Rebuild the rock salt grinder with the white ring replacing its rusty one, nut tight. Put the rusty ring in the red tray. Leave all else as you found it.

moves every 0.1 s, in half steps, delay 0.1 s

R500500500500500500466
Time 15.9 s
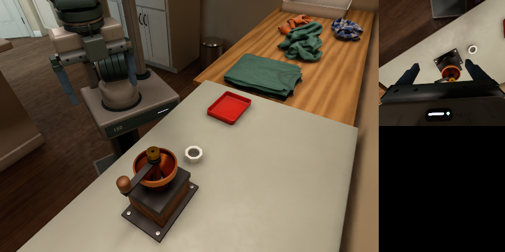C543 R455564353500600500584500554110e431505438

R505490495500514500500
R512476488500538500500
R522462482500562500500
R529450475500582500500
R534446468500594500500
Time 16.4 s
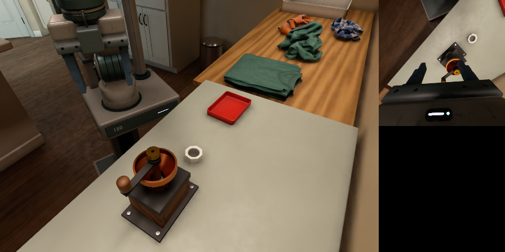C543 R459556350500600500599500513076e433506433

R539448464500598500500
R542456461500598500500
R546466457500598500500
R547490456500598500500
R546520457500598498500
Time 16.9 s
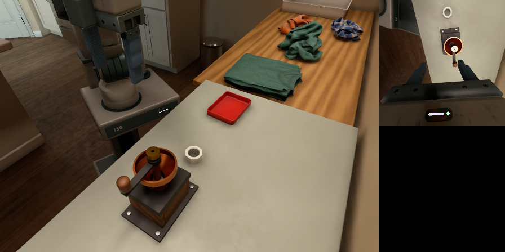C543 R470546340499600500577500436076e440510421

R539544464500598500500
R527560474500598500500
R517570485498598500500
R510572492498598500500
R507572495500596500500
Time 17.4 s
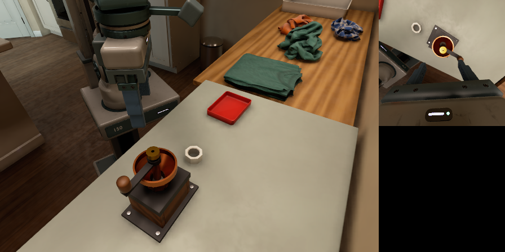C543 R478563332500600500485500401076e449514415

R505572495500594500500
R503562496500582500500
R500546500500564500500
R500528500500540500500
R500512500
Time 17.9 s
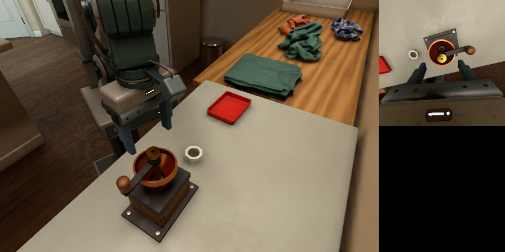C543 R479577332500600500429500430076e451515415

hold
hold
R500504500498500500466
R500526498
R500548498500502500500
R502550498
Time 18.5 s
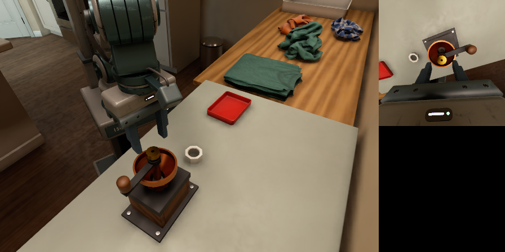C543 R479580332500600499426500432042e452515415

R502536500
R500518502
hold
hold
hold
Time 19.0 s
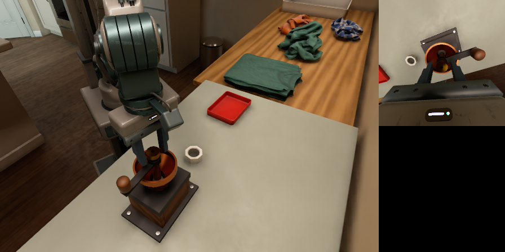C543 R479588332500600500426500433042e453515415

hold
R500500498500500500460
R500500500500500500460
R500500500500500500460
R498500500500500500490
R498500500500492500490
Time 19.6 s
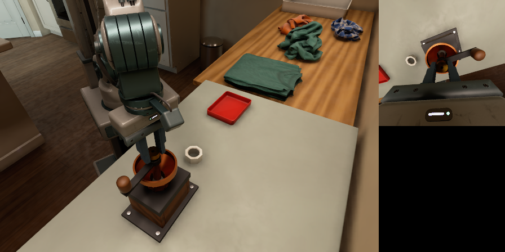C543 R479588332500600500426500433026e453515415

R498500500500456500490
R498498500500416500500
R498498500500396500500
R498498500500392500500
R498498500500392500500
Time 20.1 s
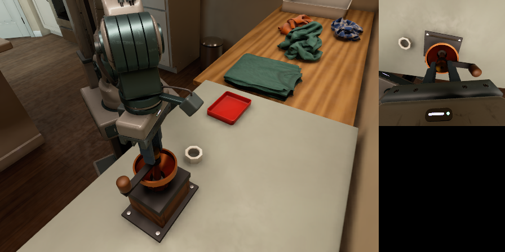C543 R479588332500600500479500402026e451515414

R498498498500392500500
R498498498500394500500
R498498498498394500500
R498498498498394500500
R498498498500394500500
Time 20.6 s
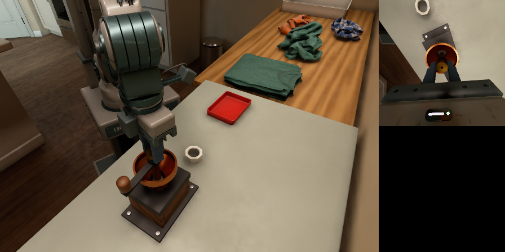C543 R479588332500600500578500438026e446515412

R498498498500392500500
R498498498498392500500
R498496498500394500500
R498496498500394500500
R499496496498394498500
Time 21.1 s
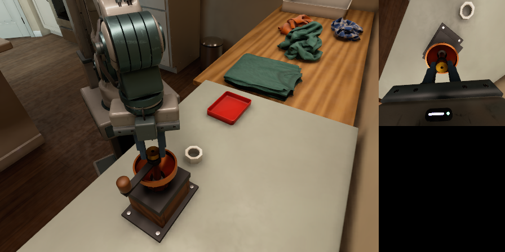C543 R479588332499600500597500523026e444515411

R499496496498394498500
R498496498500392500500
R500496498500392500500
R500496498500394500500
R500496498500394498500
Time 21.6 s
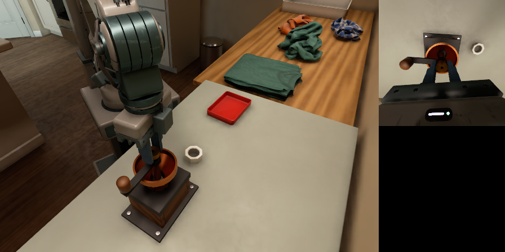C543 R479588332499600500532500595026e440515409

R500496498500394498500
R500496498500394500500
R498496498498392500500e479502490
R498496498500392498500
R498496498500394500500
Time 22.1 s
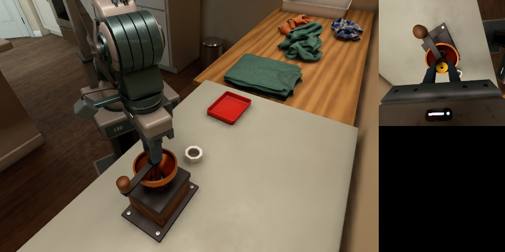C543 R479588332500600500429500571026e435516406

R498494498498402500500
R498494500498438500500
R498494500498478500500
hold
hold
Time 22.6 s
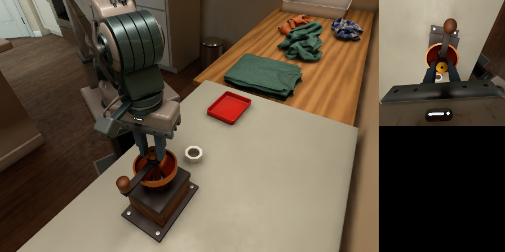C543 R479588332500600500405500530026e433516405

R498500500500500500500
hold
hold
hold
R500500500500500500500
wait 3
R498500500500500500511
hold
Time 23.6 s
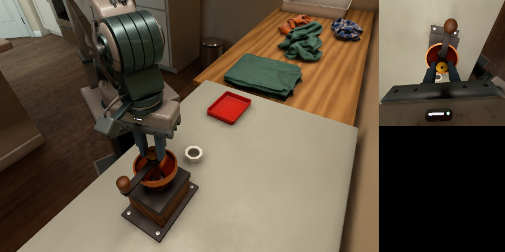C543 R479588332500600500404500530026e433516405

hold
hold
R502500500500512500500
R500498500500552500500
R500496500500588500500
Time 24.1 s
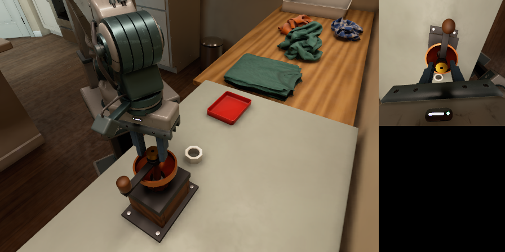C543 R479588332500600500407500538037e433516405

R500496500500604500500
R500498500500606500500
R500500500500606500500
R500500500500606500500
R500500500500608500500
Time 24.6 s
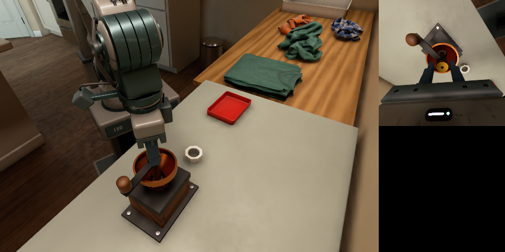C543 R479587331500600500489500599037e438515408

R500500500500608500500
R500502500500606500500
R500502500500606500500
R500500500502606500500
R500498500500606500500
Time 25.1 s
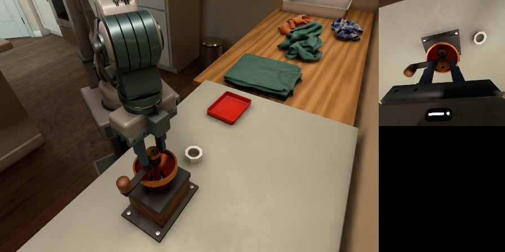C543 R479588331500600500572500570037e441515410

R500500500500606500500
R500500502500606500500
R500500500500606500500
R500500500500608500500
R500500500500608500500
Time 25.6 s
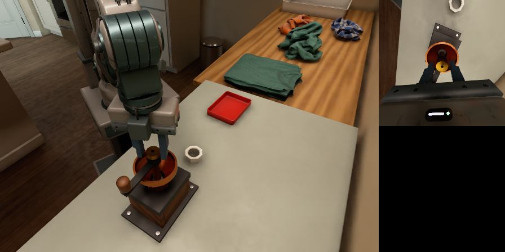C543 R479588332500600500594500467037e445515412

R500502500500606500500
R500502500500606500500
R500500500500606500500
R500500500500606500500
R500500500500606500500
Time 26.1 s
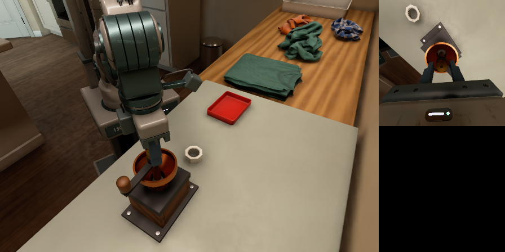C543 R479588332500600500523500403037e449515413

R500500500500606500500
R500500500500606500500
R500502500500608500500
R500500500500598500500
R500500500500558500500
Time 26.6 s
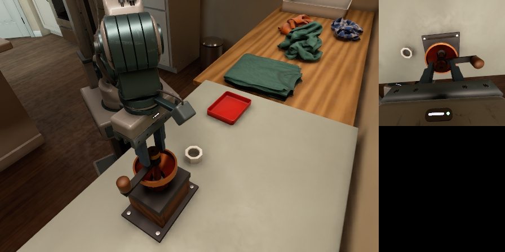C543 R479588331500600500438500422037e453515414

hold
hold
R500500500500500500463
hold
hold
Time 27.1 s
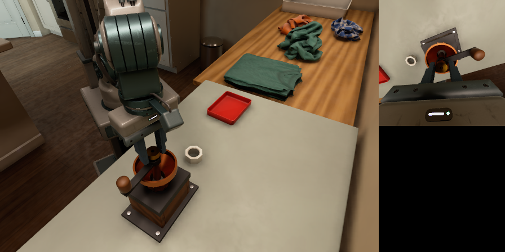C543 R479588332500600500426500433026e454516415

hold
R498500500500498500500
R498498500500470500500
R498498500500428500500
R498498500500402500500
R498498500500394500500
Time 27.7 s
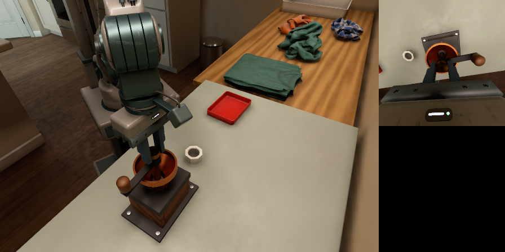C543 R479588332500600500445500416026e453515414

R498498500500394500500
R498498500500394500500
R498498500500394500500
R498498498500394500500
R498498498500392500500
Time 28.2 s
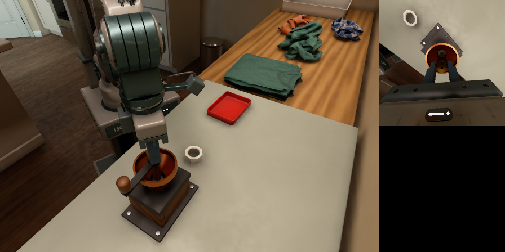C543 R479588332500600500541500409026e449515413

R498496498500392498500
R498496498500394498500e477498492
R498496498498394500500
R498496498498394500500
R498496498500394500500
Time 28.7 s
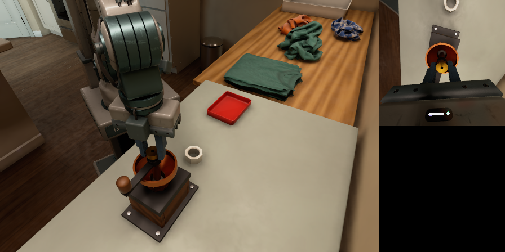C543 R479588332500600500599500486026e444514411

R498496498500392500500
R498496498498392498500
R498496498498394498500
R498496498500394500500
R500496498500394500500
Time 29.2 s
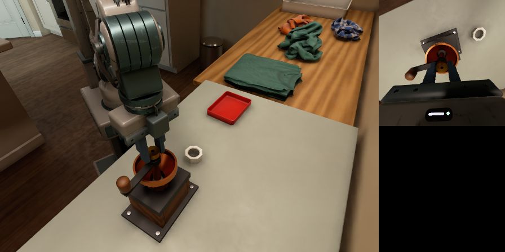C543 R479588332500600500565500576026e441515410

R500496498500394500500
R500496498500392500500
R500494498500392498500
R500494498500394498500
R500494500500394500500
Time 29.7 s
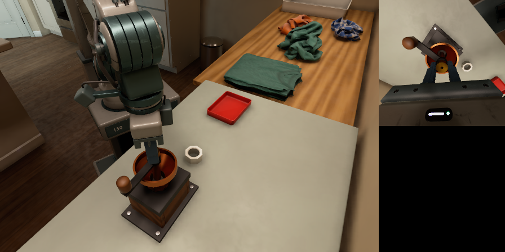C543 R479588332500600500470500596026e437515408

R498494500500394500500
R498494500500394500500
R498494500498420500500
R498494500500464500500
R498494500500492500500
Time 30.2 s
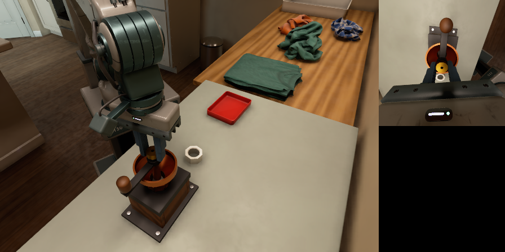C543 R479588332500600500406500534026e433516406

hold
R500500500500500500500
hold
hold
hold
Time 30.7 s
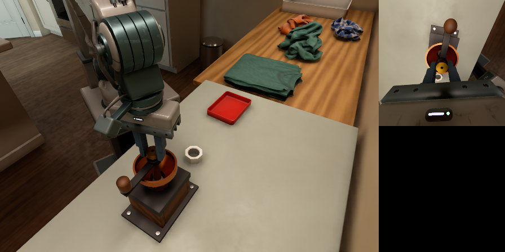C543 R479588332500600500405500530026e433516405

hold
R498500500500500500511
hold
hold
hold
R502498502500522500500
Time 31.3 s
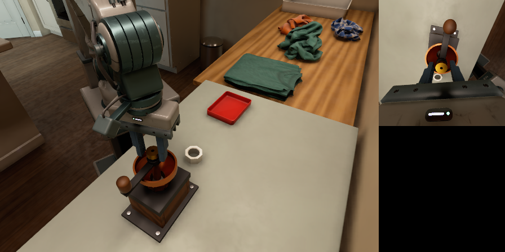C543 R479588332500600500405500530037e433516405

R500496500500564500500
R500496500500594500500
R502498500500604500500
R500500500500606500500
R500500500500608500500
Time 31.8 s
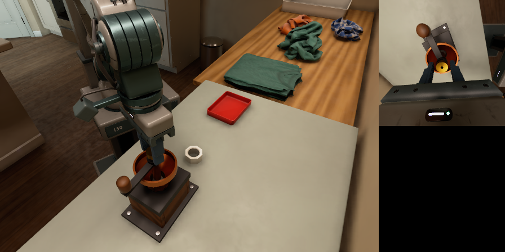C543 R479587332500600500447500585037e436515407

R500500500500606500500
R500500500500606500500
R500500500500606500500
R500500500500606500500
R500500500502606500500
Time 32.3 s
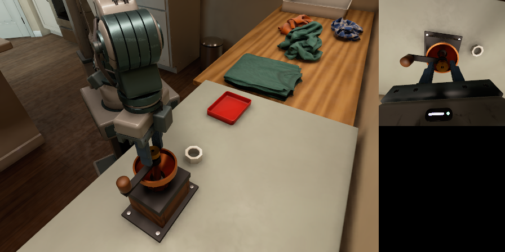C543 R479587332500600500544500590037e440515409

R500500500502608500500
R500502500500608500500
R500500502500606500500
R500500500500606500500
R500500500500606500500
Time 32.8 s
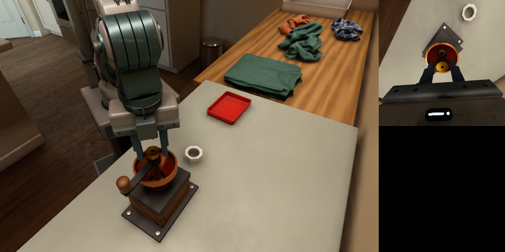C543 R479588332500600500599500511037e444514411

R502500500500606500500
R500500500500606500500
R500500500500606500500
R500500500500608500500
R500500500500608500500
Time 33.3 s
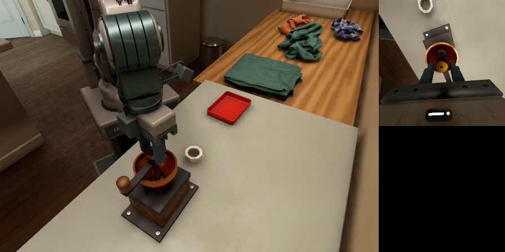C543 R479588332500600500562500422037e447515413

R500502500500606500500
R500502500500606500500
R500500500500606500500
R500500500500606500500
R500500500500606500500
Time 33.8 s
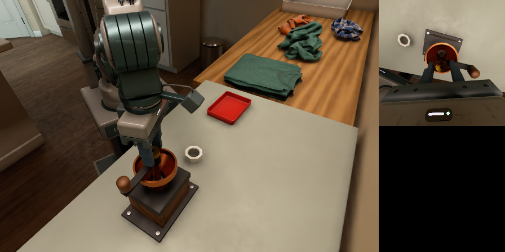C543 R479588332500600500467500406037e451515414

R500500500500586500500
R500500500500544500500
R500500500500512500500
hold
hold
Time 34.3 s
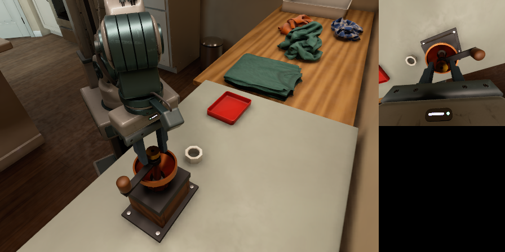C543 R479588332500600500426500433037e454515415

R498500500500500500463
hold
hold
hold
R500498500500480500500
R500498500500438500500
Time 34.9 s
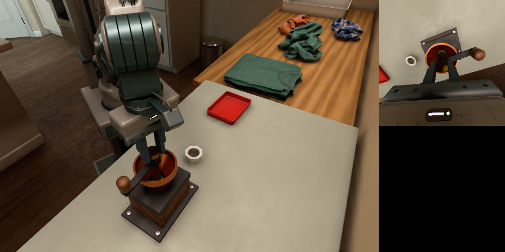C543 R479588332500600500426500433026e454515415

R500498500500404500500
R498498500500394500500
R498498500500394500500
R498496500500394500500
R498496500500394500500
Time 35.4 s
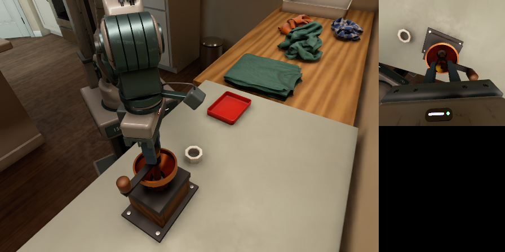C543 R479588332500600500498500400026e451515414

R498496500500394500500
R498496500500392500500
R498496498500392500500
R498496498500394500500
R498496498500394500500
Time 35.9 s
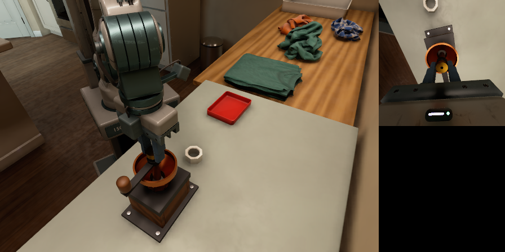C543 R479588332500600500583500445026e447515412

R498496498500394500500
R498496498500394500500
R498496498500392498500
R498496498500392498500
R498496498498394500500e479500492
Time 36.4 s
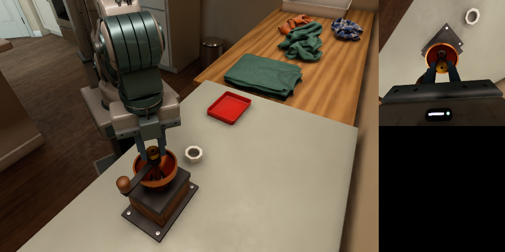C543 R479588332500600500591500541026e443515411

R498494498498394500500
R498494498500394500500
R498494498500394500500
R498494498500394498500
R498494498500392498500
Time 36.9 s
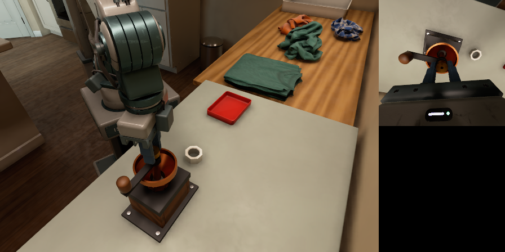C543 R479588332499600500515500599026e439515409

R498494500500392500500
R498494500498394500500
R498494500500394498500
R498494500500394500500
R498494500498414500500
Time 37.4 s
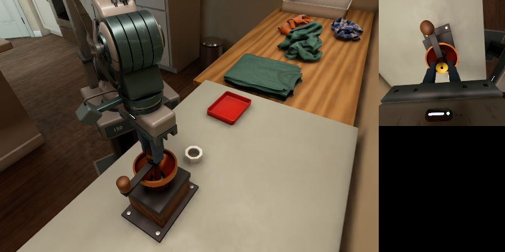C543 R479588332500600500424500565026e435515407

R498494500500456500500
R498494500500488500500
hold
hold
R500500500500500500500
hold
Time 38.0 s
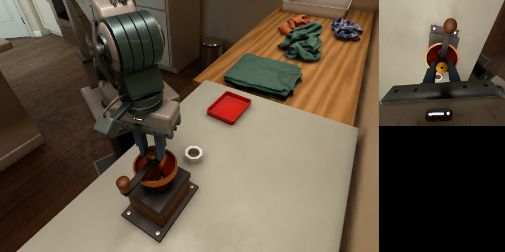C543 R479588332500600500405500530026e434516406

hold
hold
R498500500500500500511
hold
hold
hold
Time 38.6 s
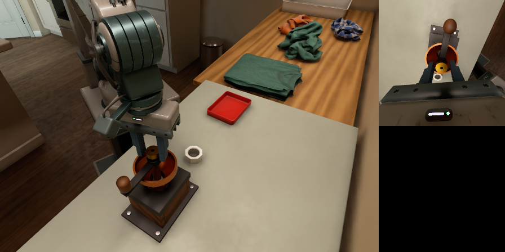C543 R479588332500600500405500530037e434516406

R502498502500514500500
R500496500500554500500
R500496500500590500500
R500498500500604500500
R500498500500606500500
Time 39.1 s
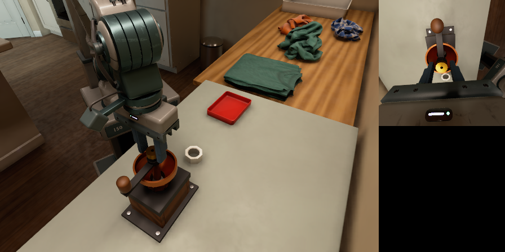C543 R479587332500600500422500563037e435515407

R500500500500608500500
R500500500500608500500
R500500500500606500500
R500500500500606500500
R502502500502606500500
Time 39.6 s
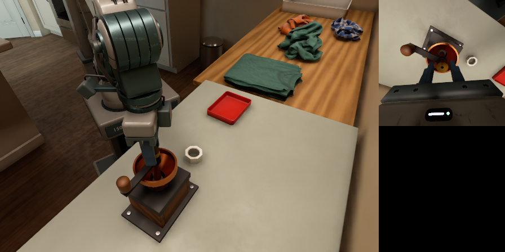C543 R479587332500600500511500599037e439515409

R500500500502606500500
R500500500500606500500
R500500500500606502500
R500500500500608500500
R500500500500608500500
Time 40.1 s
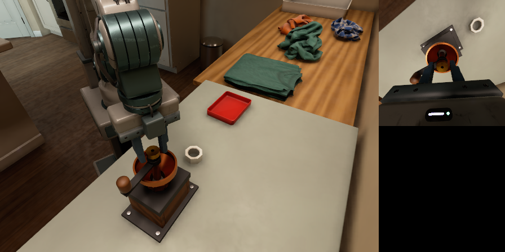C543 R479587332500600500590500544037e443515411

R500500502500606500500
R502500500500606500500
R500500500500606500500
R498500500500606500500
R498500500500606500500
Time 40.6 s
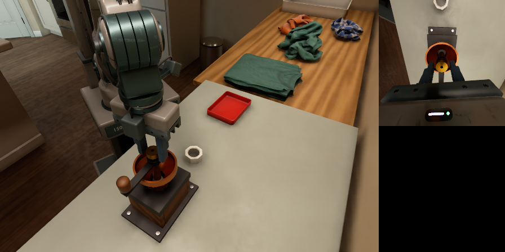C543 R479588332500600500585500447037e447515412

R500502500500606500500
R502502500500606500500
R500500500500606500500
R500500500500608500500
R500500500500608500500
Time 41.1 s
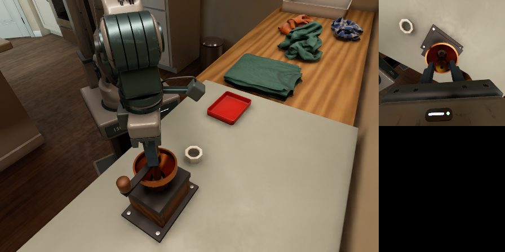C543 R479588332500600500501500400037e450515414

R500500500500606500500
R500500500500592500500
R500500500500554500500
hold
hold
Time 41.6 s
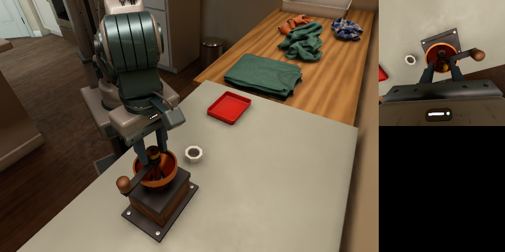C543 R479588332500600500426500432037e454515415

R500500500500498500463
hold
R500500500500500500500
hold
R500500500500498500500
R500500500500468500500
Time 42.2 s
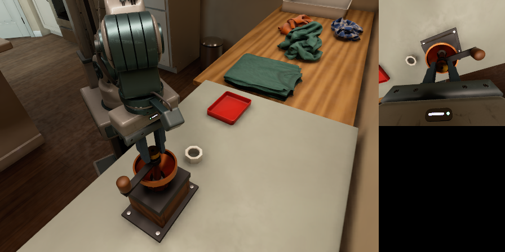C543 R479588332500600500426500433026e454515415

R498498500500426500500
R498498500500400500500
R498498500500394500500
R498498500500394500500
R498498500500394500500
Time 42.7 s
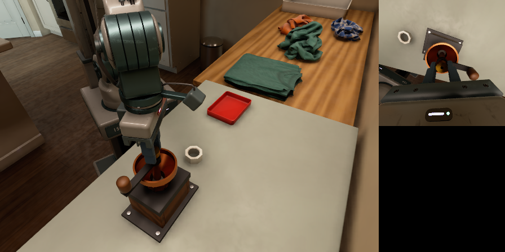C543 R479588332500600500494500400026e451515414

R498498500500392500500
R498498500500392500500
R498498500500394500500
R498498500500394500500
R498496500500394500500
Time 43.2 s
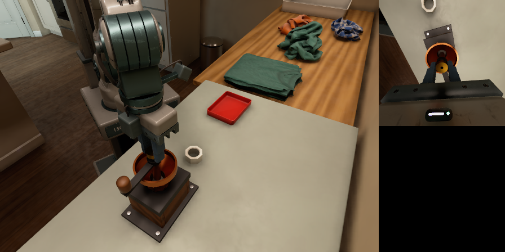C543 R479588332500600500581500441026e448515413

R498496498500394500500
R498496498500394498500
R498496498500392498500
R498496498500392500500
R498496498500394500500
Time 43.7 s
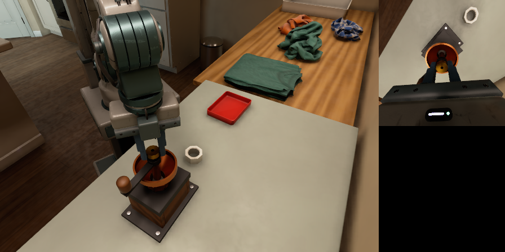C543 R479588332500600500593500537026e444515411

R500496498498394500500
R500496498498394498500e479500492
R500496498500394498500
R498496498500392500500
R498496500500392500500
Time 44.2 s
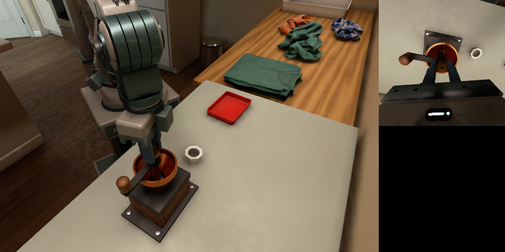C543 R479588332500600500518500598026e440515409

R498496500500394498500
R498494500500394500500
R498494500500394500500
R498494500500394498500
R498494500500394500500
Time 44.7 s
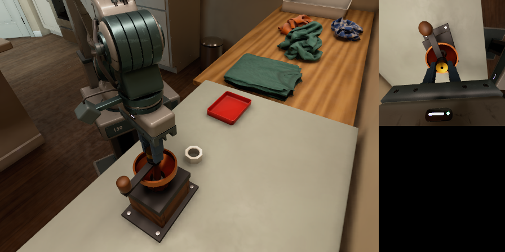C543 R479588332500600500420500560026e435515407

R498494500498424500500
R498494500498468500500
R498494500500494500500
hold
R500500500500500500500
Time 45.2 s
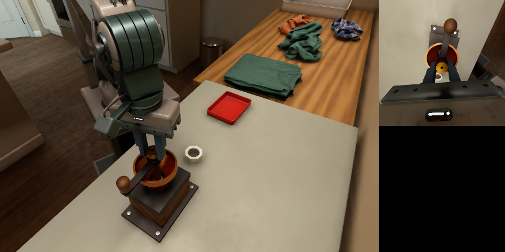C543 R479588332500600500405500530026e434516406

hold
hold
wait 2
R498500500500500500511
hold
hold
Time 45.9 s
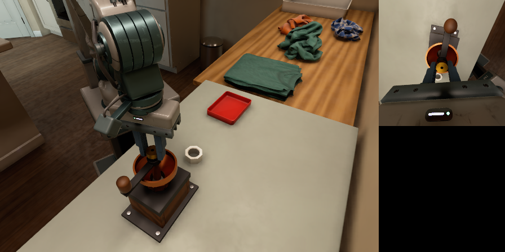C543 R479588332500600500404500529034e434516406

hold
R502498502500526500500
R500496500500568500500
R500496500500594500500
R500498500500602500500
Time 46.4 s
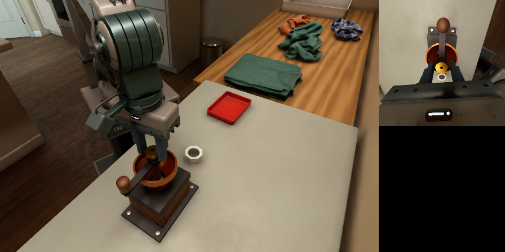C543 R479587332500600500414500551037e435515406

R500500500500604500500
R500500500500604500500
R500500500500604500500
R500500500502604500500
R500500500502604500500
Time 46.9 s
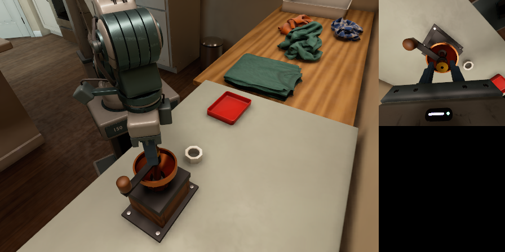C543 R479587332500600500494500600037e439515409

R500502500500604502500
R500500502500604502500
R500500500500604500500
R500500500500602500500
R500500500500602500500
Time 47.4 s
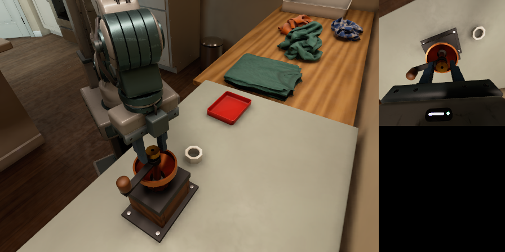C543 R479587332500600500580500560037e442515410

R500500500500604500500
R500500500500604500500
R500500500500604500500
R500500500500604500500
R500500500500604500500
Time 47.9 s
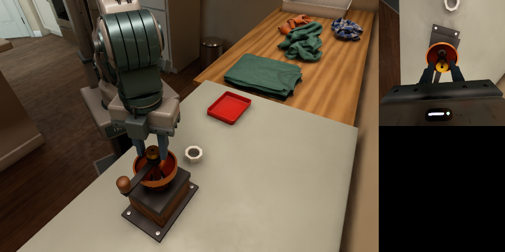C543 R479587332500600500595500467037e446515412

R500502500500604500500
R500502500500604500500
R500500500500604500500
R500500500500604500500
R500500500500604500500
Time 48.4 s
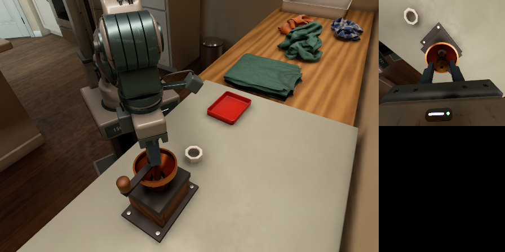C543 R479588332500600500525500403037e450515413

R500500500500580500500
R500500500500538500500
hold
hold
R500500500500500500463
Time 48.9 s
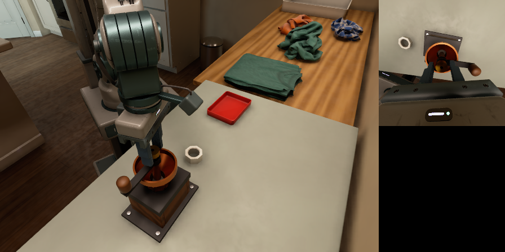C543 R479588332500600500470500405037e452515414

hold
hold
hold
R500500500500492500500
R500498500500456500500
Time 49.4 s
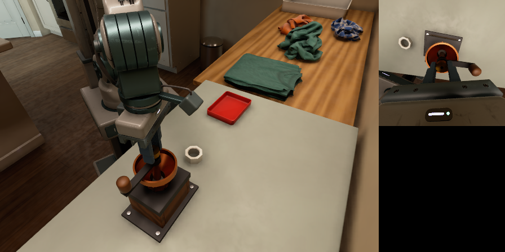C543 R479588332500600500470500405026e452515414

R500498500500418500500
R500498500500400500500
R500498500500396500500
R500498500500396500500
R500498500500396498500
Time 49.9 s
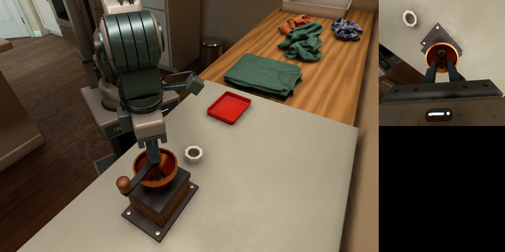C543 R479588332500600500539500408026e449515413

R500496500500396498500
R500496500500396500500
R500496500500396500500
R500496500500396498500
R498496500500396498500
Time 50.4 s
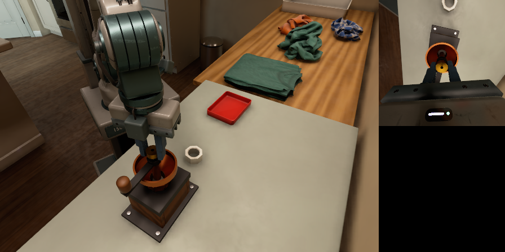C543 R479588332500600500600500491026e445515411

R498496500500396500500
R498496500498396498500
R498494500500396498500
R498494500500396500500
R498494500500396500500
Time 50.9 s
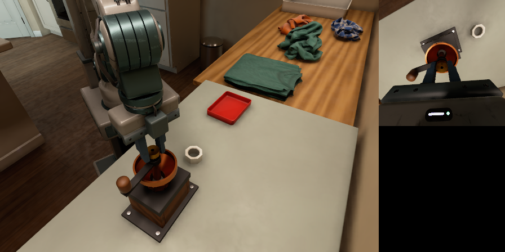C543 R479588332500600500570500571026e442515410

R498494500500396500500
R498494500500396498500
R498494500500396498500
R498494500500396500500
R498494500498396500500e479502490
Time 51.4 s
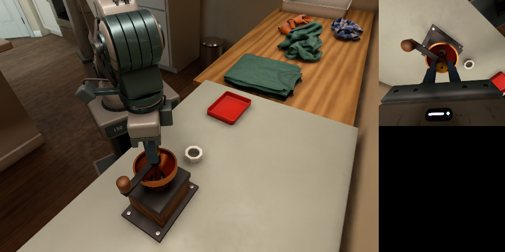C543 R479588332500600500479500598026e439515409

R498492500498396498500
R498492500500396500500
R498494500500404500500
R500502500500440500500
hold
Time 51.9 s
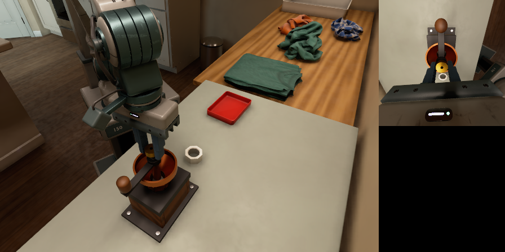C543 R479586332500600500406500534026e434516406

R500500500500496500500
R500500500
hold
R500498500
R500484500
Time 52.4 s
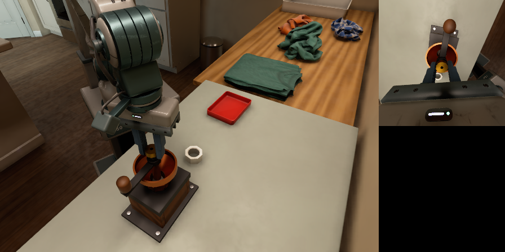C543 R479587332500600500405500530026e434516406

R495472503500502500500
R476484512500504500500
R452506520500506500500
R428534528500508500500
R415556533500510500500
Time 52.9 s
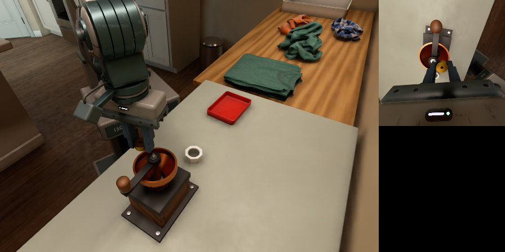C543 R472585335500600500406500533026e432513410

R417572534500512500500
R423582531500512500500
R432592528500512500500
R443600524500512500500
R456606517500512500500
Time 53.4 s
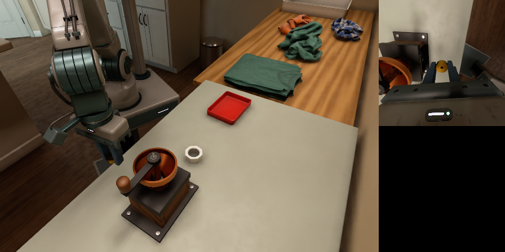C543 R451607343500600500410500544026e426510419

R470606511500512500500
R482590507500510502500
R493566503500506502500
R500544500
R500526500
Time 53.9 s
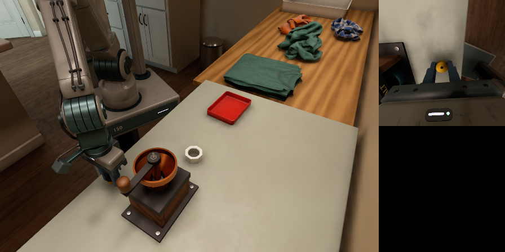C543 R445631345500600500414500551026e424514409

R500512500
hold
hold
R500500500
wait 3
R500500500500500500516
hold
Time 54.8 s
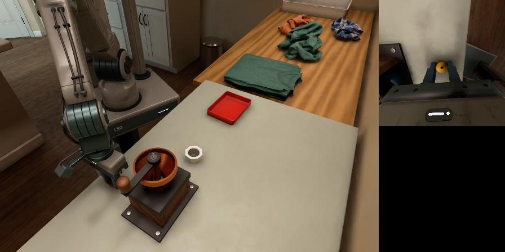C543 R445633345500600500414500551027e424515407

hold
hold
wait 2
R500472500500500500508
R502438500
R508408499500502500500
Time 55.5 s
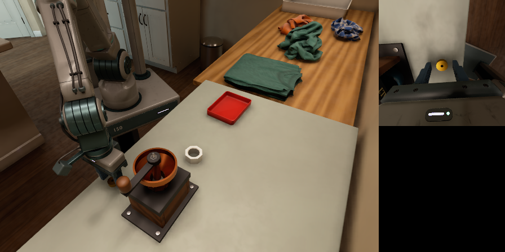C543 R445629345500600500414500551050e424514408

R515390495
R524384490500502500500
R537386486500502500500
R555396477502504500500
R570408472
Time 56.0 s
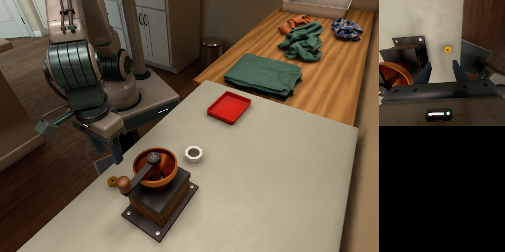C543 R454597342500600500415500553050e427509421

R583424466
R592440462500502500500
R590466461
R579492467500502498500
R548520480500502498500
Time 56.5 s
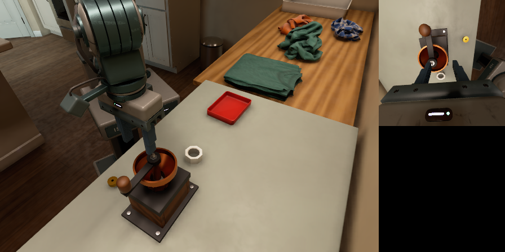C543 R475583333500600500416500554050e432513412

R520540491
R502542498
R500534500
R500518500
R500506500
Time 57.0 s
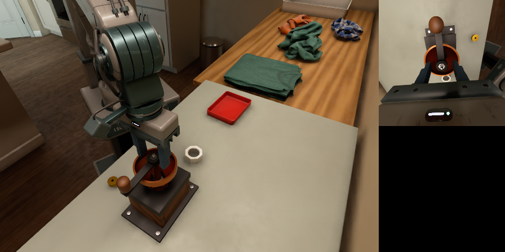C543 R479592332500600500417500555050e435516406

hold
hold
R500500500500500500460
R500500500500500500460
R500500500500500500468
hold
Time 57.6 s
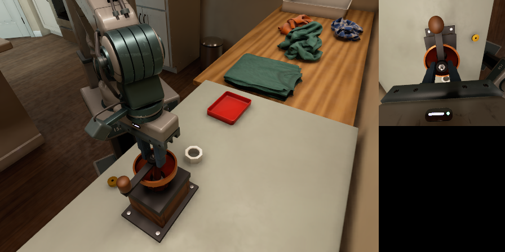C543 R479592332500600500417500555027e435516406

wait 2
R500480500
R498462500
R492452501500502500500
R482458499500504500500
R450492493500512502500
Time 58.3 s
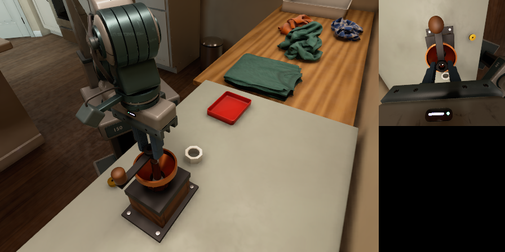C543 R478584332500600500417500556027e435515407

R421530488500518502500
R405562485500522500500
R403578485498524500500
R411592486498526500500
R423604488500526500500
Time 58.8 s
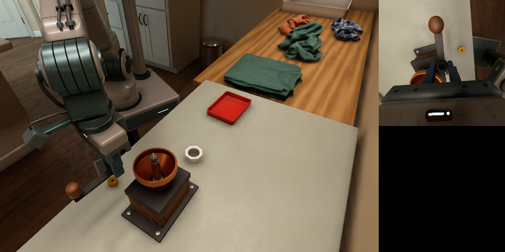C543 R456598328500600500429500571027e429514408

R441614491500526502500
R457616492500526502500
R474602495500520500500
R488584498500514500500
R496556501498508502500
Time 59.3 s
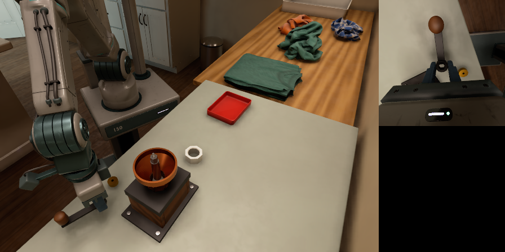C543 R443629326500600501447499585027e425521397

R502532500
R502512500
hold
R500502500
hold
R500502500500500498515
hold
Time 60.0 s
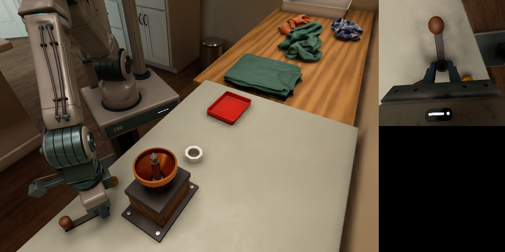C543 R443633326499600500448500585027e426522395

hold
hold
hold
hold
hold
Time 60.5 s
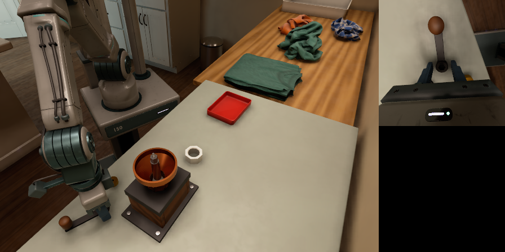C543 R443634326500600500448500585042e425522395

hold
R500466500500498500540
R502428500500494500540
R509396504500486500537
R522380504502478500500
R540376505502474500500
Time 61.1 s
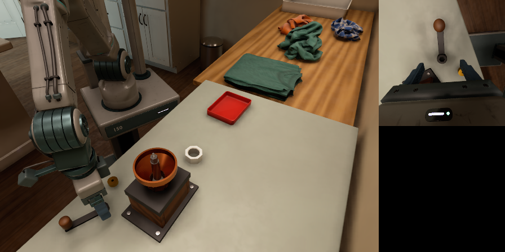C543 R444620327500600500443501582100e425518401

R557384508500474500500
R581400513500474500500
R597420515500474500500
R609452515500476500500
R607486515500478500500
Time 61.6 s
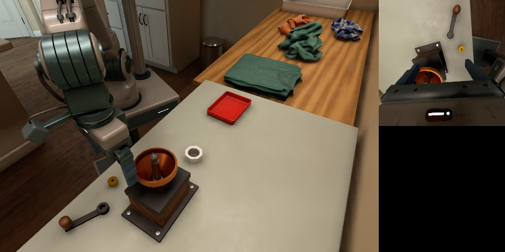C543 R462591329500600500425500566109e430514409

R576526509500484500500
R540552505500490500500
R512554502
R502542500500498498500
R500524500
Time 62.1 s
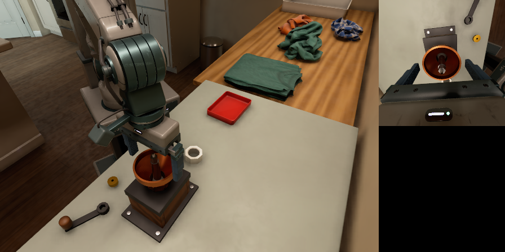C543 R479597332499600500417500556109e435516405

hold
hold
hold
R498500500500500500460
R498500500500500500460
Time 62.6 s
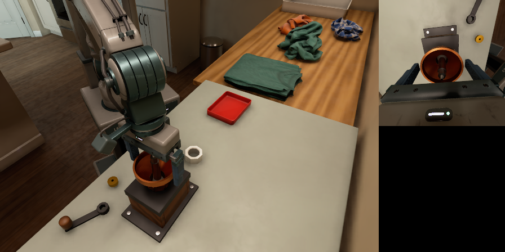C543 R479600332500600500417500555109e435517404

R500500500500500500460
R500500500500500500490
R500500500500500500490
R500500500500500500490
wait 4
R500474500
R500444500
R500412502
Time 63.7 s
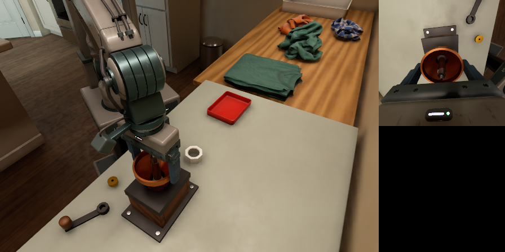C543 R479598332500600500417500555093e435517405

R500394500
R504396501
R514418502
R538462505
R561508509
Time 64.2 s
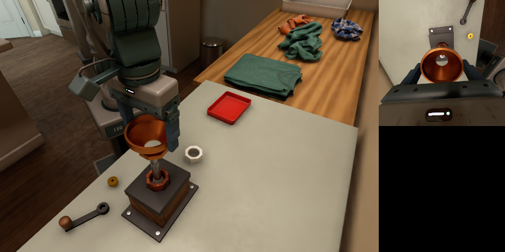C543 R480573332500600500417500555093e436515408

R577550510
R583574511
R583588511500500500500
R579592512
R573594511
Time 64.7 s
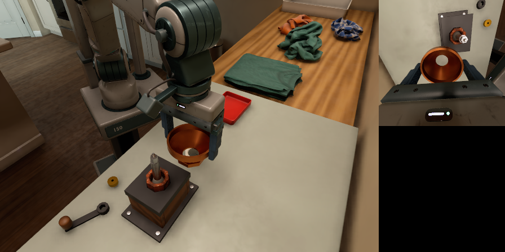C543 R500587335500600500417500555093e445520402

R569598510
R566600508
R557600508
R538586505
R518568503
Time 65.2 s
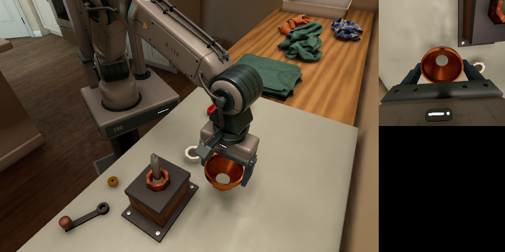C543 R520617338500600500417500555093e458531392

R506544501
R502526500
R500512500
hold
hold
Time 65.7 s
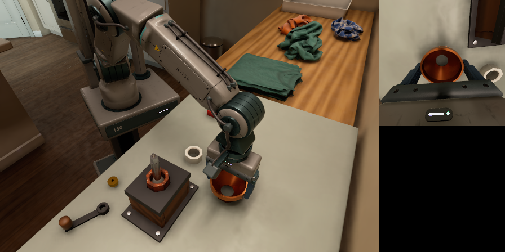C543 R522626338500600500417500555093e459534391

R500502500500500500517
hold
hold
hold
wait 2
R498470500500500502500
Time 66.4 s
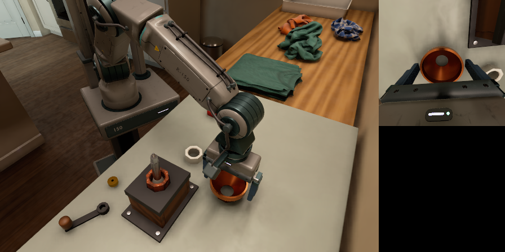C543 R521626338500600500417500555110e459534391

R494440499
R474420497491500506500
R447414490482500511500
R425412489479500515500
R411418486479500517500
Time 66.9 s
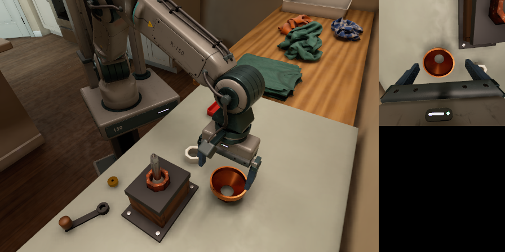C543 R516610337496600493417500555110e456526397

R403426485477498516500
R399430486477498516500
R399438486479500515500
R405448485481500513500
R427472489486500512500
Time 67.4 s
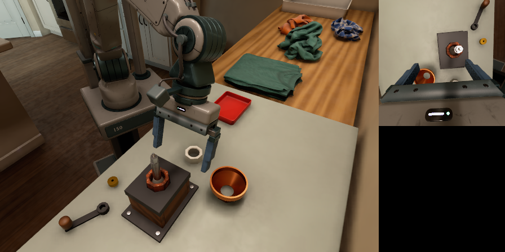C543 R490590333482594472416500554110e445514414

R454502494490500508500
R480548496495500503500
R494582499
R500588500
R502576500
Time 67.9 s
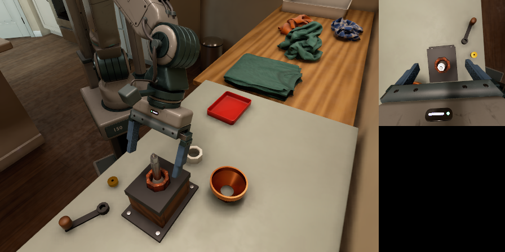C543 R478596331477591465416500554110e442512417

R500556500
R500536500
R500518500
R500504500
hold
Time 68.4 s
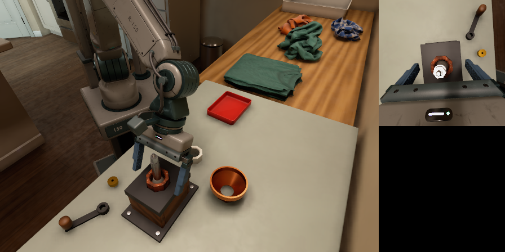C543 R478609331477591465416500554110e444514413

hold
hold
R500500500500500500460
R500500500500500500460
R500500500500500500460
R500500500500500500460
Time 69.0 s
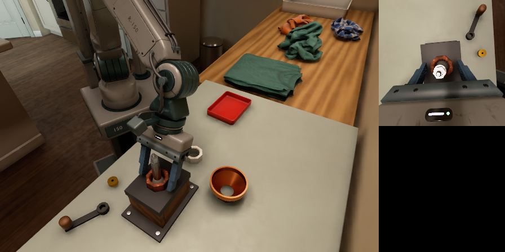C543 R478609331477591465416500554058e444514413

R500500500500500500460
R500500500500500502490
R500500500500500500490
R500500500500500500490
hold
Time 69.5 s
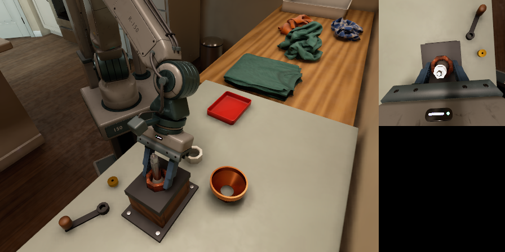C543 R478609331477591465416500554049e444514413

hold
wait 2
R500480500
R500456500
R500424502
R500400502
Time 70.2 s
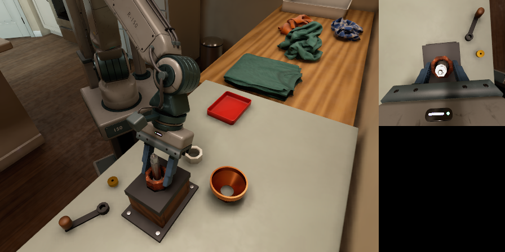C543 R479605331477591465416500554049e444513414

R500390500
R502400502
R511434518
R524468539
R541494566
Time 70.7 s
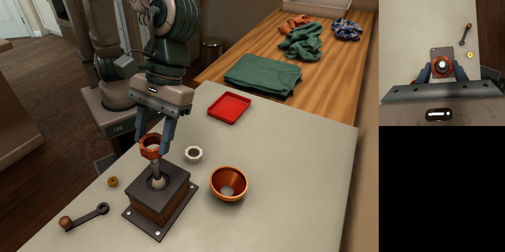C543 R479581333477591465416500554049e440510422

R555508591
R563516605
R564518607
R563522605
R564524605
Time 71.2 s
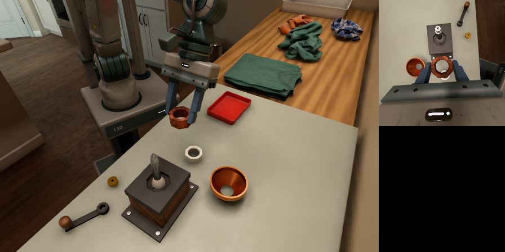C543 R494583357477590464416500554049e442507431

R564526605
R563528605
R561532604
R563534605
R563538603
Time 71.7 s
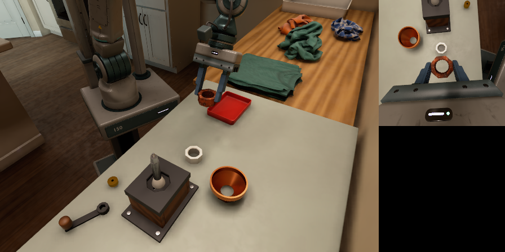C543 R511590385477591464416500554049e447508435

R561542600e548516484
R558548598
R556554593
R552568584
R542578571
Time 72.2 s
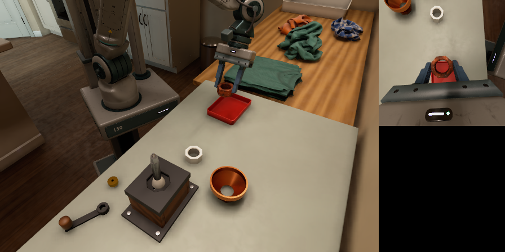C543 R527603413477591465416500554049e461513432

R525576543
R509562518
R500534502
hold
hold
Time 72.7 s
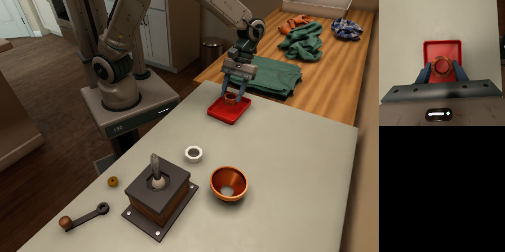C543 R533621423477591465416500554049e474519430

hold
R500498500
hold
R502504502
R507514507
R507524507
R503530505
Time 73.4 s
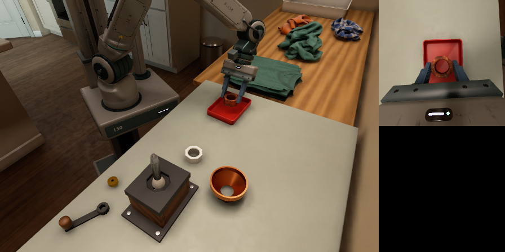C543 R534622424477591465416500554049e476520430

R500528502
R500522500
R500514500
R498506500
hold
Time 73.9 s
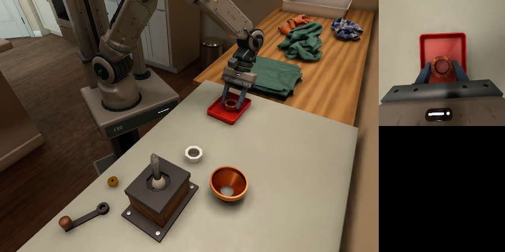C543 R535629424477591465416500554049e479523429

hold
hold
R500500500500500500510
hold
hold
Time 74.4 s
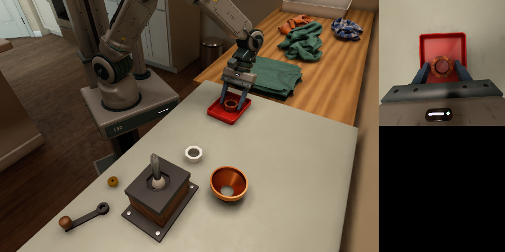C543 R534629424477591465416500554059e479523429

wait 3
R498470500500500500508
R495440493
R479430468500504500500
R461440436500508500500
R445456409500510500500
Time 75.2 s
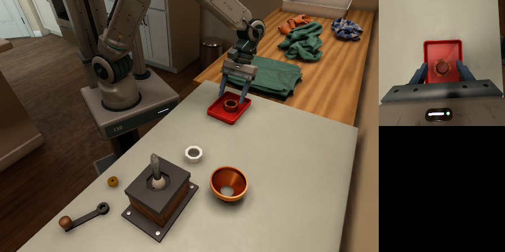C543 R533619421477591465417500555067e473519430

R435470397500510502500
R432482390500510502500
R431492388500510500500
R431500388498510500500
R431508388498510500500
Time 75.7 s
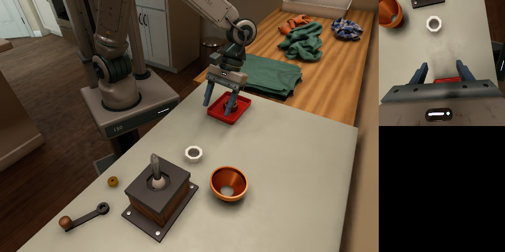C543 R516611394473591468422500563067e458512427

R436520393500510500500
R442530404500510500500
R461542436
R481544470498504500500
R494528491
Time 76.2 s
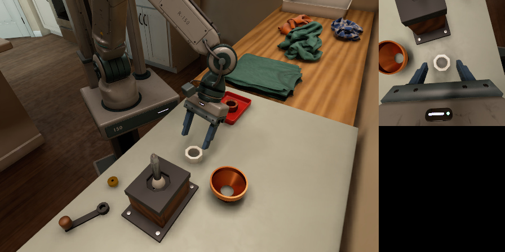C543 R500618368471591470428500569067e454514419

R500510498
hold
hold
R502518502
R501536504500498500500
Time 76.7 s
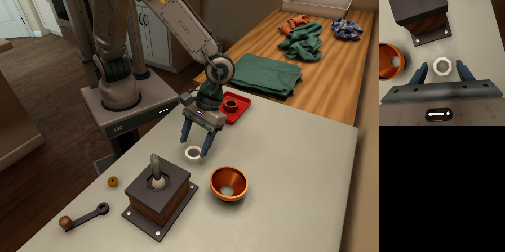C543 R499622366471591470428500570067e455515417

R502538502
R500528502
R498516502
R500504500
hold
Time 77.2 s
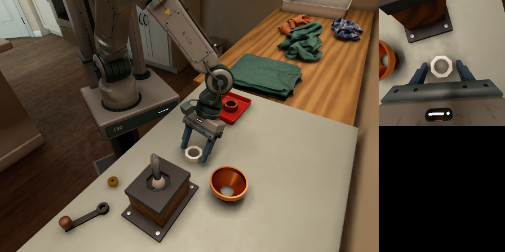C543 R499630367471591469428500569067e458517414

hold
R500500500500500500460
R500500500500500500460
R500500500500500500460
R500500500500500500490
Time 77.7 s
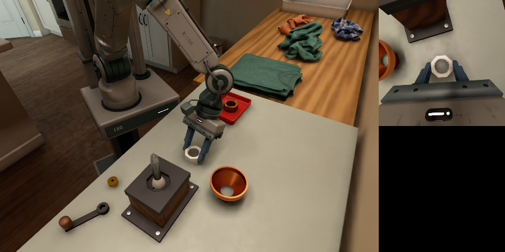C543 R499630367471591469428500569049e458517414

R500500500500500500490
R500500500500500500490
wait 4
R500470498
R499438496500498500500
R492404488500494500500
R484384475500490500500
R477378459500490500500
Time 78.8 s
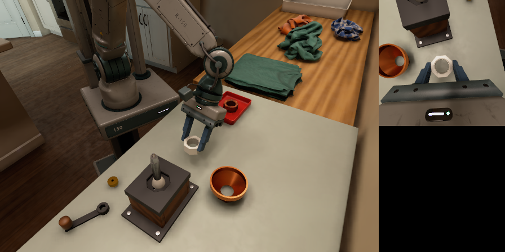C543 R498611364472591468425500566049e450512422

R467384445500490502500
R459394432500490502500
R455404423500490500500
R448416414500490500500
R447432409500490500500
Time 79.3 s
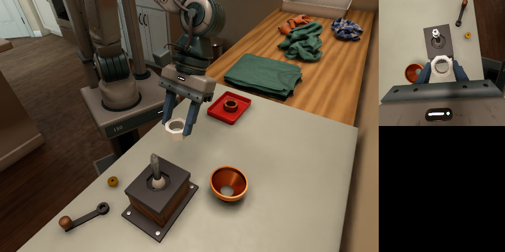C543 R488585348475591466419500559049e442509426

R452464418500492500500
R461500436500494500500
R478546464498496502500
R492584486
R500600498
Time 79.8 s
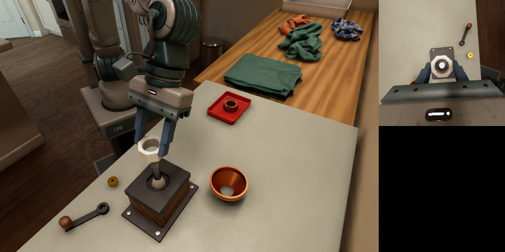C543 R478585331477591465416500555049e440510420

R502592500
R500572502
R500550502e502508480
R500526502
R500508500
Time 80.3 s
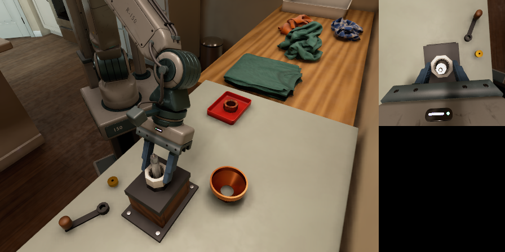C543 R478605331476590464416500555049e442513413

hold
hold
hold
R500500502
R500504502
R500508500
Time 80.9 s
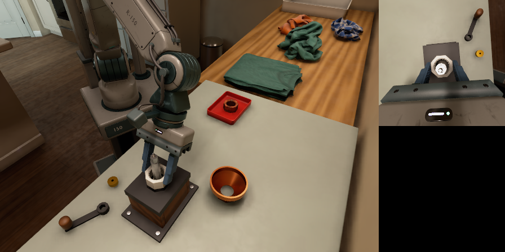C543 R479605331477590464416500554049e442513413

R500510500
R500510500
R500510500
R500510500
R500508500
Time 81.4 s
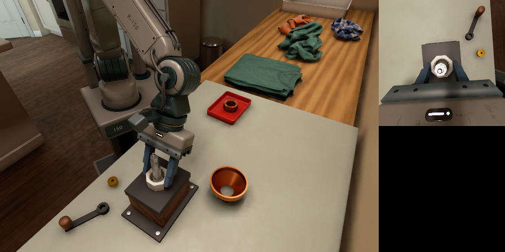C543 R479608331477591465416500554049e443514412

hold
hold
R500502500500498500514
hold
hold
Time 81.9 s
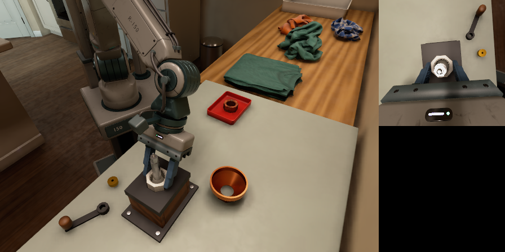C543 R479609331477590464416500554049e443514412

hold
hold
hold
R500466500500500500540
R500428500500500500540
R500400502500500498516
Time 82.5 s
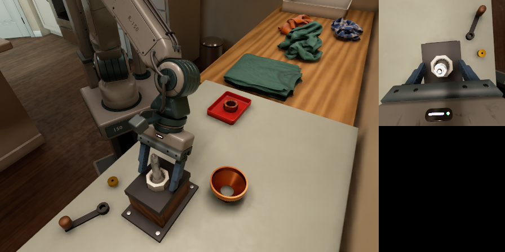C543 R479607331477590464416500554093e443513413

R502398500
R516426503504500499500
R538468505509502496500
R574512509516502491500
R601542512523502486500
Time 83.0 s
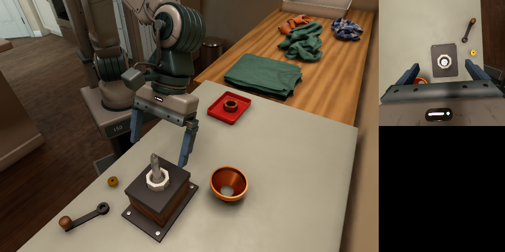C543 R483586332479592467416500554109e441511417

R617560515525500484500
R617570517526500482500
R611580518526502480500
R597586515526502482500
R563580509519500487500
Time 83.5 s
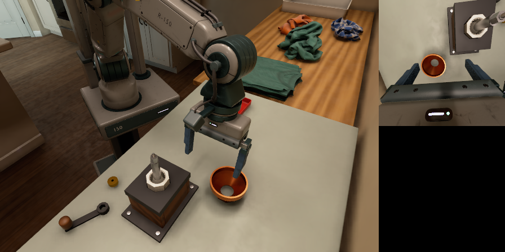C543 R512602336493599490417500555109e453524400

R531566506512500490500
R510536502
hold
R500500500
hold
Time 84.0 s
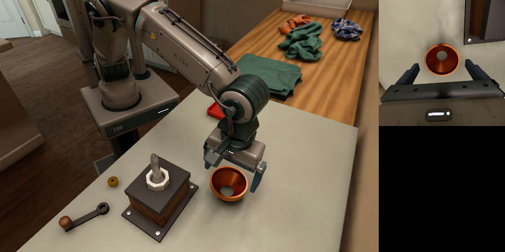C543 R522616338500600500417500556109e457531392

R500504500
R500522500
R498542502
R498544500
R500532500
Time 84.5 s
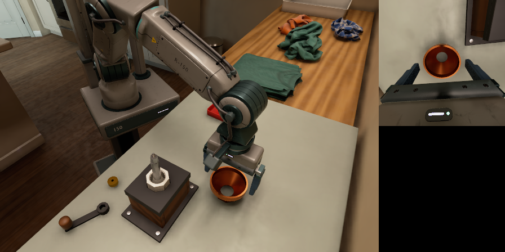C543 R522621338500600500417500556109e458532391

R500516500
hold
hold
R500500500
R500500500500500500460
R500500500500500500460
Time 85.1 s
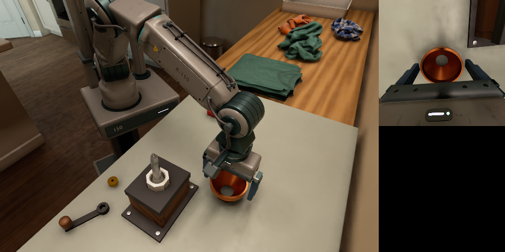C543 R521625338500600500417500556109e458534390

R500500500500500500460
R500500500500500500490
R500500500500500500490
R500500500500500500490
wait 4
R496472499
R490442498
R470410497
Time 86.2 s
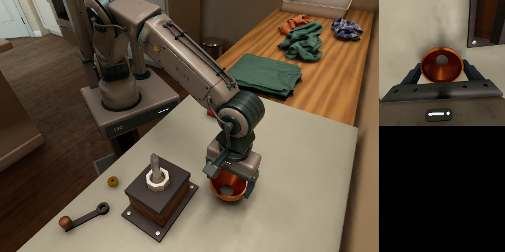C543 R521624338500600500417500556093e458533390

R450394495502500500500
R437388491
R429392489
R424396491
R419398489
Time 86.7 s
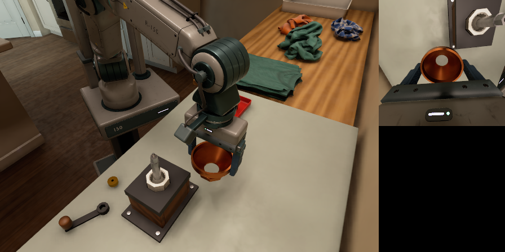C543 R508596336500600500417500556093e448523398

R413404488
R411414486500500500500
R417442487
R431478490
R458532495
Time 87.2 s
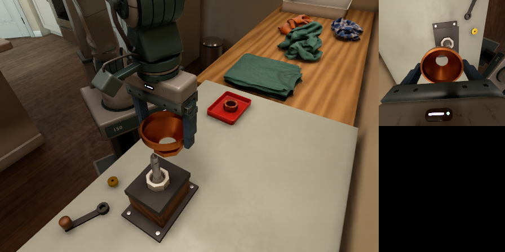C543 R483573332500600500417500556093e435515407

R482576497
R496592499
R498586500
R498568500
R500548500
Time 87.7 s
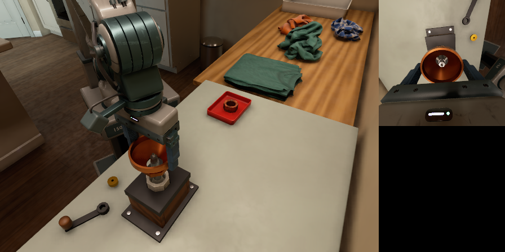C543 R479590332500600500417500555093e434516405

R500524500
hold
R500498500
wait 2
R500500500
R500504500
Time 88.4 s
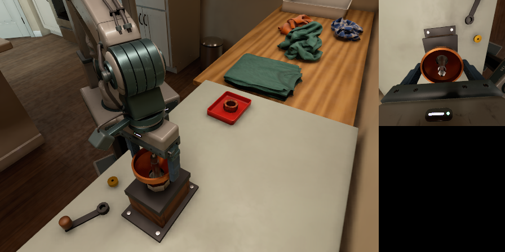C543 R479597332500600500417500555093e434517404

R500508500
R500510500
R500510500
R500508500
R500506502
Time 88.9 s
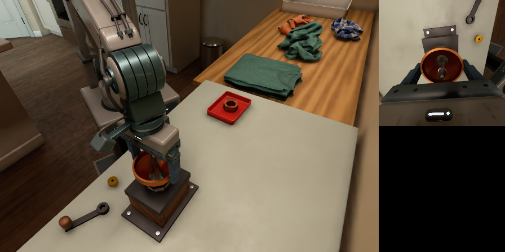C543 R479599331500600500417500555093e434517403

hold
hold
hold
R500502500500500500517
hold
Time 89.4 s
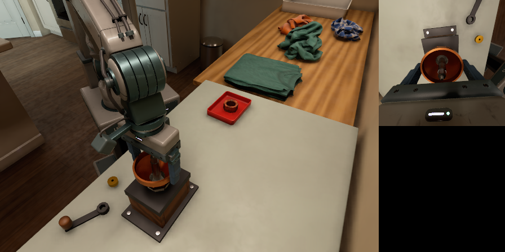C543 R479600332500600500417500555093e434517404

hold
hold
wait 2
R500470500
R496442499500502500500
R474442497500508500500
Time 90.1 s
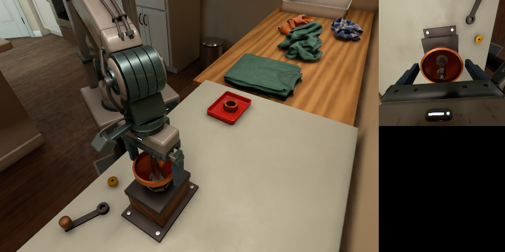C543 R479598331500600500417500555110e434517404

R445462492500516500500
R413496486500522500500
R395528485500526500500
R393558485502528500500
R405578485502528500500
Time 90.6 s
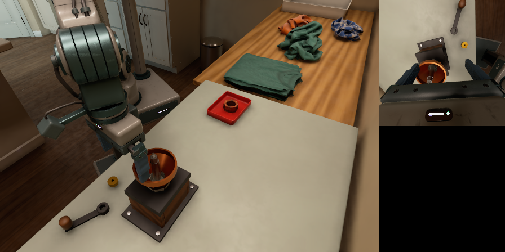C543 R462592329500600500427500568110e429514408

R425596489500526500500
R445604492500524500500
R470592497500520500500
R488570498500512502500
R498536500498506502500
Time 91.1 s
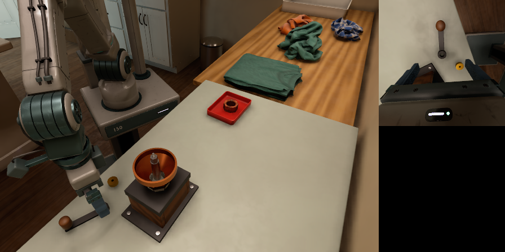C543 R443619326500600501445500584110e424519400

hold
hold
hold
hold
hold
R500530500500498500460
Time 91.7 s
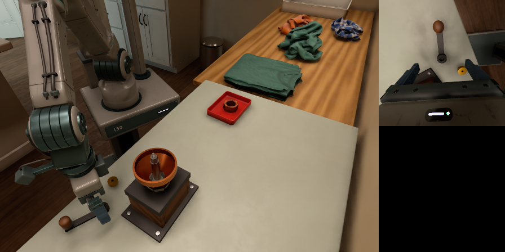C543 R443621326500600500447500585110e424519400

R500556500500498500460
R500558500502500500460e491520472
R500540500500500500475e491516480
R498520500e497508491
R500506500
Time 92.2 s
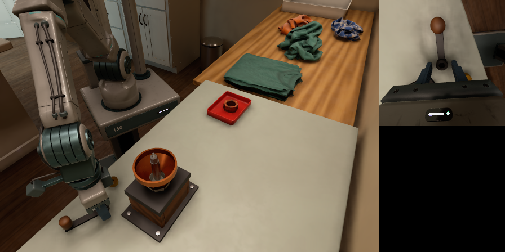C543 R443632326500600500446500584045e423522395

hold
hold
R500500500500500500460
R500498500500500500460
R500498500500500500490
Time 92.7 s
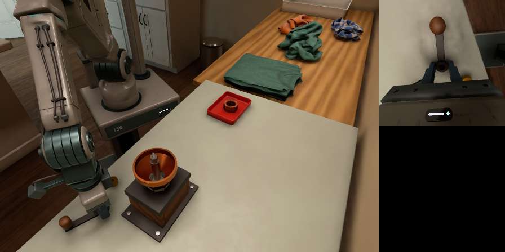C543 R443633326500600500446500584027e423523395

R500500500500500500490
R500500500500500500490
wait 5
R500474500500498500500
R502444500500494500500
R512412502500486500500
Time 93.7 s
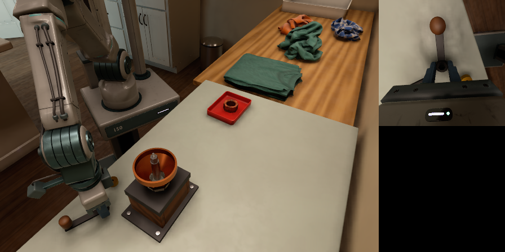C543 R443629326500600500445500584027e423521397

R524392504500480500500
R539386507500476500500
R553390510500476500500
R567398510500476500500
R579406510500476500500
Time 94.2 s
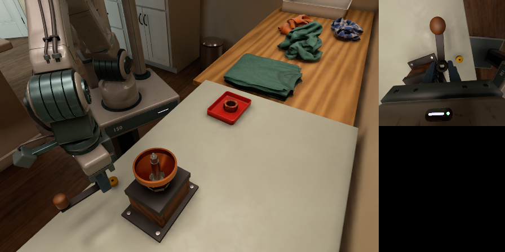C543 R451604328500600500431500573027e425515406

R589418512500476500500
R593432515500478500500
R583456513500480500500
R565482510500486500500
R536514504500492498500
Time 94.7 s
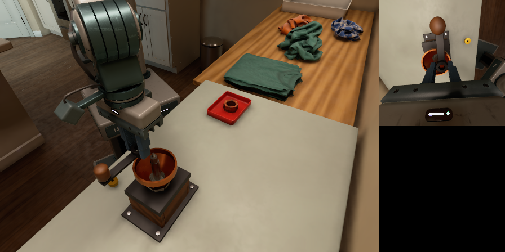C543 R476583331500600500417500555027e433515407

R510530502
R498524500500500500500
hold
hold
hold
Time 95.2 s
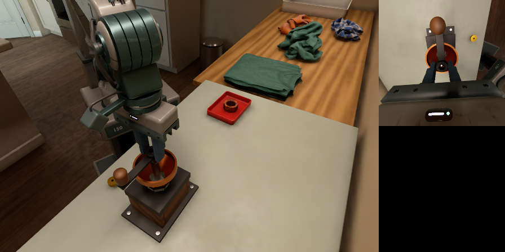C543 R479588332500600500415500553027e434516406

hold
R500502500
R500504500
R500508500
R500510500
R500510500
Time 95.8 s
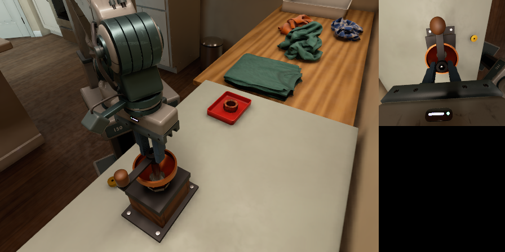C543 R479589332500600500416500553027e434516406

R500510500
R500512500
R500512500
R500510500
hold
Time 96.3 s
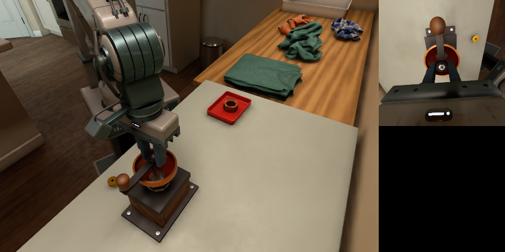C543 R479592332500600500415500553027e434516405

hold
R498502500500500500515
hold
hold
hold
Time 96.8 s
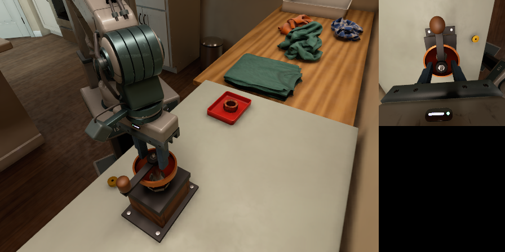C543 R479593332500600500415500553042e434516405

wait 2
R500472500500500500504
R498446502
R480446511
R456464519
R426496529
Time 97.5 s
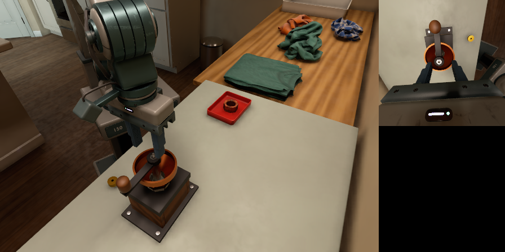C543 R476583333500600500415500553046e433515408

R408528536500498500500
R408556538
R417574534
R432592528
R443602522
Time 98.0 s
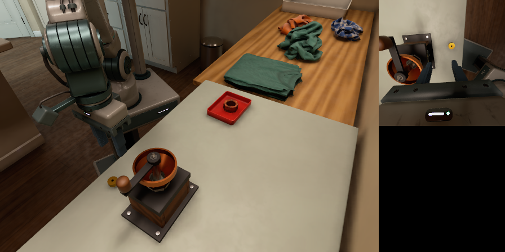C543 R453596342500600500415500553046e426509421

R461608515500498500500
R474608510
R487590504
R496564501
R500532500
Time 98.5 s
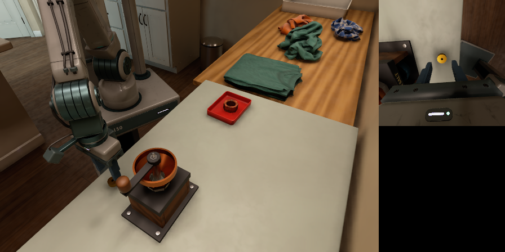C543 R445623345501600500415500552046e423512414

R500510500
hold
hold
R500518500
R500534500500498502500
R500536500
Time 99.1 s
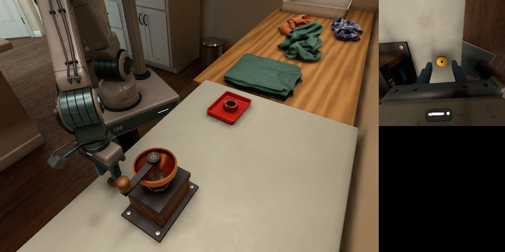C543 R445627346500600500415500552046e423513411

R500528500
R500514500
hold
hold
R500500502500500500460
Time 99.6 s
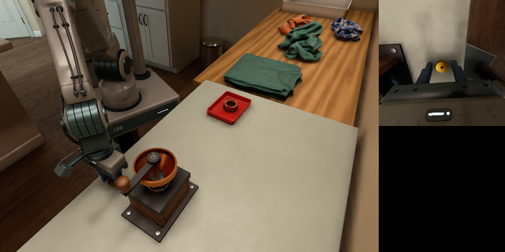C543 R445633345500600500414500551046e423515407

R500500500500500500460
R500500500500500500472
hold
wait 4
R500476500500498498500
R502448498500494498500
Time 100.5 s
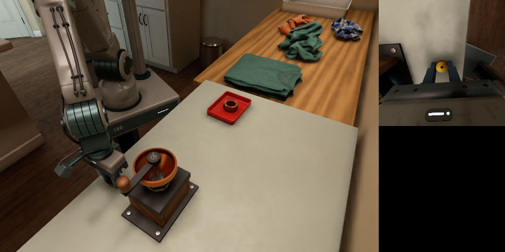C543 R445633346500600500414500551026e423515407

R509418497500488500500
R518398493500482500500
R533392488500478500500
R544394483500478500500
R557400478502478500500
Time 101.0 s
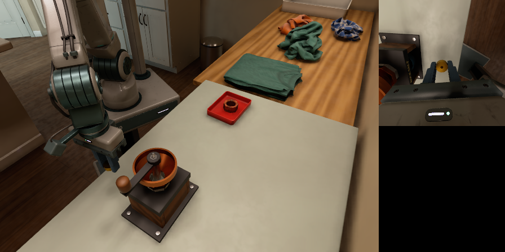C543 R449611344500600500408501540026e424510417

R568408474502478500500
R577418467500478500500
R583428466500478500500
R581446468500480500500
R572466470500484500500
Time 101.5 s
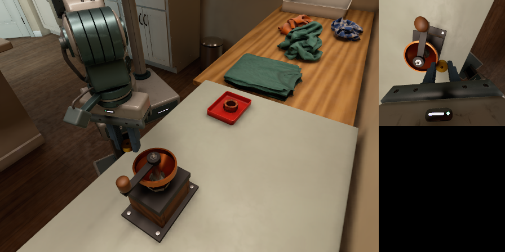C543 R468586336500600500402500520026e429512413

R548496480500490498500
R522518492498494500500
R505516497
hold
hold
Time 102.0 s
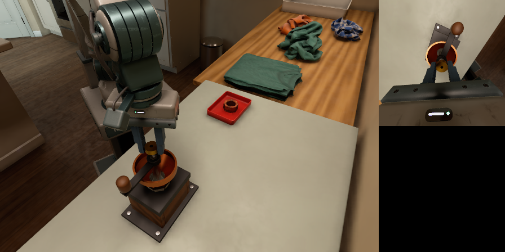C543 R479585332500600500401500510026e432516406

hold
hold
R500502500
R500506500
R500510500
R500510500
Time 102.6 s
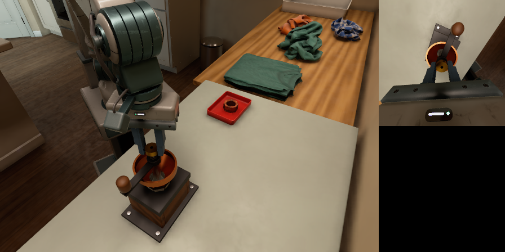C543 R479586332500600500401500511026e432516406

R500510500
R498508500
R498504500500500500500
R498502500
hold
R498502500500502500500
R498502500500532500500
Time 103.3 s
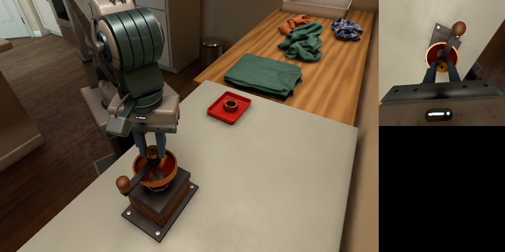C543 R479587332500600500401500511026e432516405

R498502500500574500500
R498502500502600500500
R498502500502608500500
R498502500500608500500
R498502500500608500500
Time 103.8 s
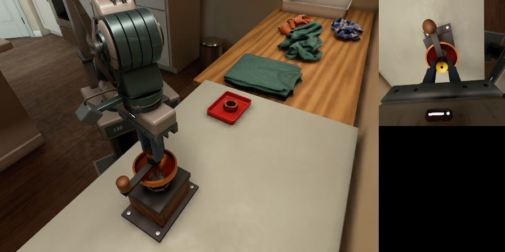C543 R479587332500600500435500576026e435515407

R498502500502608500500
R498502500502608500500
R498502500502608500500
R498502500502608500500
R498504500502608500500
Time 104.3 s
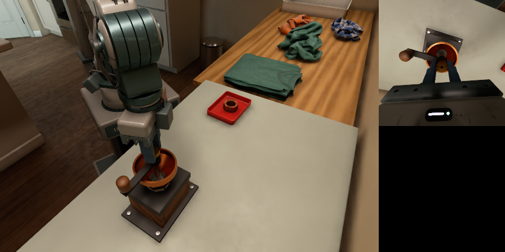C543 R479587332501600500530500595026e439515409

R498504500502608500500
R498504500502608500500
R498504500502608500500
R498504502502608500500
R498504502502608500500
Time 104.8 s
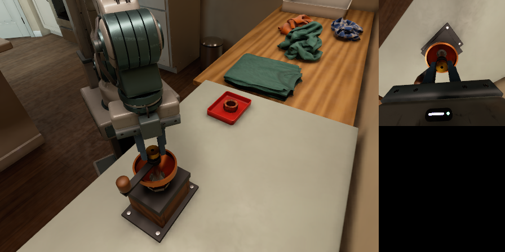C543 R479587332500600499599500515026e444514411

R500504502502608500500
R500504500502608500500
R500504500502606498500
R500504500502606498500e506500501
R500504500502608500500
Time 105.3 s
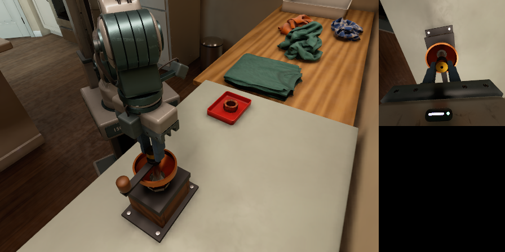C543 R479587332500600500566500425026e447515412

R500504500502608500500
R500504500502608500500
R500504500502608500500
R500504500502608500500
R500504500502606500500
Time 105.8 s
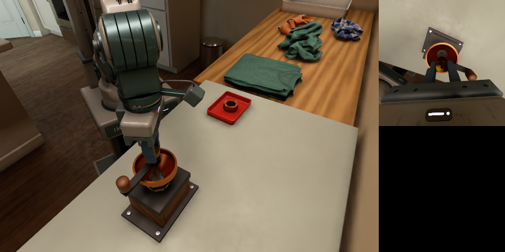C543 R479587332500600500481500402026e450515414

R500504500502576500500
R500504500502532500500
hold
hold
R500500500500500500500
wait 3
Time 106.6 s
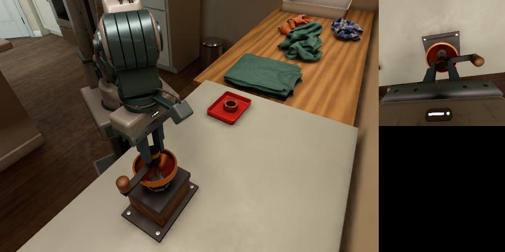C543 R479587332500600500441500419026e452515415

R500500500500500500511
hold
hold
hold
R500500500500492500500
R500502500502456500500
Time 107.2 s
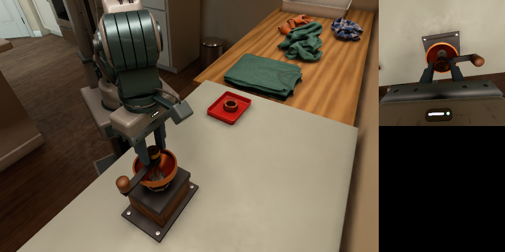C543 R479587332500600500441500419037e452515415

R500502500500416500500
R500502500500396500500
R500500502500394500500
R500500500500394500500
R500500500500394498500
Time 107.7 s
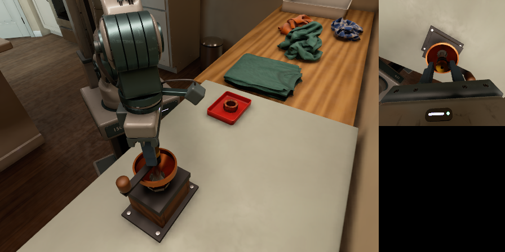C543 R479588332500600500510500400037e449515413

R500498500500392498500
R498498500498392500500
R500500500498394500500
R500500500500394500500
R500500498500394500500
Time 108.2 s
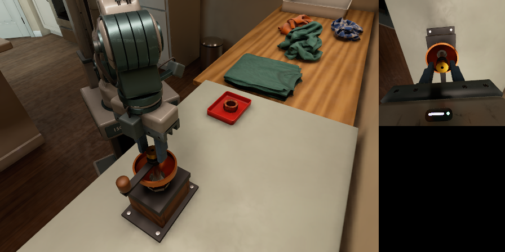C543 R479588332500600500589500455037e445514412

R500500500500394500500
R500498502500394500500
R500498500500394500500
R498500500500394500500
R498500500500392500500
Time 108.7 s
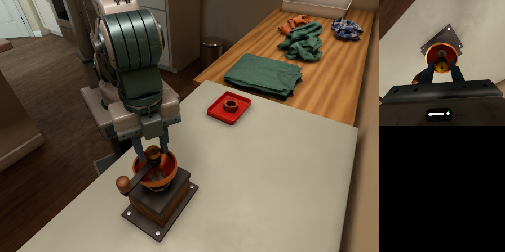C543 R479587332500600500586500552037e442515410

R500500500500392500500
R500500500500394498500
R500500500500394498500
R500500500498394500500
R500500500498394500500
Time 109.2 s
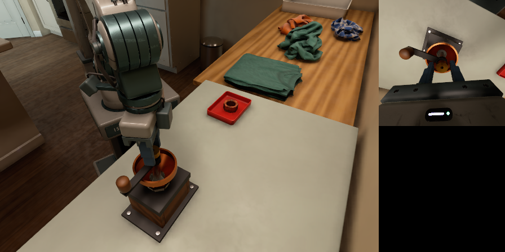C543 R479587332500600501502499600037e438515408

R500498500500394500500
R500498500500394500500
R500500500500394500500
R500500500500392500500
R498500500498400498500e477504490
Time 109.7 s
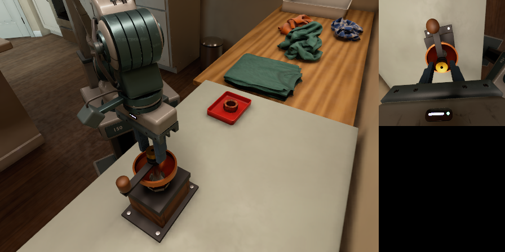C543 R479587332500600500412500547037e434516406

R500500500500438498500
R498500500500478500500
R502500500
hold
hold
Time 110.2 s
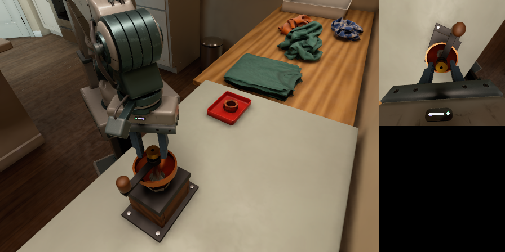C543 R479587332500600500400500510037e432516405

hold
R500500500500500500463
hold
hold
hold
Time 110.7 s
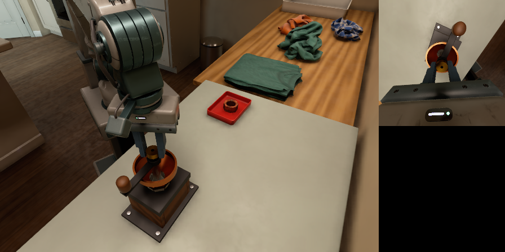C543 R479587332500600500401500510026e432516405

R498500500500526500500
R498500500500568500500
R498500500500596500500
R498500500500606500500
R498500500502608500500
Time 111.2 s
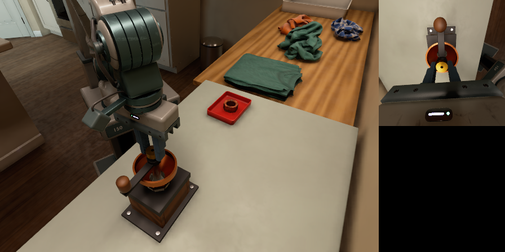C543 R479587332501600500419501559026e434516406

R498500500502606500500
R498500500502606502500
R498500500502608502500
R498500500502608500500
R498500500502606500500
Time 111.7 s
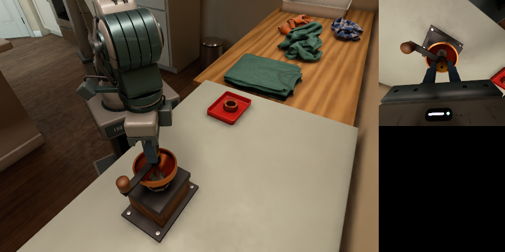C543 R479587332501600500517500598026e439515409

R498500500502606500500
R498500500502606500500
R498500500502606500500
R498502500502608500500
R500502500502608500500
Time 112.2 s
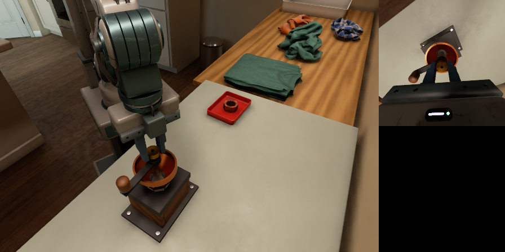C543 R479587332500600500588500548026e442514411

R500502500502606500500
R500502500502606500500
R500502500502606500500
R500502500502606500500
R500502500500608500500
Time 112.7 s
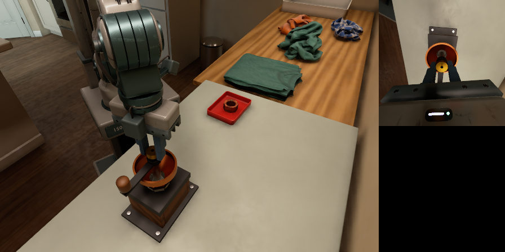C543 R479587332500600500587500451026e446515412

R500502500500608500500
R500502500502606500500
R500502500502606500500
R500502500502606500500
R500502500502606500500
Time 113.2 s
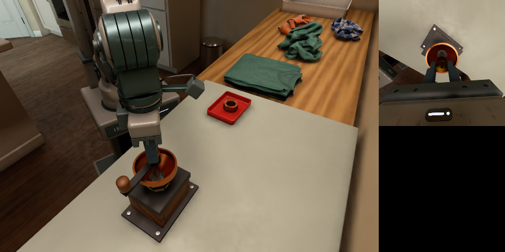C543 R479587332500600500505500400026e449515413

R500502500502606500500
R500502500502584500500
R500502500502540500500
R500502500502510500500
hold
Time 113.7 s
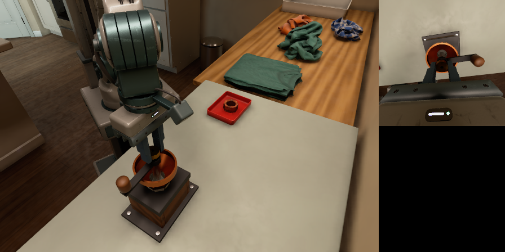C543 R479587332500600500441500419026e453515415

hold
R500502500500498500511
hold
hold
hold
R500498500500476500500
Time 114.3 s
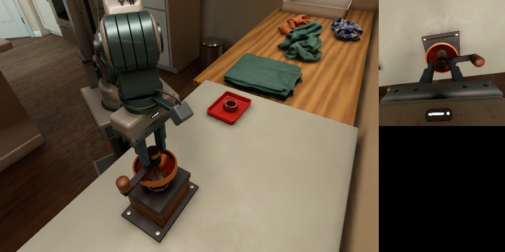C543 R479588332500600500441500419037e453515415

R500498500500434500500
R500500500500404500500
R498500500500394500500
R500500500500392500500
R500500500500394500500
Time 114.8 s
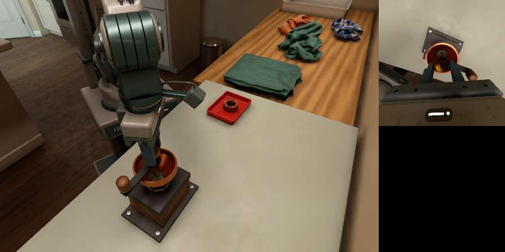C543 R479588332500600500500500400037e450515414

R500500500500394498500
R498500500500394498500
R498500500500394500500
R500500500500394500500
R502500500500392500500
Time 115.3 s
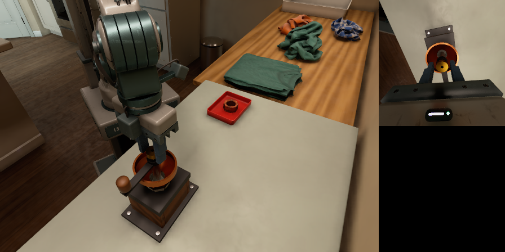C543 R479588332500600500584500446037e446515412

R500500500500392500500
R500500500498394500500
R500500500500394498500e479498492
R500498500500394498500
R498500498500394500500
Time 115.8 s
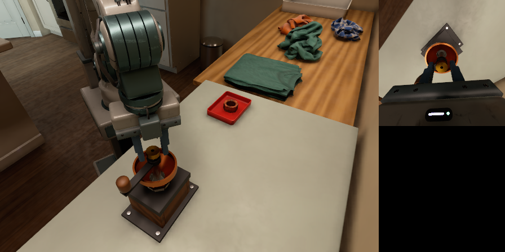C543 R479588332500600500590500543037e442515410

R500500502498394500500
R500500500498394500500
R498500500500392500500
R500500500500392500500
R500500500500394500500
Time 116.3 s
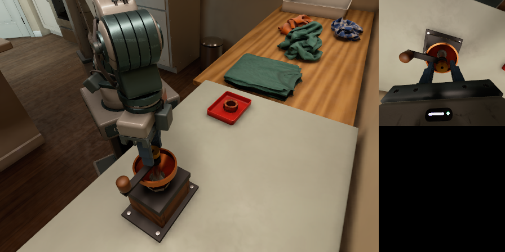C543 R479588332500600500512500599037e439515409

R500500500500394500500
R500500500500394500500
R500500500498394500500
R500498502500394498500
R498500500500394500500
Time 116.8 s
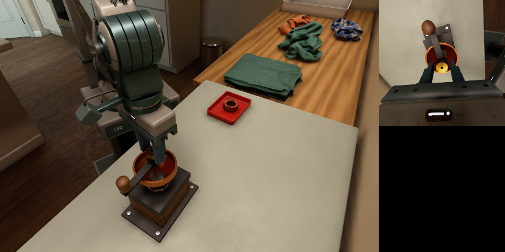C543 R479588332500600500423500563037e435515407

R498500498500418500500
R500500500500460500500
hold
hold
hold
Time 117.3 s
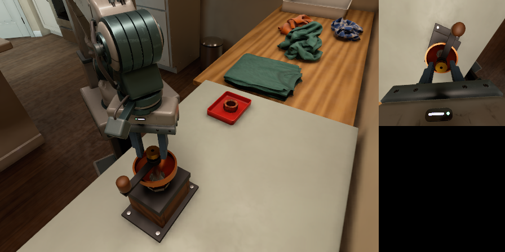C543 R479588332500600500401500511037e433516405

R500500500500500500463
hold
hold
hold
R498500502500524500500
R500500502500566500500
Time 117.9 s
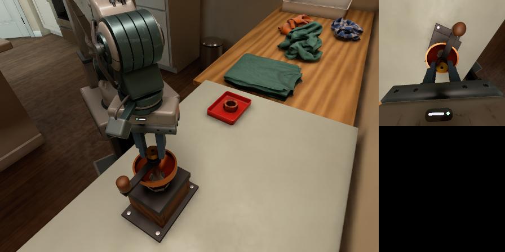C543 R479588332500600500401500511026e433516405

R500500502500596500500
R500500502500606500500
R500500500500608500500
R500500500500608500500
R500500500502608500500
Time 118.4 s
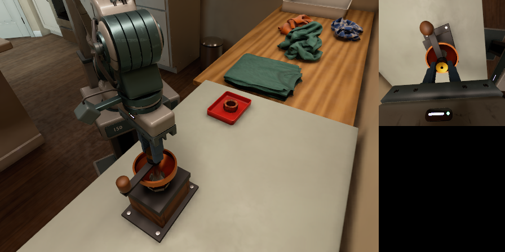C543 R479588332500600500449500586026e437515408

R500500500502606500500
R500500500500606500500
R500500500500606500500
R500500500502606500500
R500500500502608500500
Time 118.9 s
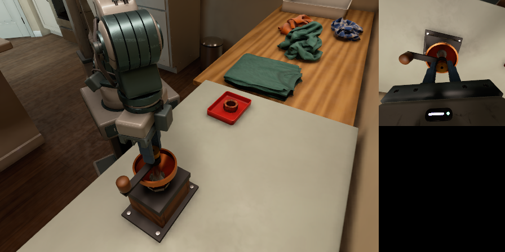C543 R479588332500600500536500593026e440514410

R500500498502608500500
R500500498502606500500
R500500498500606500500
R500500498500606500500
R500500498500608500500
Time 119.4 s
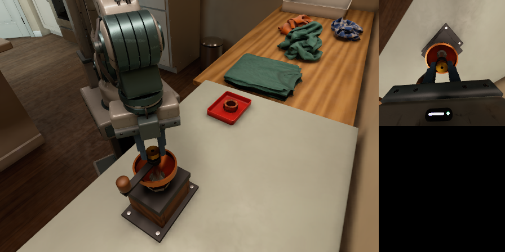C543 R479588332500600500598500519026e444514411

R500500498500608500500
R500500498500606500500
R498500498500606500500
R498500498500606500500
R498500500502608500500e506502501
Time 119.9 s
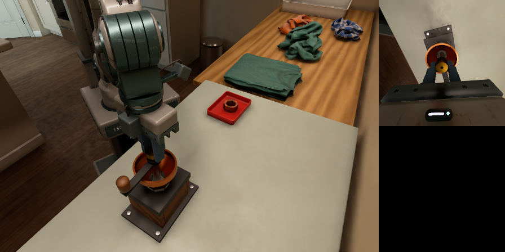C543 R479588332500600500569500427026e448514413

R498502500502608500500
R498502500502606500500
R498502500502606500500
R498502500502606500500
R498502500502584500500
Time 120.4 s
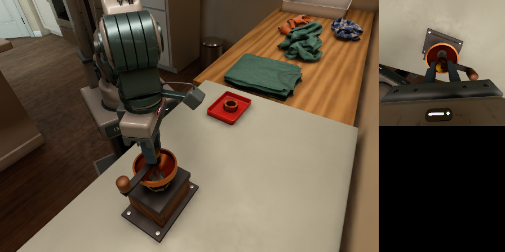C543 R479588332501600500475500403026e450515414

R500502500502540500500
R500502500502510500500
hold
hold
R498502500500500500511
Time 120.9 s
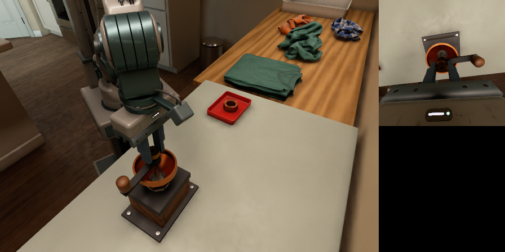C543 R479588332500600500441500419026e452515414

hold
R500500500
hold
R500498500500476500500
R500500500500432500500
R500500500500402500500
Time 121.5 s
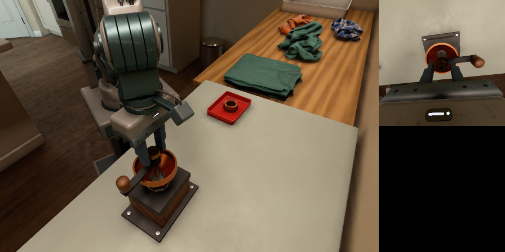C543 R479588332500600500446500416037e452515414

R500500500500394500500
R500500502500394500500
R500500502500394500500
R500500500500394500500
R500498498500394500500
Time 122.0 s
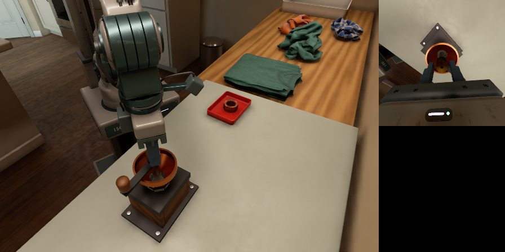C543 R479588332500600500539500408037e448515413

R500498500500394498500
R498500500500394498500
R498500500500392500500
R500500500498392500500
R500500500498394500500
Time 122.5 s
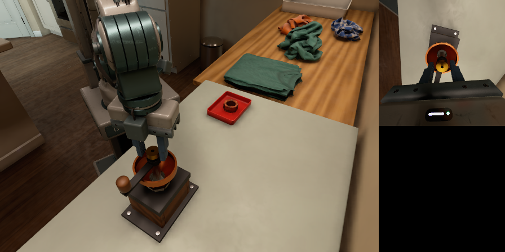C543 R479588332500600500599500484037e445515411

R500500500500394500500
R500500500500394500500
R500500500500394500500
R500500502500394500500
R500500500500394500500
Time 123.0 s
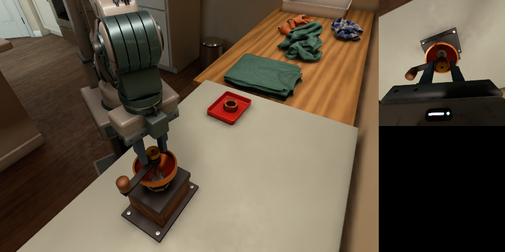C543 R479588332500600500567500575037e441515410

R500500500500392500500
R500500500498392500500
R500500500500394498500
R500500500500394500500
R498500500498394500500
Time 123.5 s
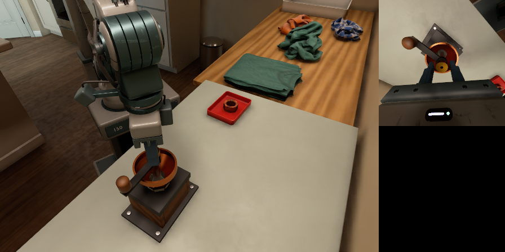C543 R479588332500600500472500596037e438515408

R500500500498394500500
R500498500500394500500
R500500500500394500500e478506486
R500500500500418500500
R498500500500460500500
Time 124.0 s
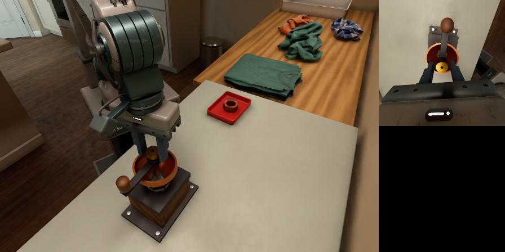C543 R479588332500600500404500528037e433516406

hold
hold
hold
R500500500500500500463
hold
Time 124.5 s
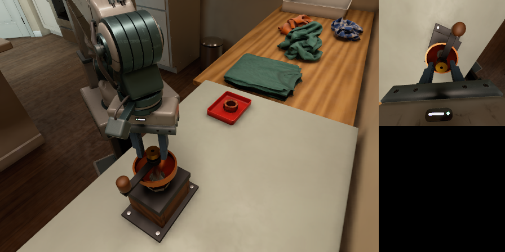C543 R479588332500600500401500511037e432516405

hold
hold
R498500502500524500500
R498500502500568500500
R500500502500598500500
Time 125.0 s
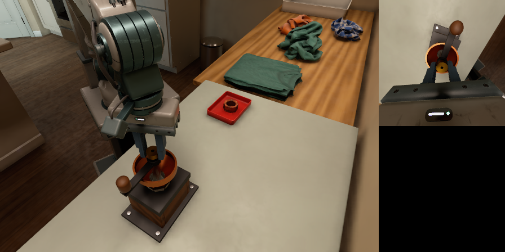C543 R479588332500600500406500533026e433516406

R500500502500606500500
R500500500502608500500
R500500500502608500500
R500500500500606500500
R500500500500606500500
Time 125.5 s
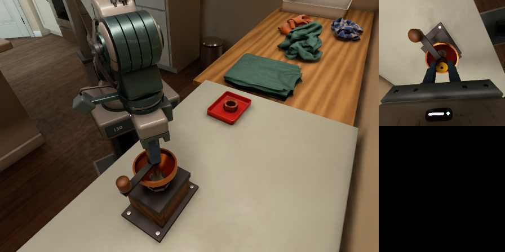C543 R479588332500600500468500595026e436515407

R500500500502606500500
R500500500502606500500
R500500500500608500500
R500500500502608500500
R500500500502606500500
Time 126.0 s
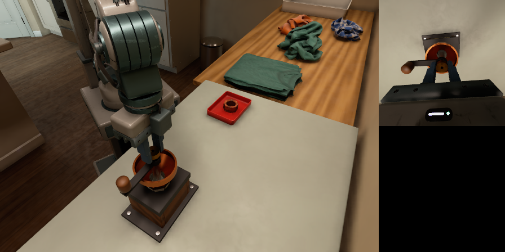C543 R479588332500600500563500578026e440515410

R500500500500606500500
R500500498500606500500
R500500498502608500500
R500500498500608500500
R500500498500606500500
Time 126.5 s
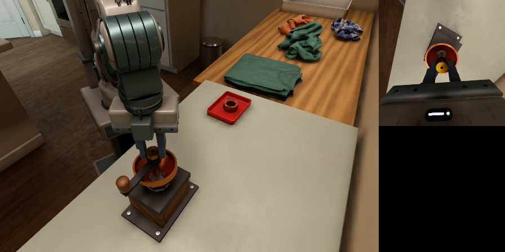C543 R479588332500600500599500488026e444515411

R498500498500606500500
R498500500500606500500
R498500500500606500500
R498500500500608500500
R498500500502608500500
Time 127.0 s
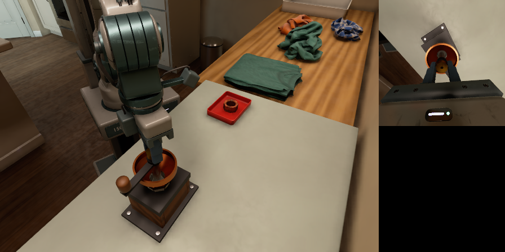C543 R479588332500600500544500410026e448515413

R498500500502606500500
R498500500502606500500
R498500500502606500500
R500500500502584500500
R500500500502540500500
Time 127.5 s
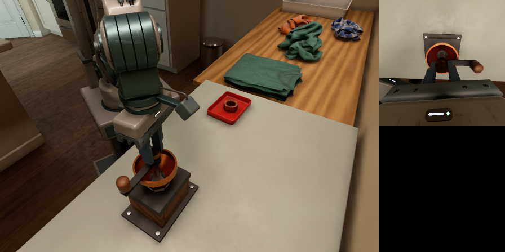C543 R479588332501600500449500414026e452515414

hold
hold
R498500500500500500511
hold
hold
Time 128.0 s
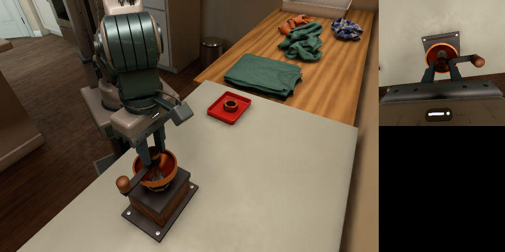C543 R479588332500600499441500419037e453515415

hold
R502500502502492500500
R502500502500456500500
R500500500500418500500
R498500500500400500500
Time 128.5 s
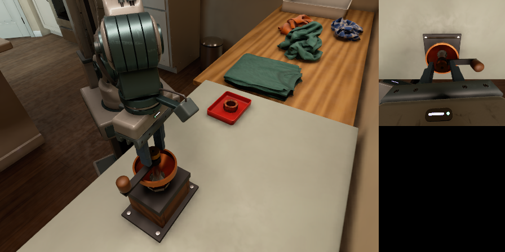C543 R479588332500600500461500408037e452515414

R498500500500396500500
R500500500500396500500
R500500500500396500500
R500500500500396498500
R500500500500396498500
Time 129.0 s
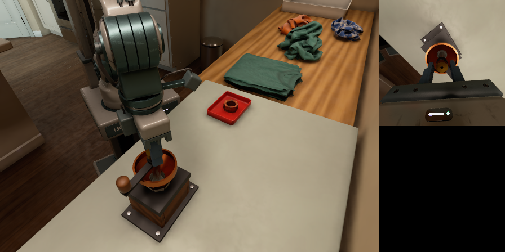C543 R479588332500600500554500416037e449515413

R500500500498396500500
R500500500498396500500
R500500500500398500500
R500500500500398500500
R500500500500396500500
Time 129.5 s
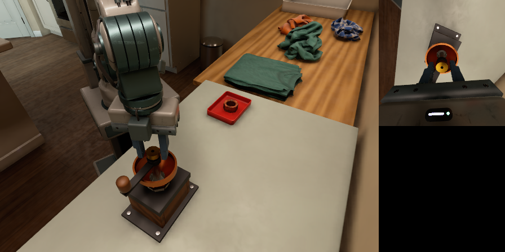C543 R479588332500600500600500508037e444515411

R498498500500396500500
R500498500500396500500
R500500500500396500500e479500492
R500500500500396500500
R498500500500396500500
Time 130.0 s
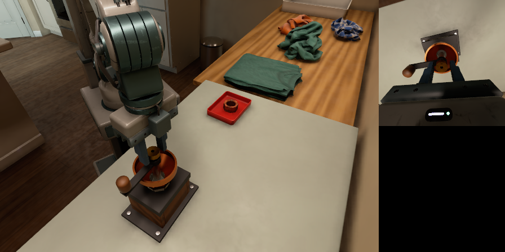C543 R479588332500600500557500582037e441515410

R500500500500396498500
R500500500500396498500
R500500500498396500500
R500500500498396500500
R500500500500396500500
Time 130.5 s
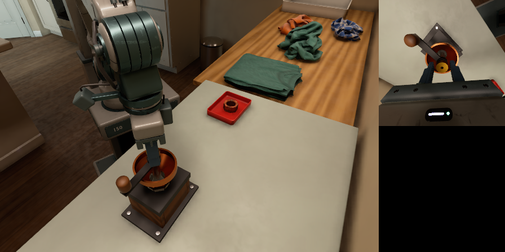C543 R479588332500600500463500593037e437515408

R498500500500404500500
R500500500500440500500
hold
hold
hold
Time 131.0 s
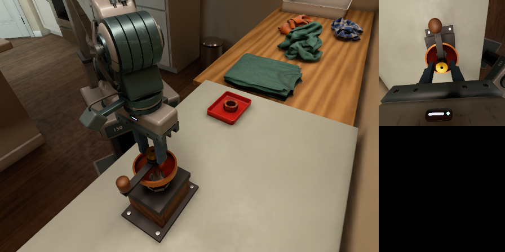C543 R479588332500600500419500559037e435516406

R500500502500500500463
hold
R500500500
hold
R500500500500508500500
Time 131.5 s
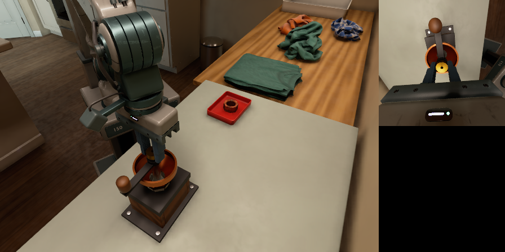C543 R479588332500600500419500559026e435515406

R500500500500544500500
R500500500500580500500
R500500500500598500500
R500500500500602500500
R500500500500602500500
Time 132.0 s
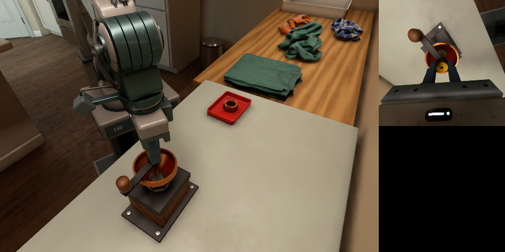C543 R479588332500600500467500594026e437515407

R500500500500602500500
R500500500500604500500
R500500500502604500500
R500500500502602500500
R500500500500602500500
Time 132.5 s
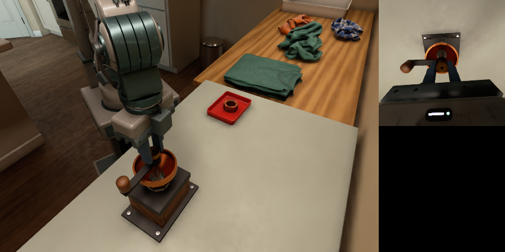C543 R479588332500600500559500580026e440515410

R500500500500602500500
R500500500502602500500
R500500500502604500500
R500500500500604500500
R500500500500602500500
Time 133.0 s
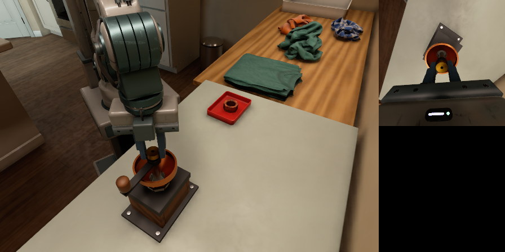C543 R479588332500600500600500496026e444514411

R498500500500602500500
R498500500500602500500
R498500500500602500500
R498500500500602500500
R498500500502600500500
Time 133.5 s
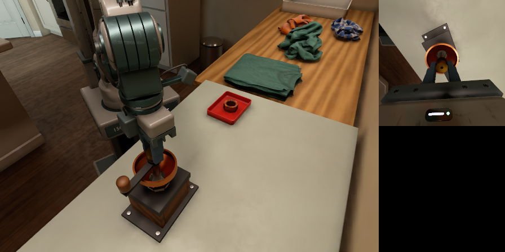C543 R479588332500600500554500416026e448514413

R498500500502582500500
R498500500500560500500
R498500500500546500500
R500500500500540500500
R500500500500532500500
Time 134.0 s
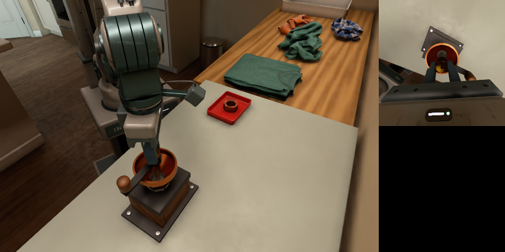C543 R479588332500600500495500400026e450515414

R498500500500526500500
R498500500500516500500
R500500500
hold
hold
R500500500500504500516
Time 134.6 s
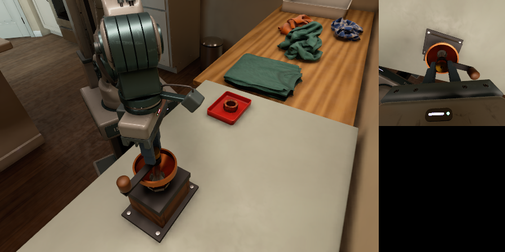C543 R479588332500600500480500402026e451515414

hold
hold
hold
hold
hold
R500466500500496500538
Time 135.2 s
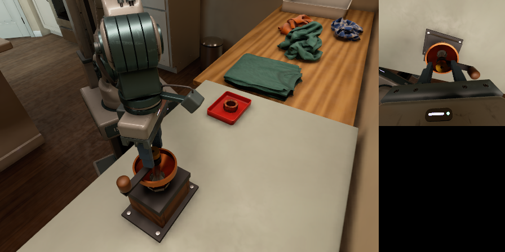C543 R479588332500600500479500402042e451515414

R497432506500486500500
R486414530500450500500
R473416558500414500500
R460438586500398500500
R456468600500398500500
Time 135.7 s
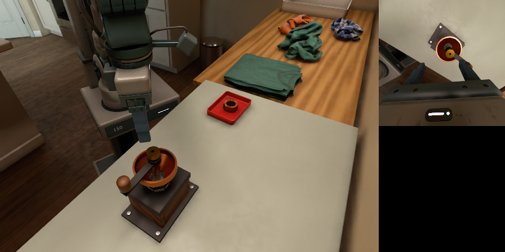C543 R475570340500600499524499403080e445511421

R462498587500414500500
R475516561502436500500
R489516528502466500500
R497508508
hold
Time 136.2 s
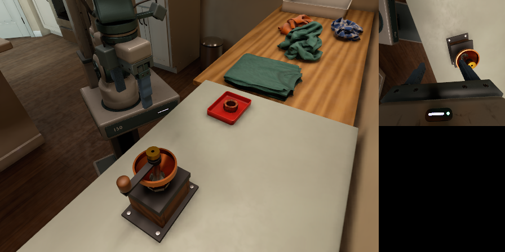C543 R468570357501600500574499433080e433505438

R500500500
hold
hold
hold
hold
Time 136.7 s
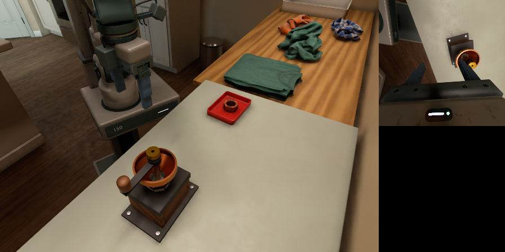C543 R468570357501600500574500433080e433505438

hold
hold
hold
hold
hold
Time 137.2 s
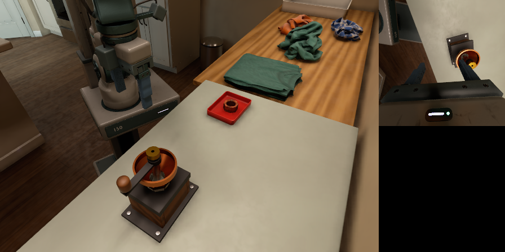C543 R468570357501600500574500433080e433505438

done
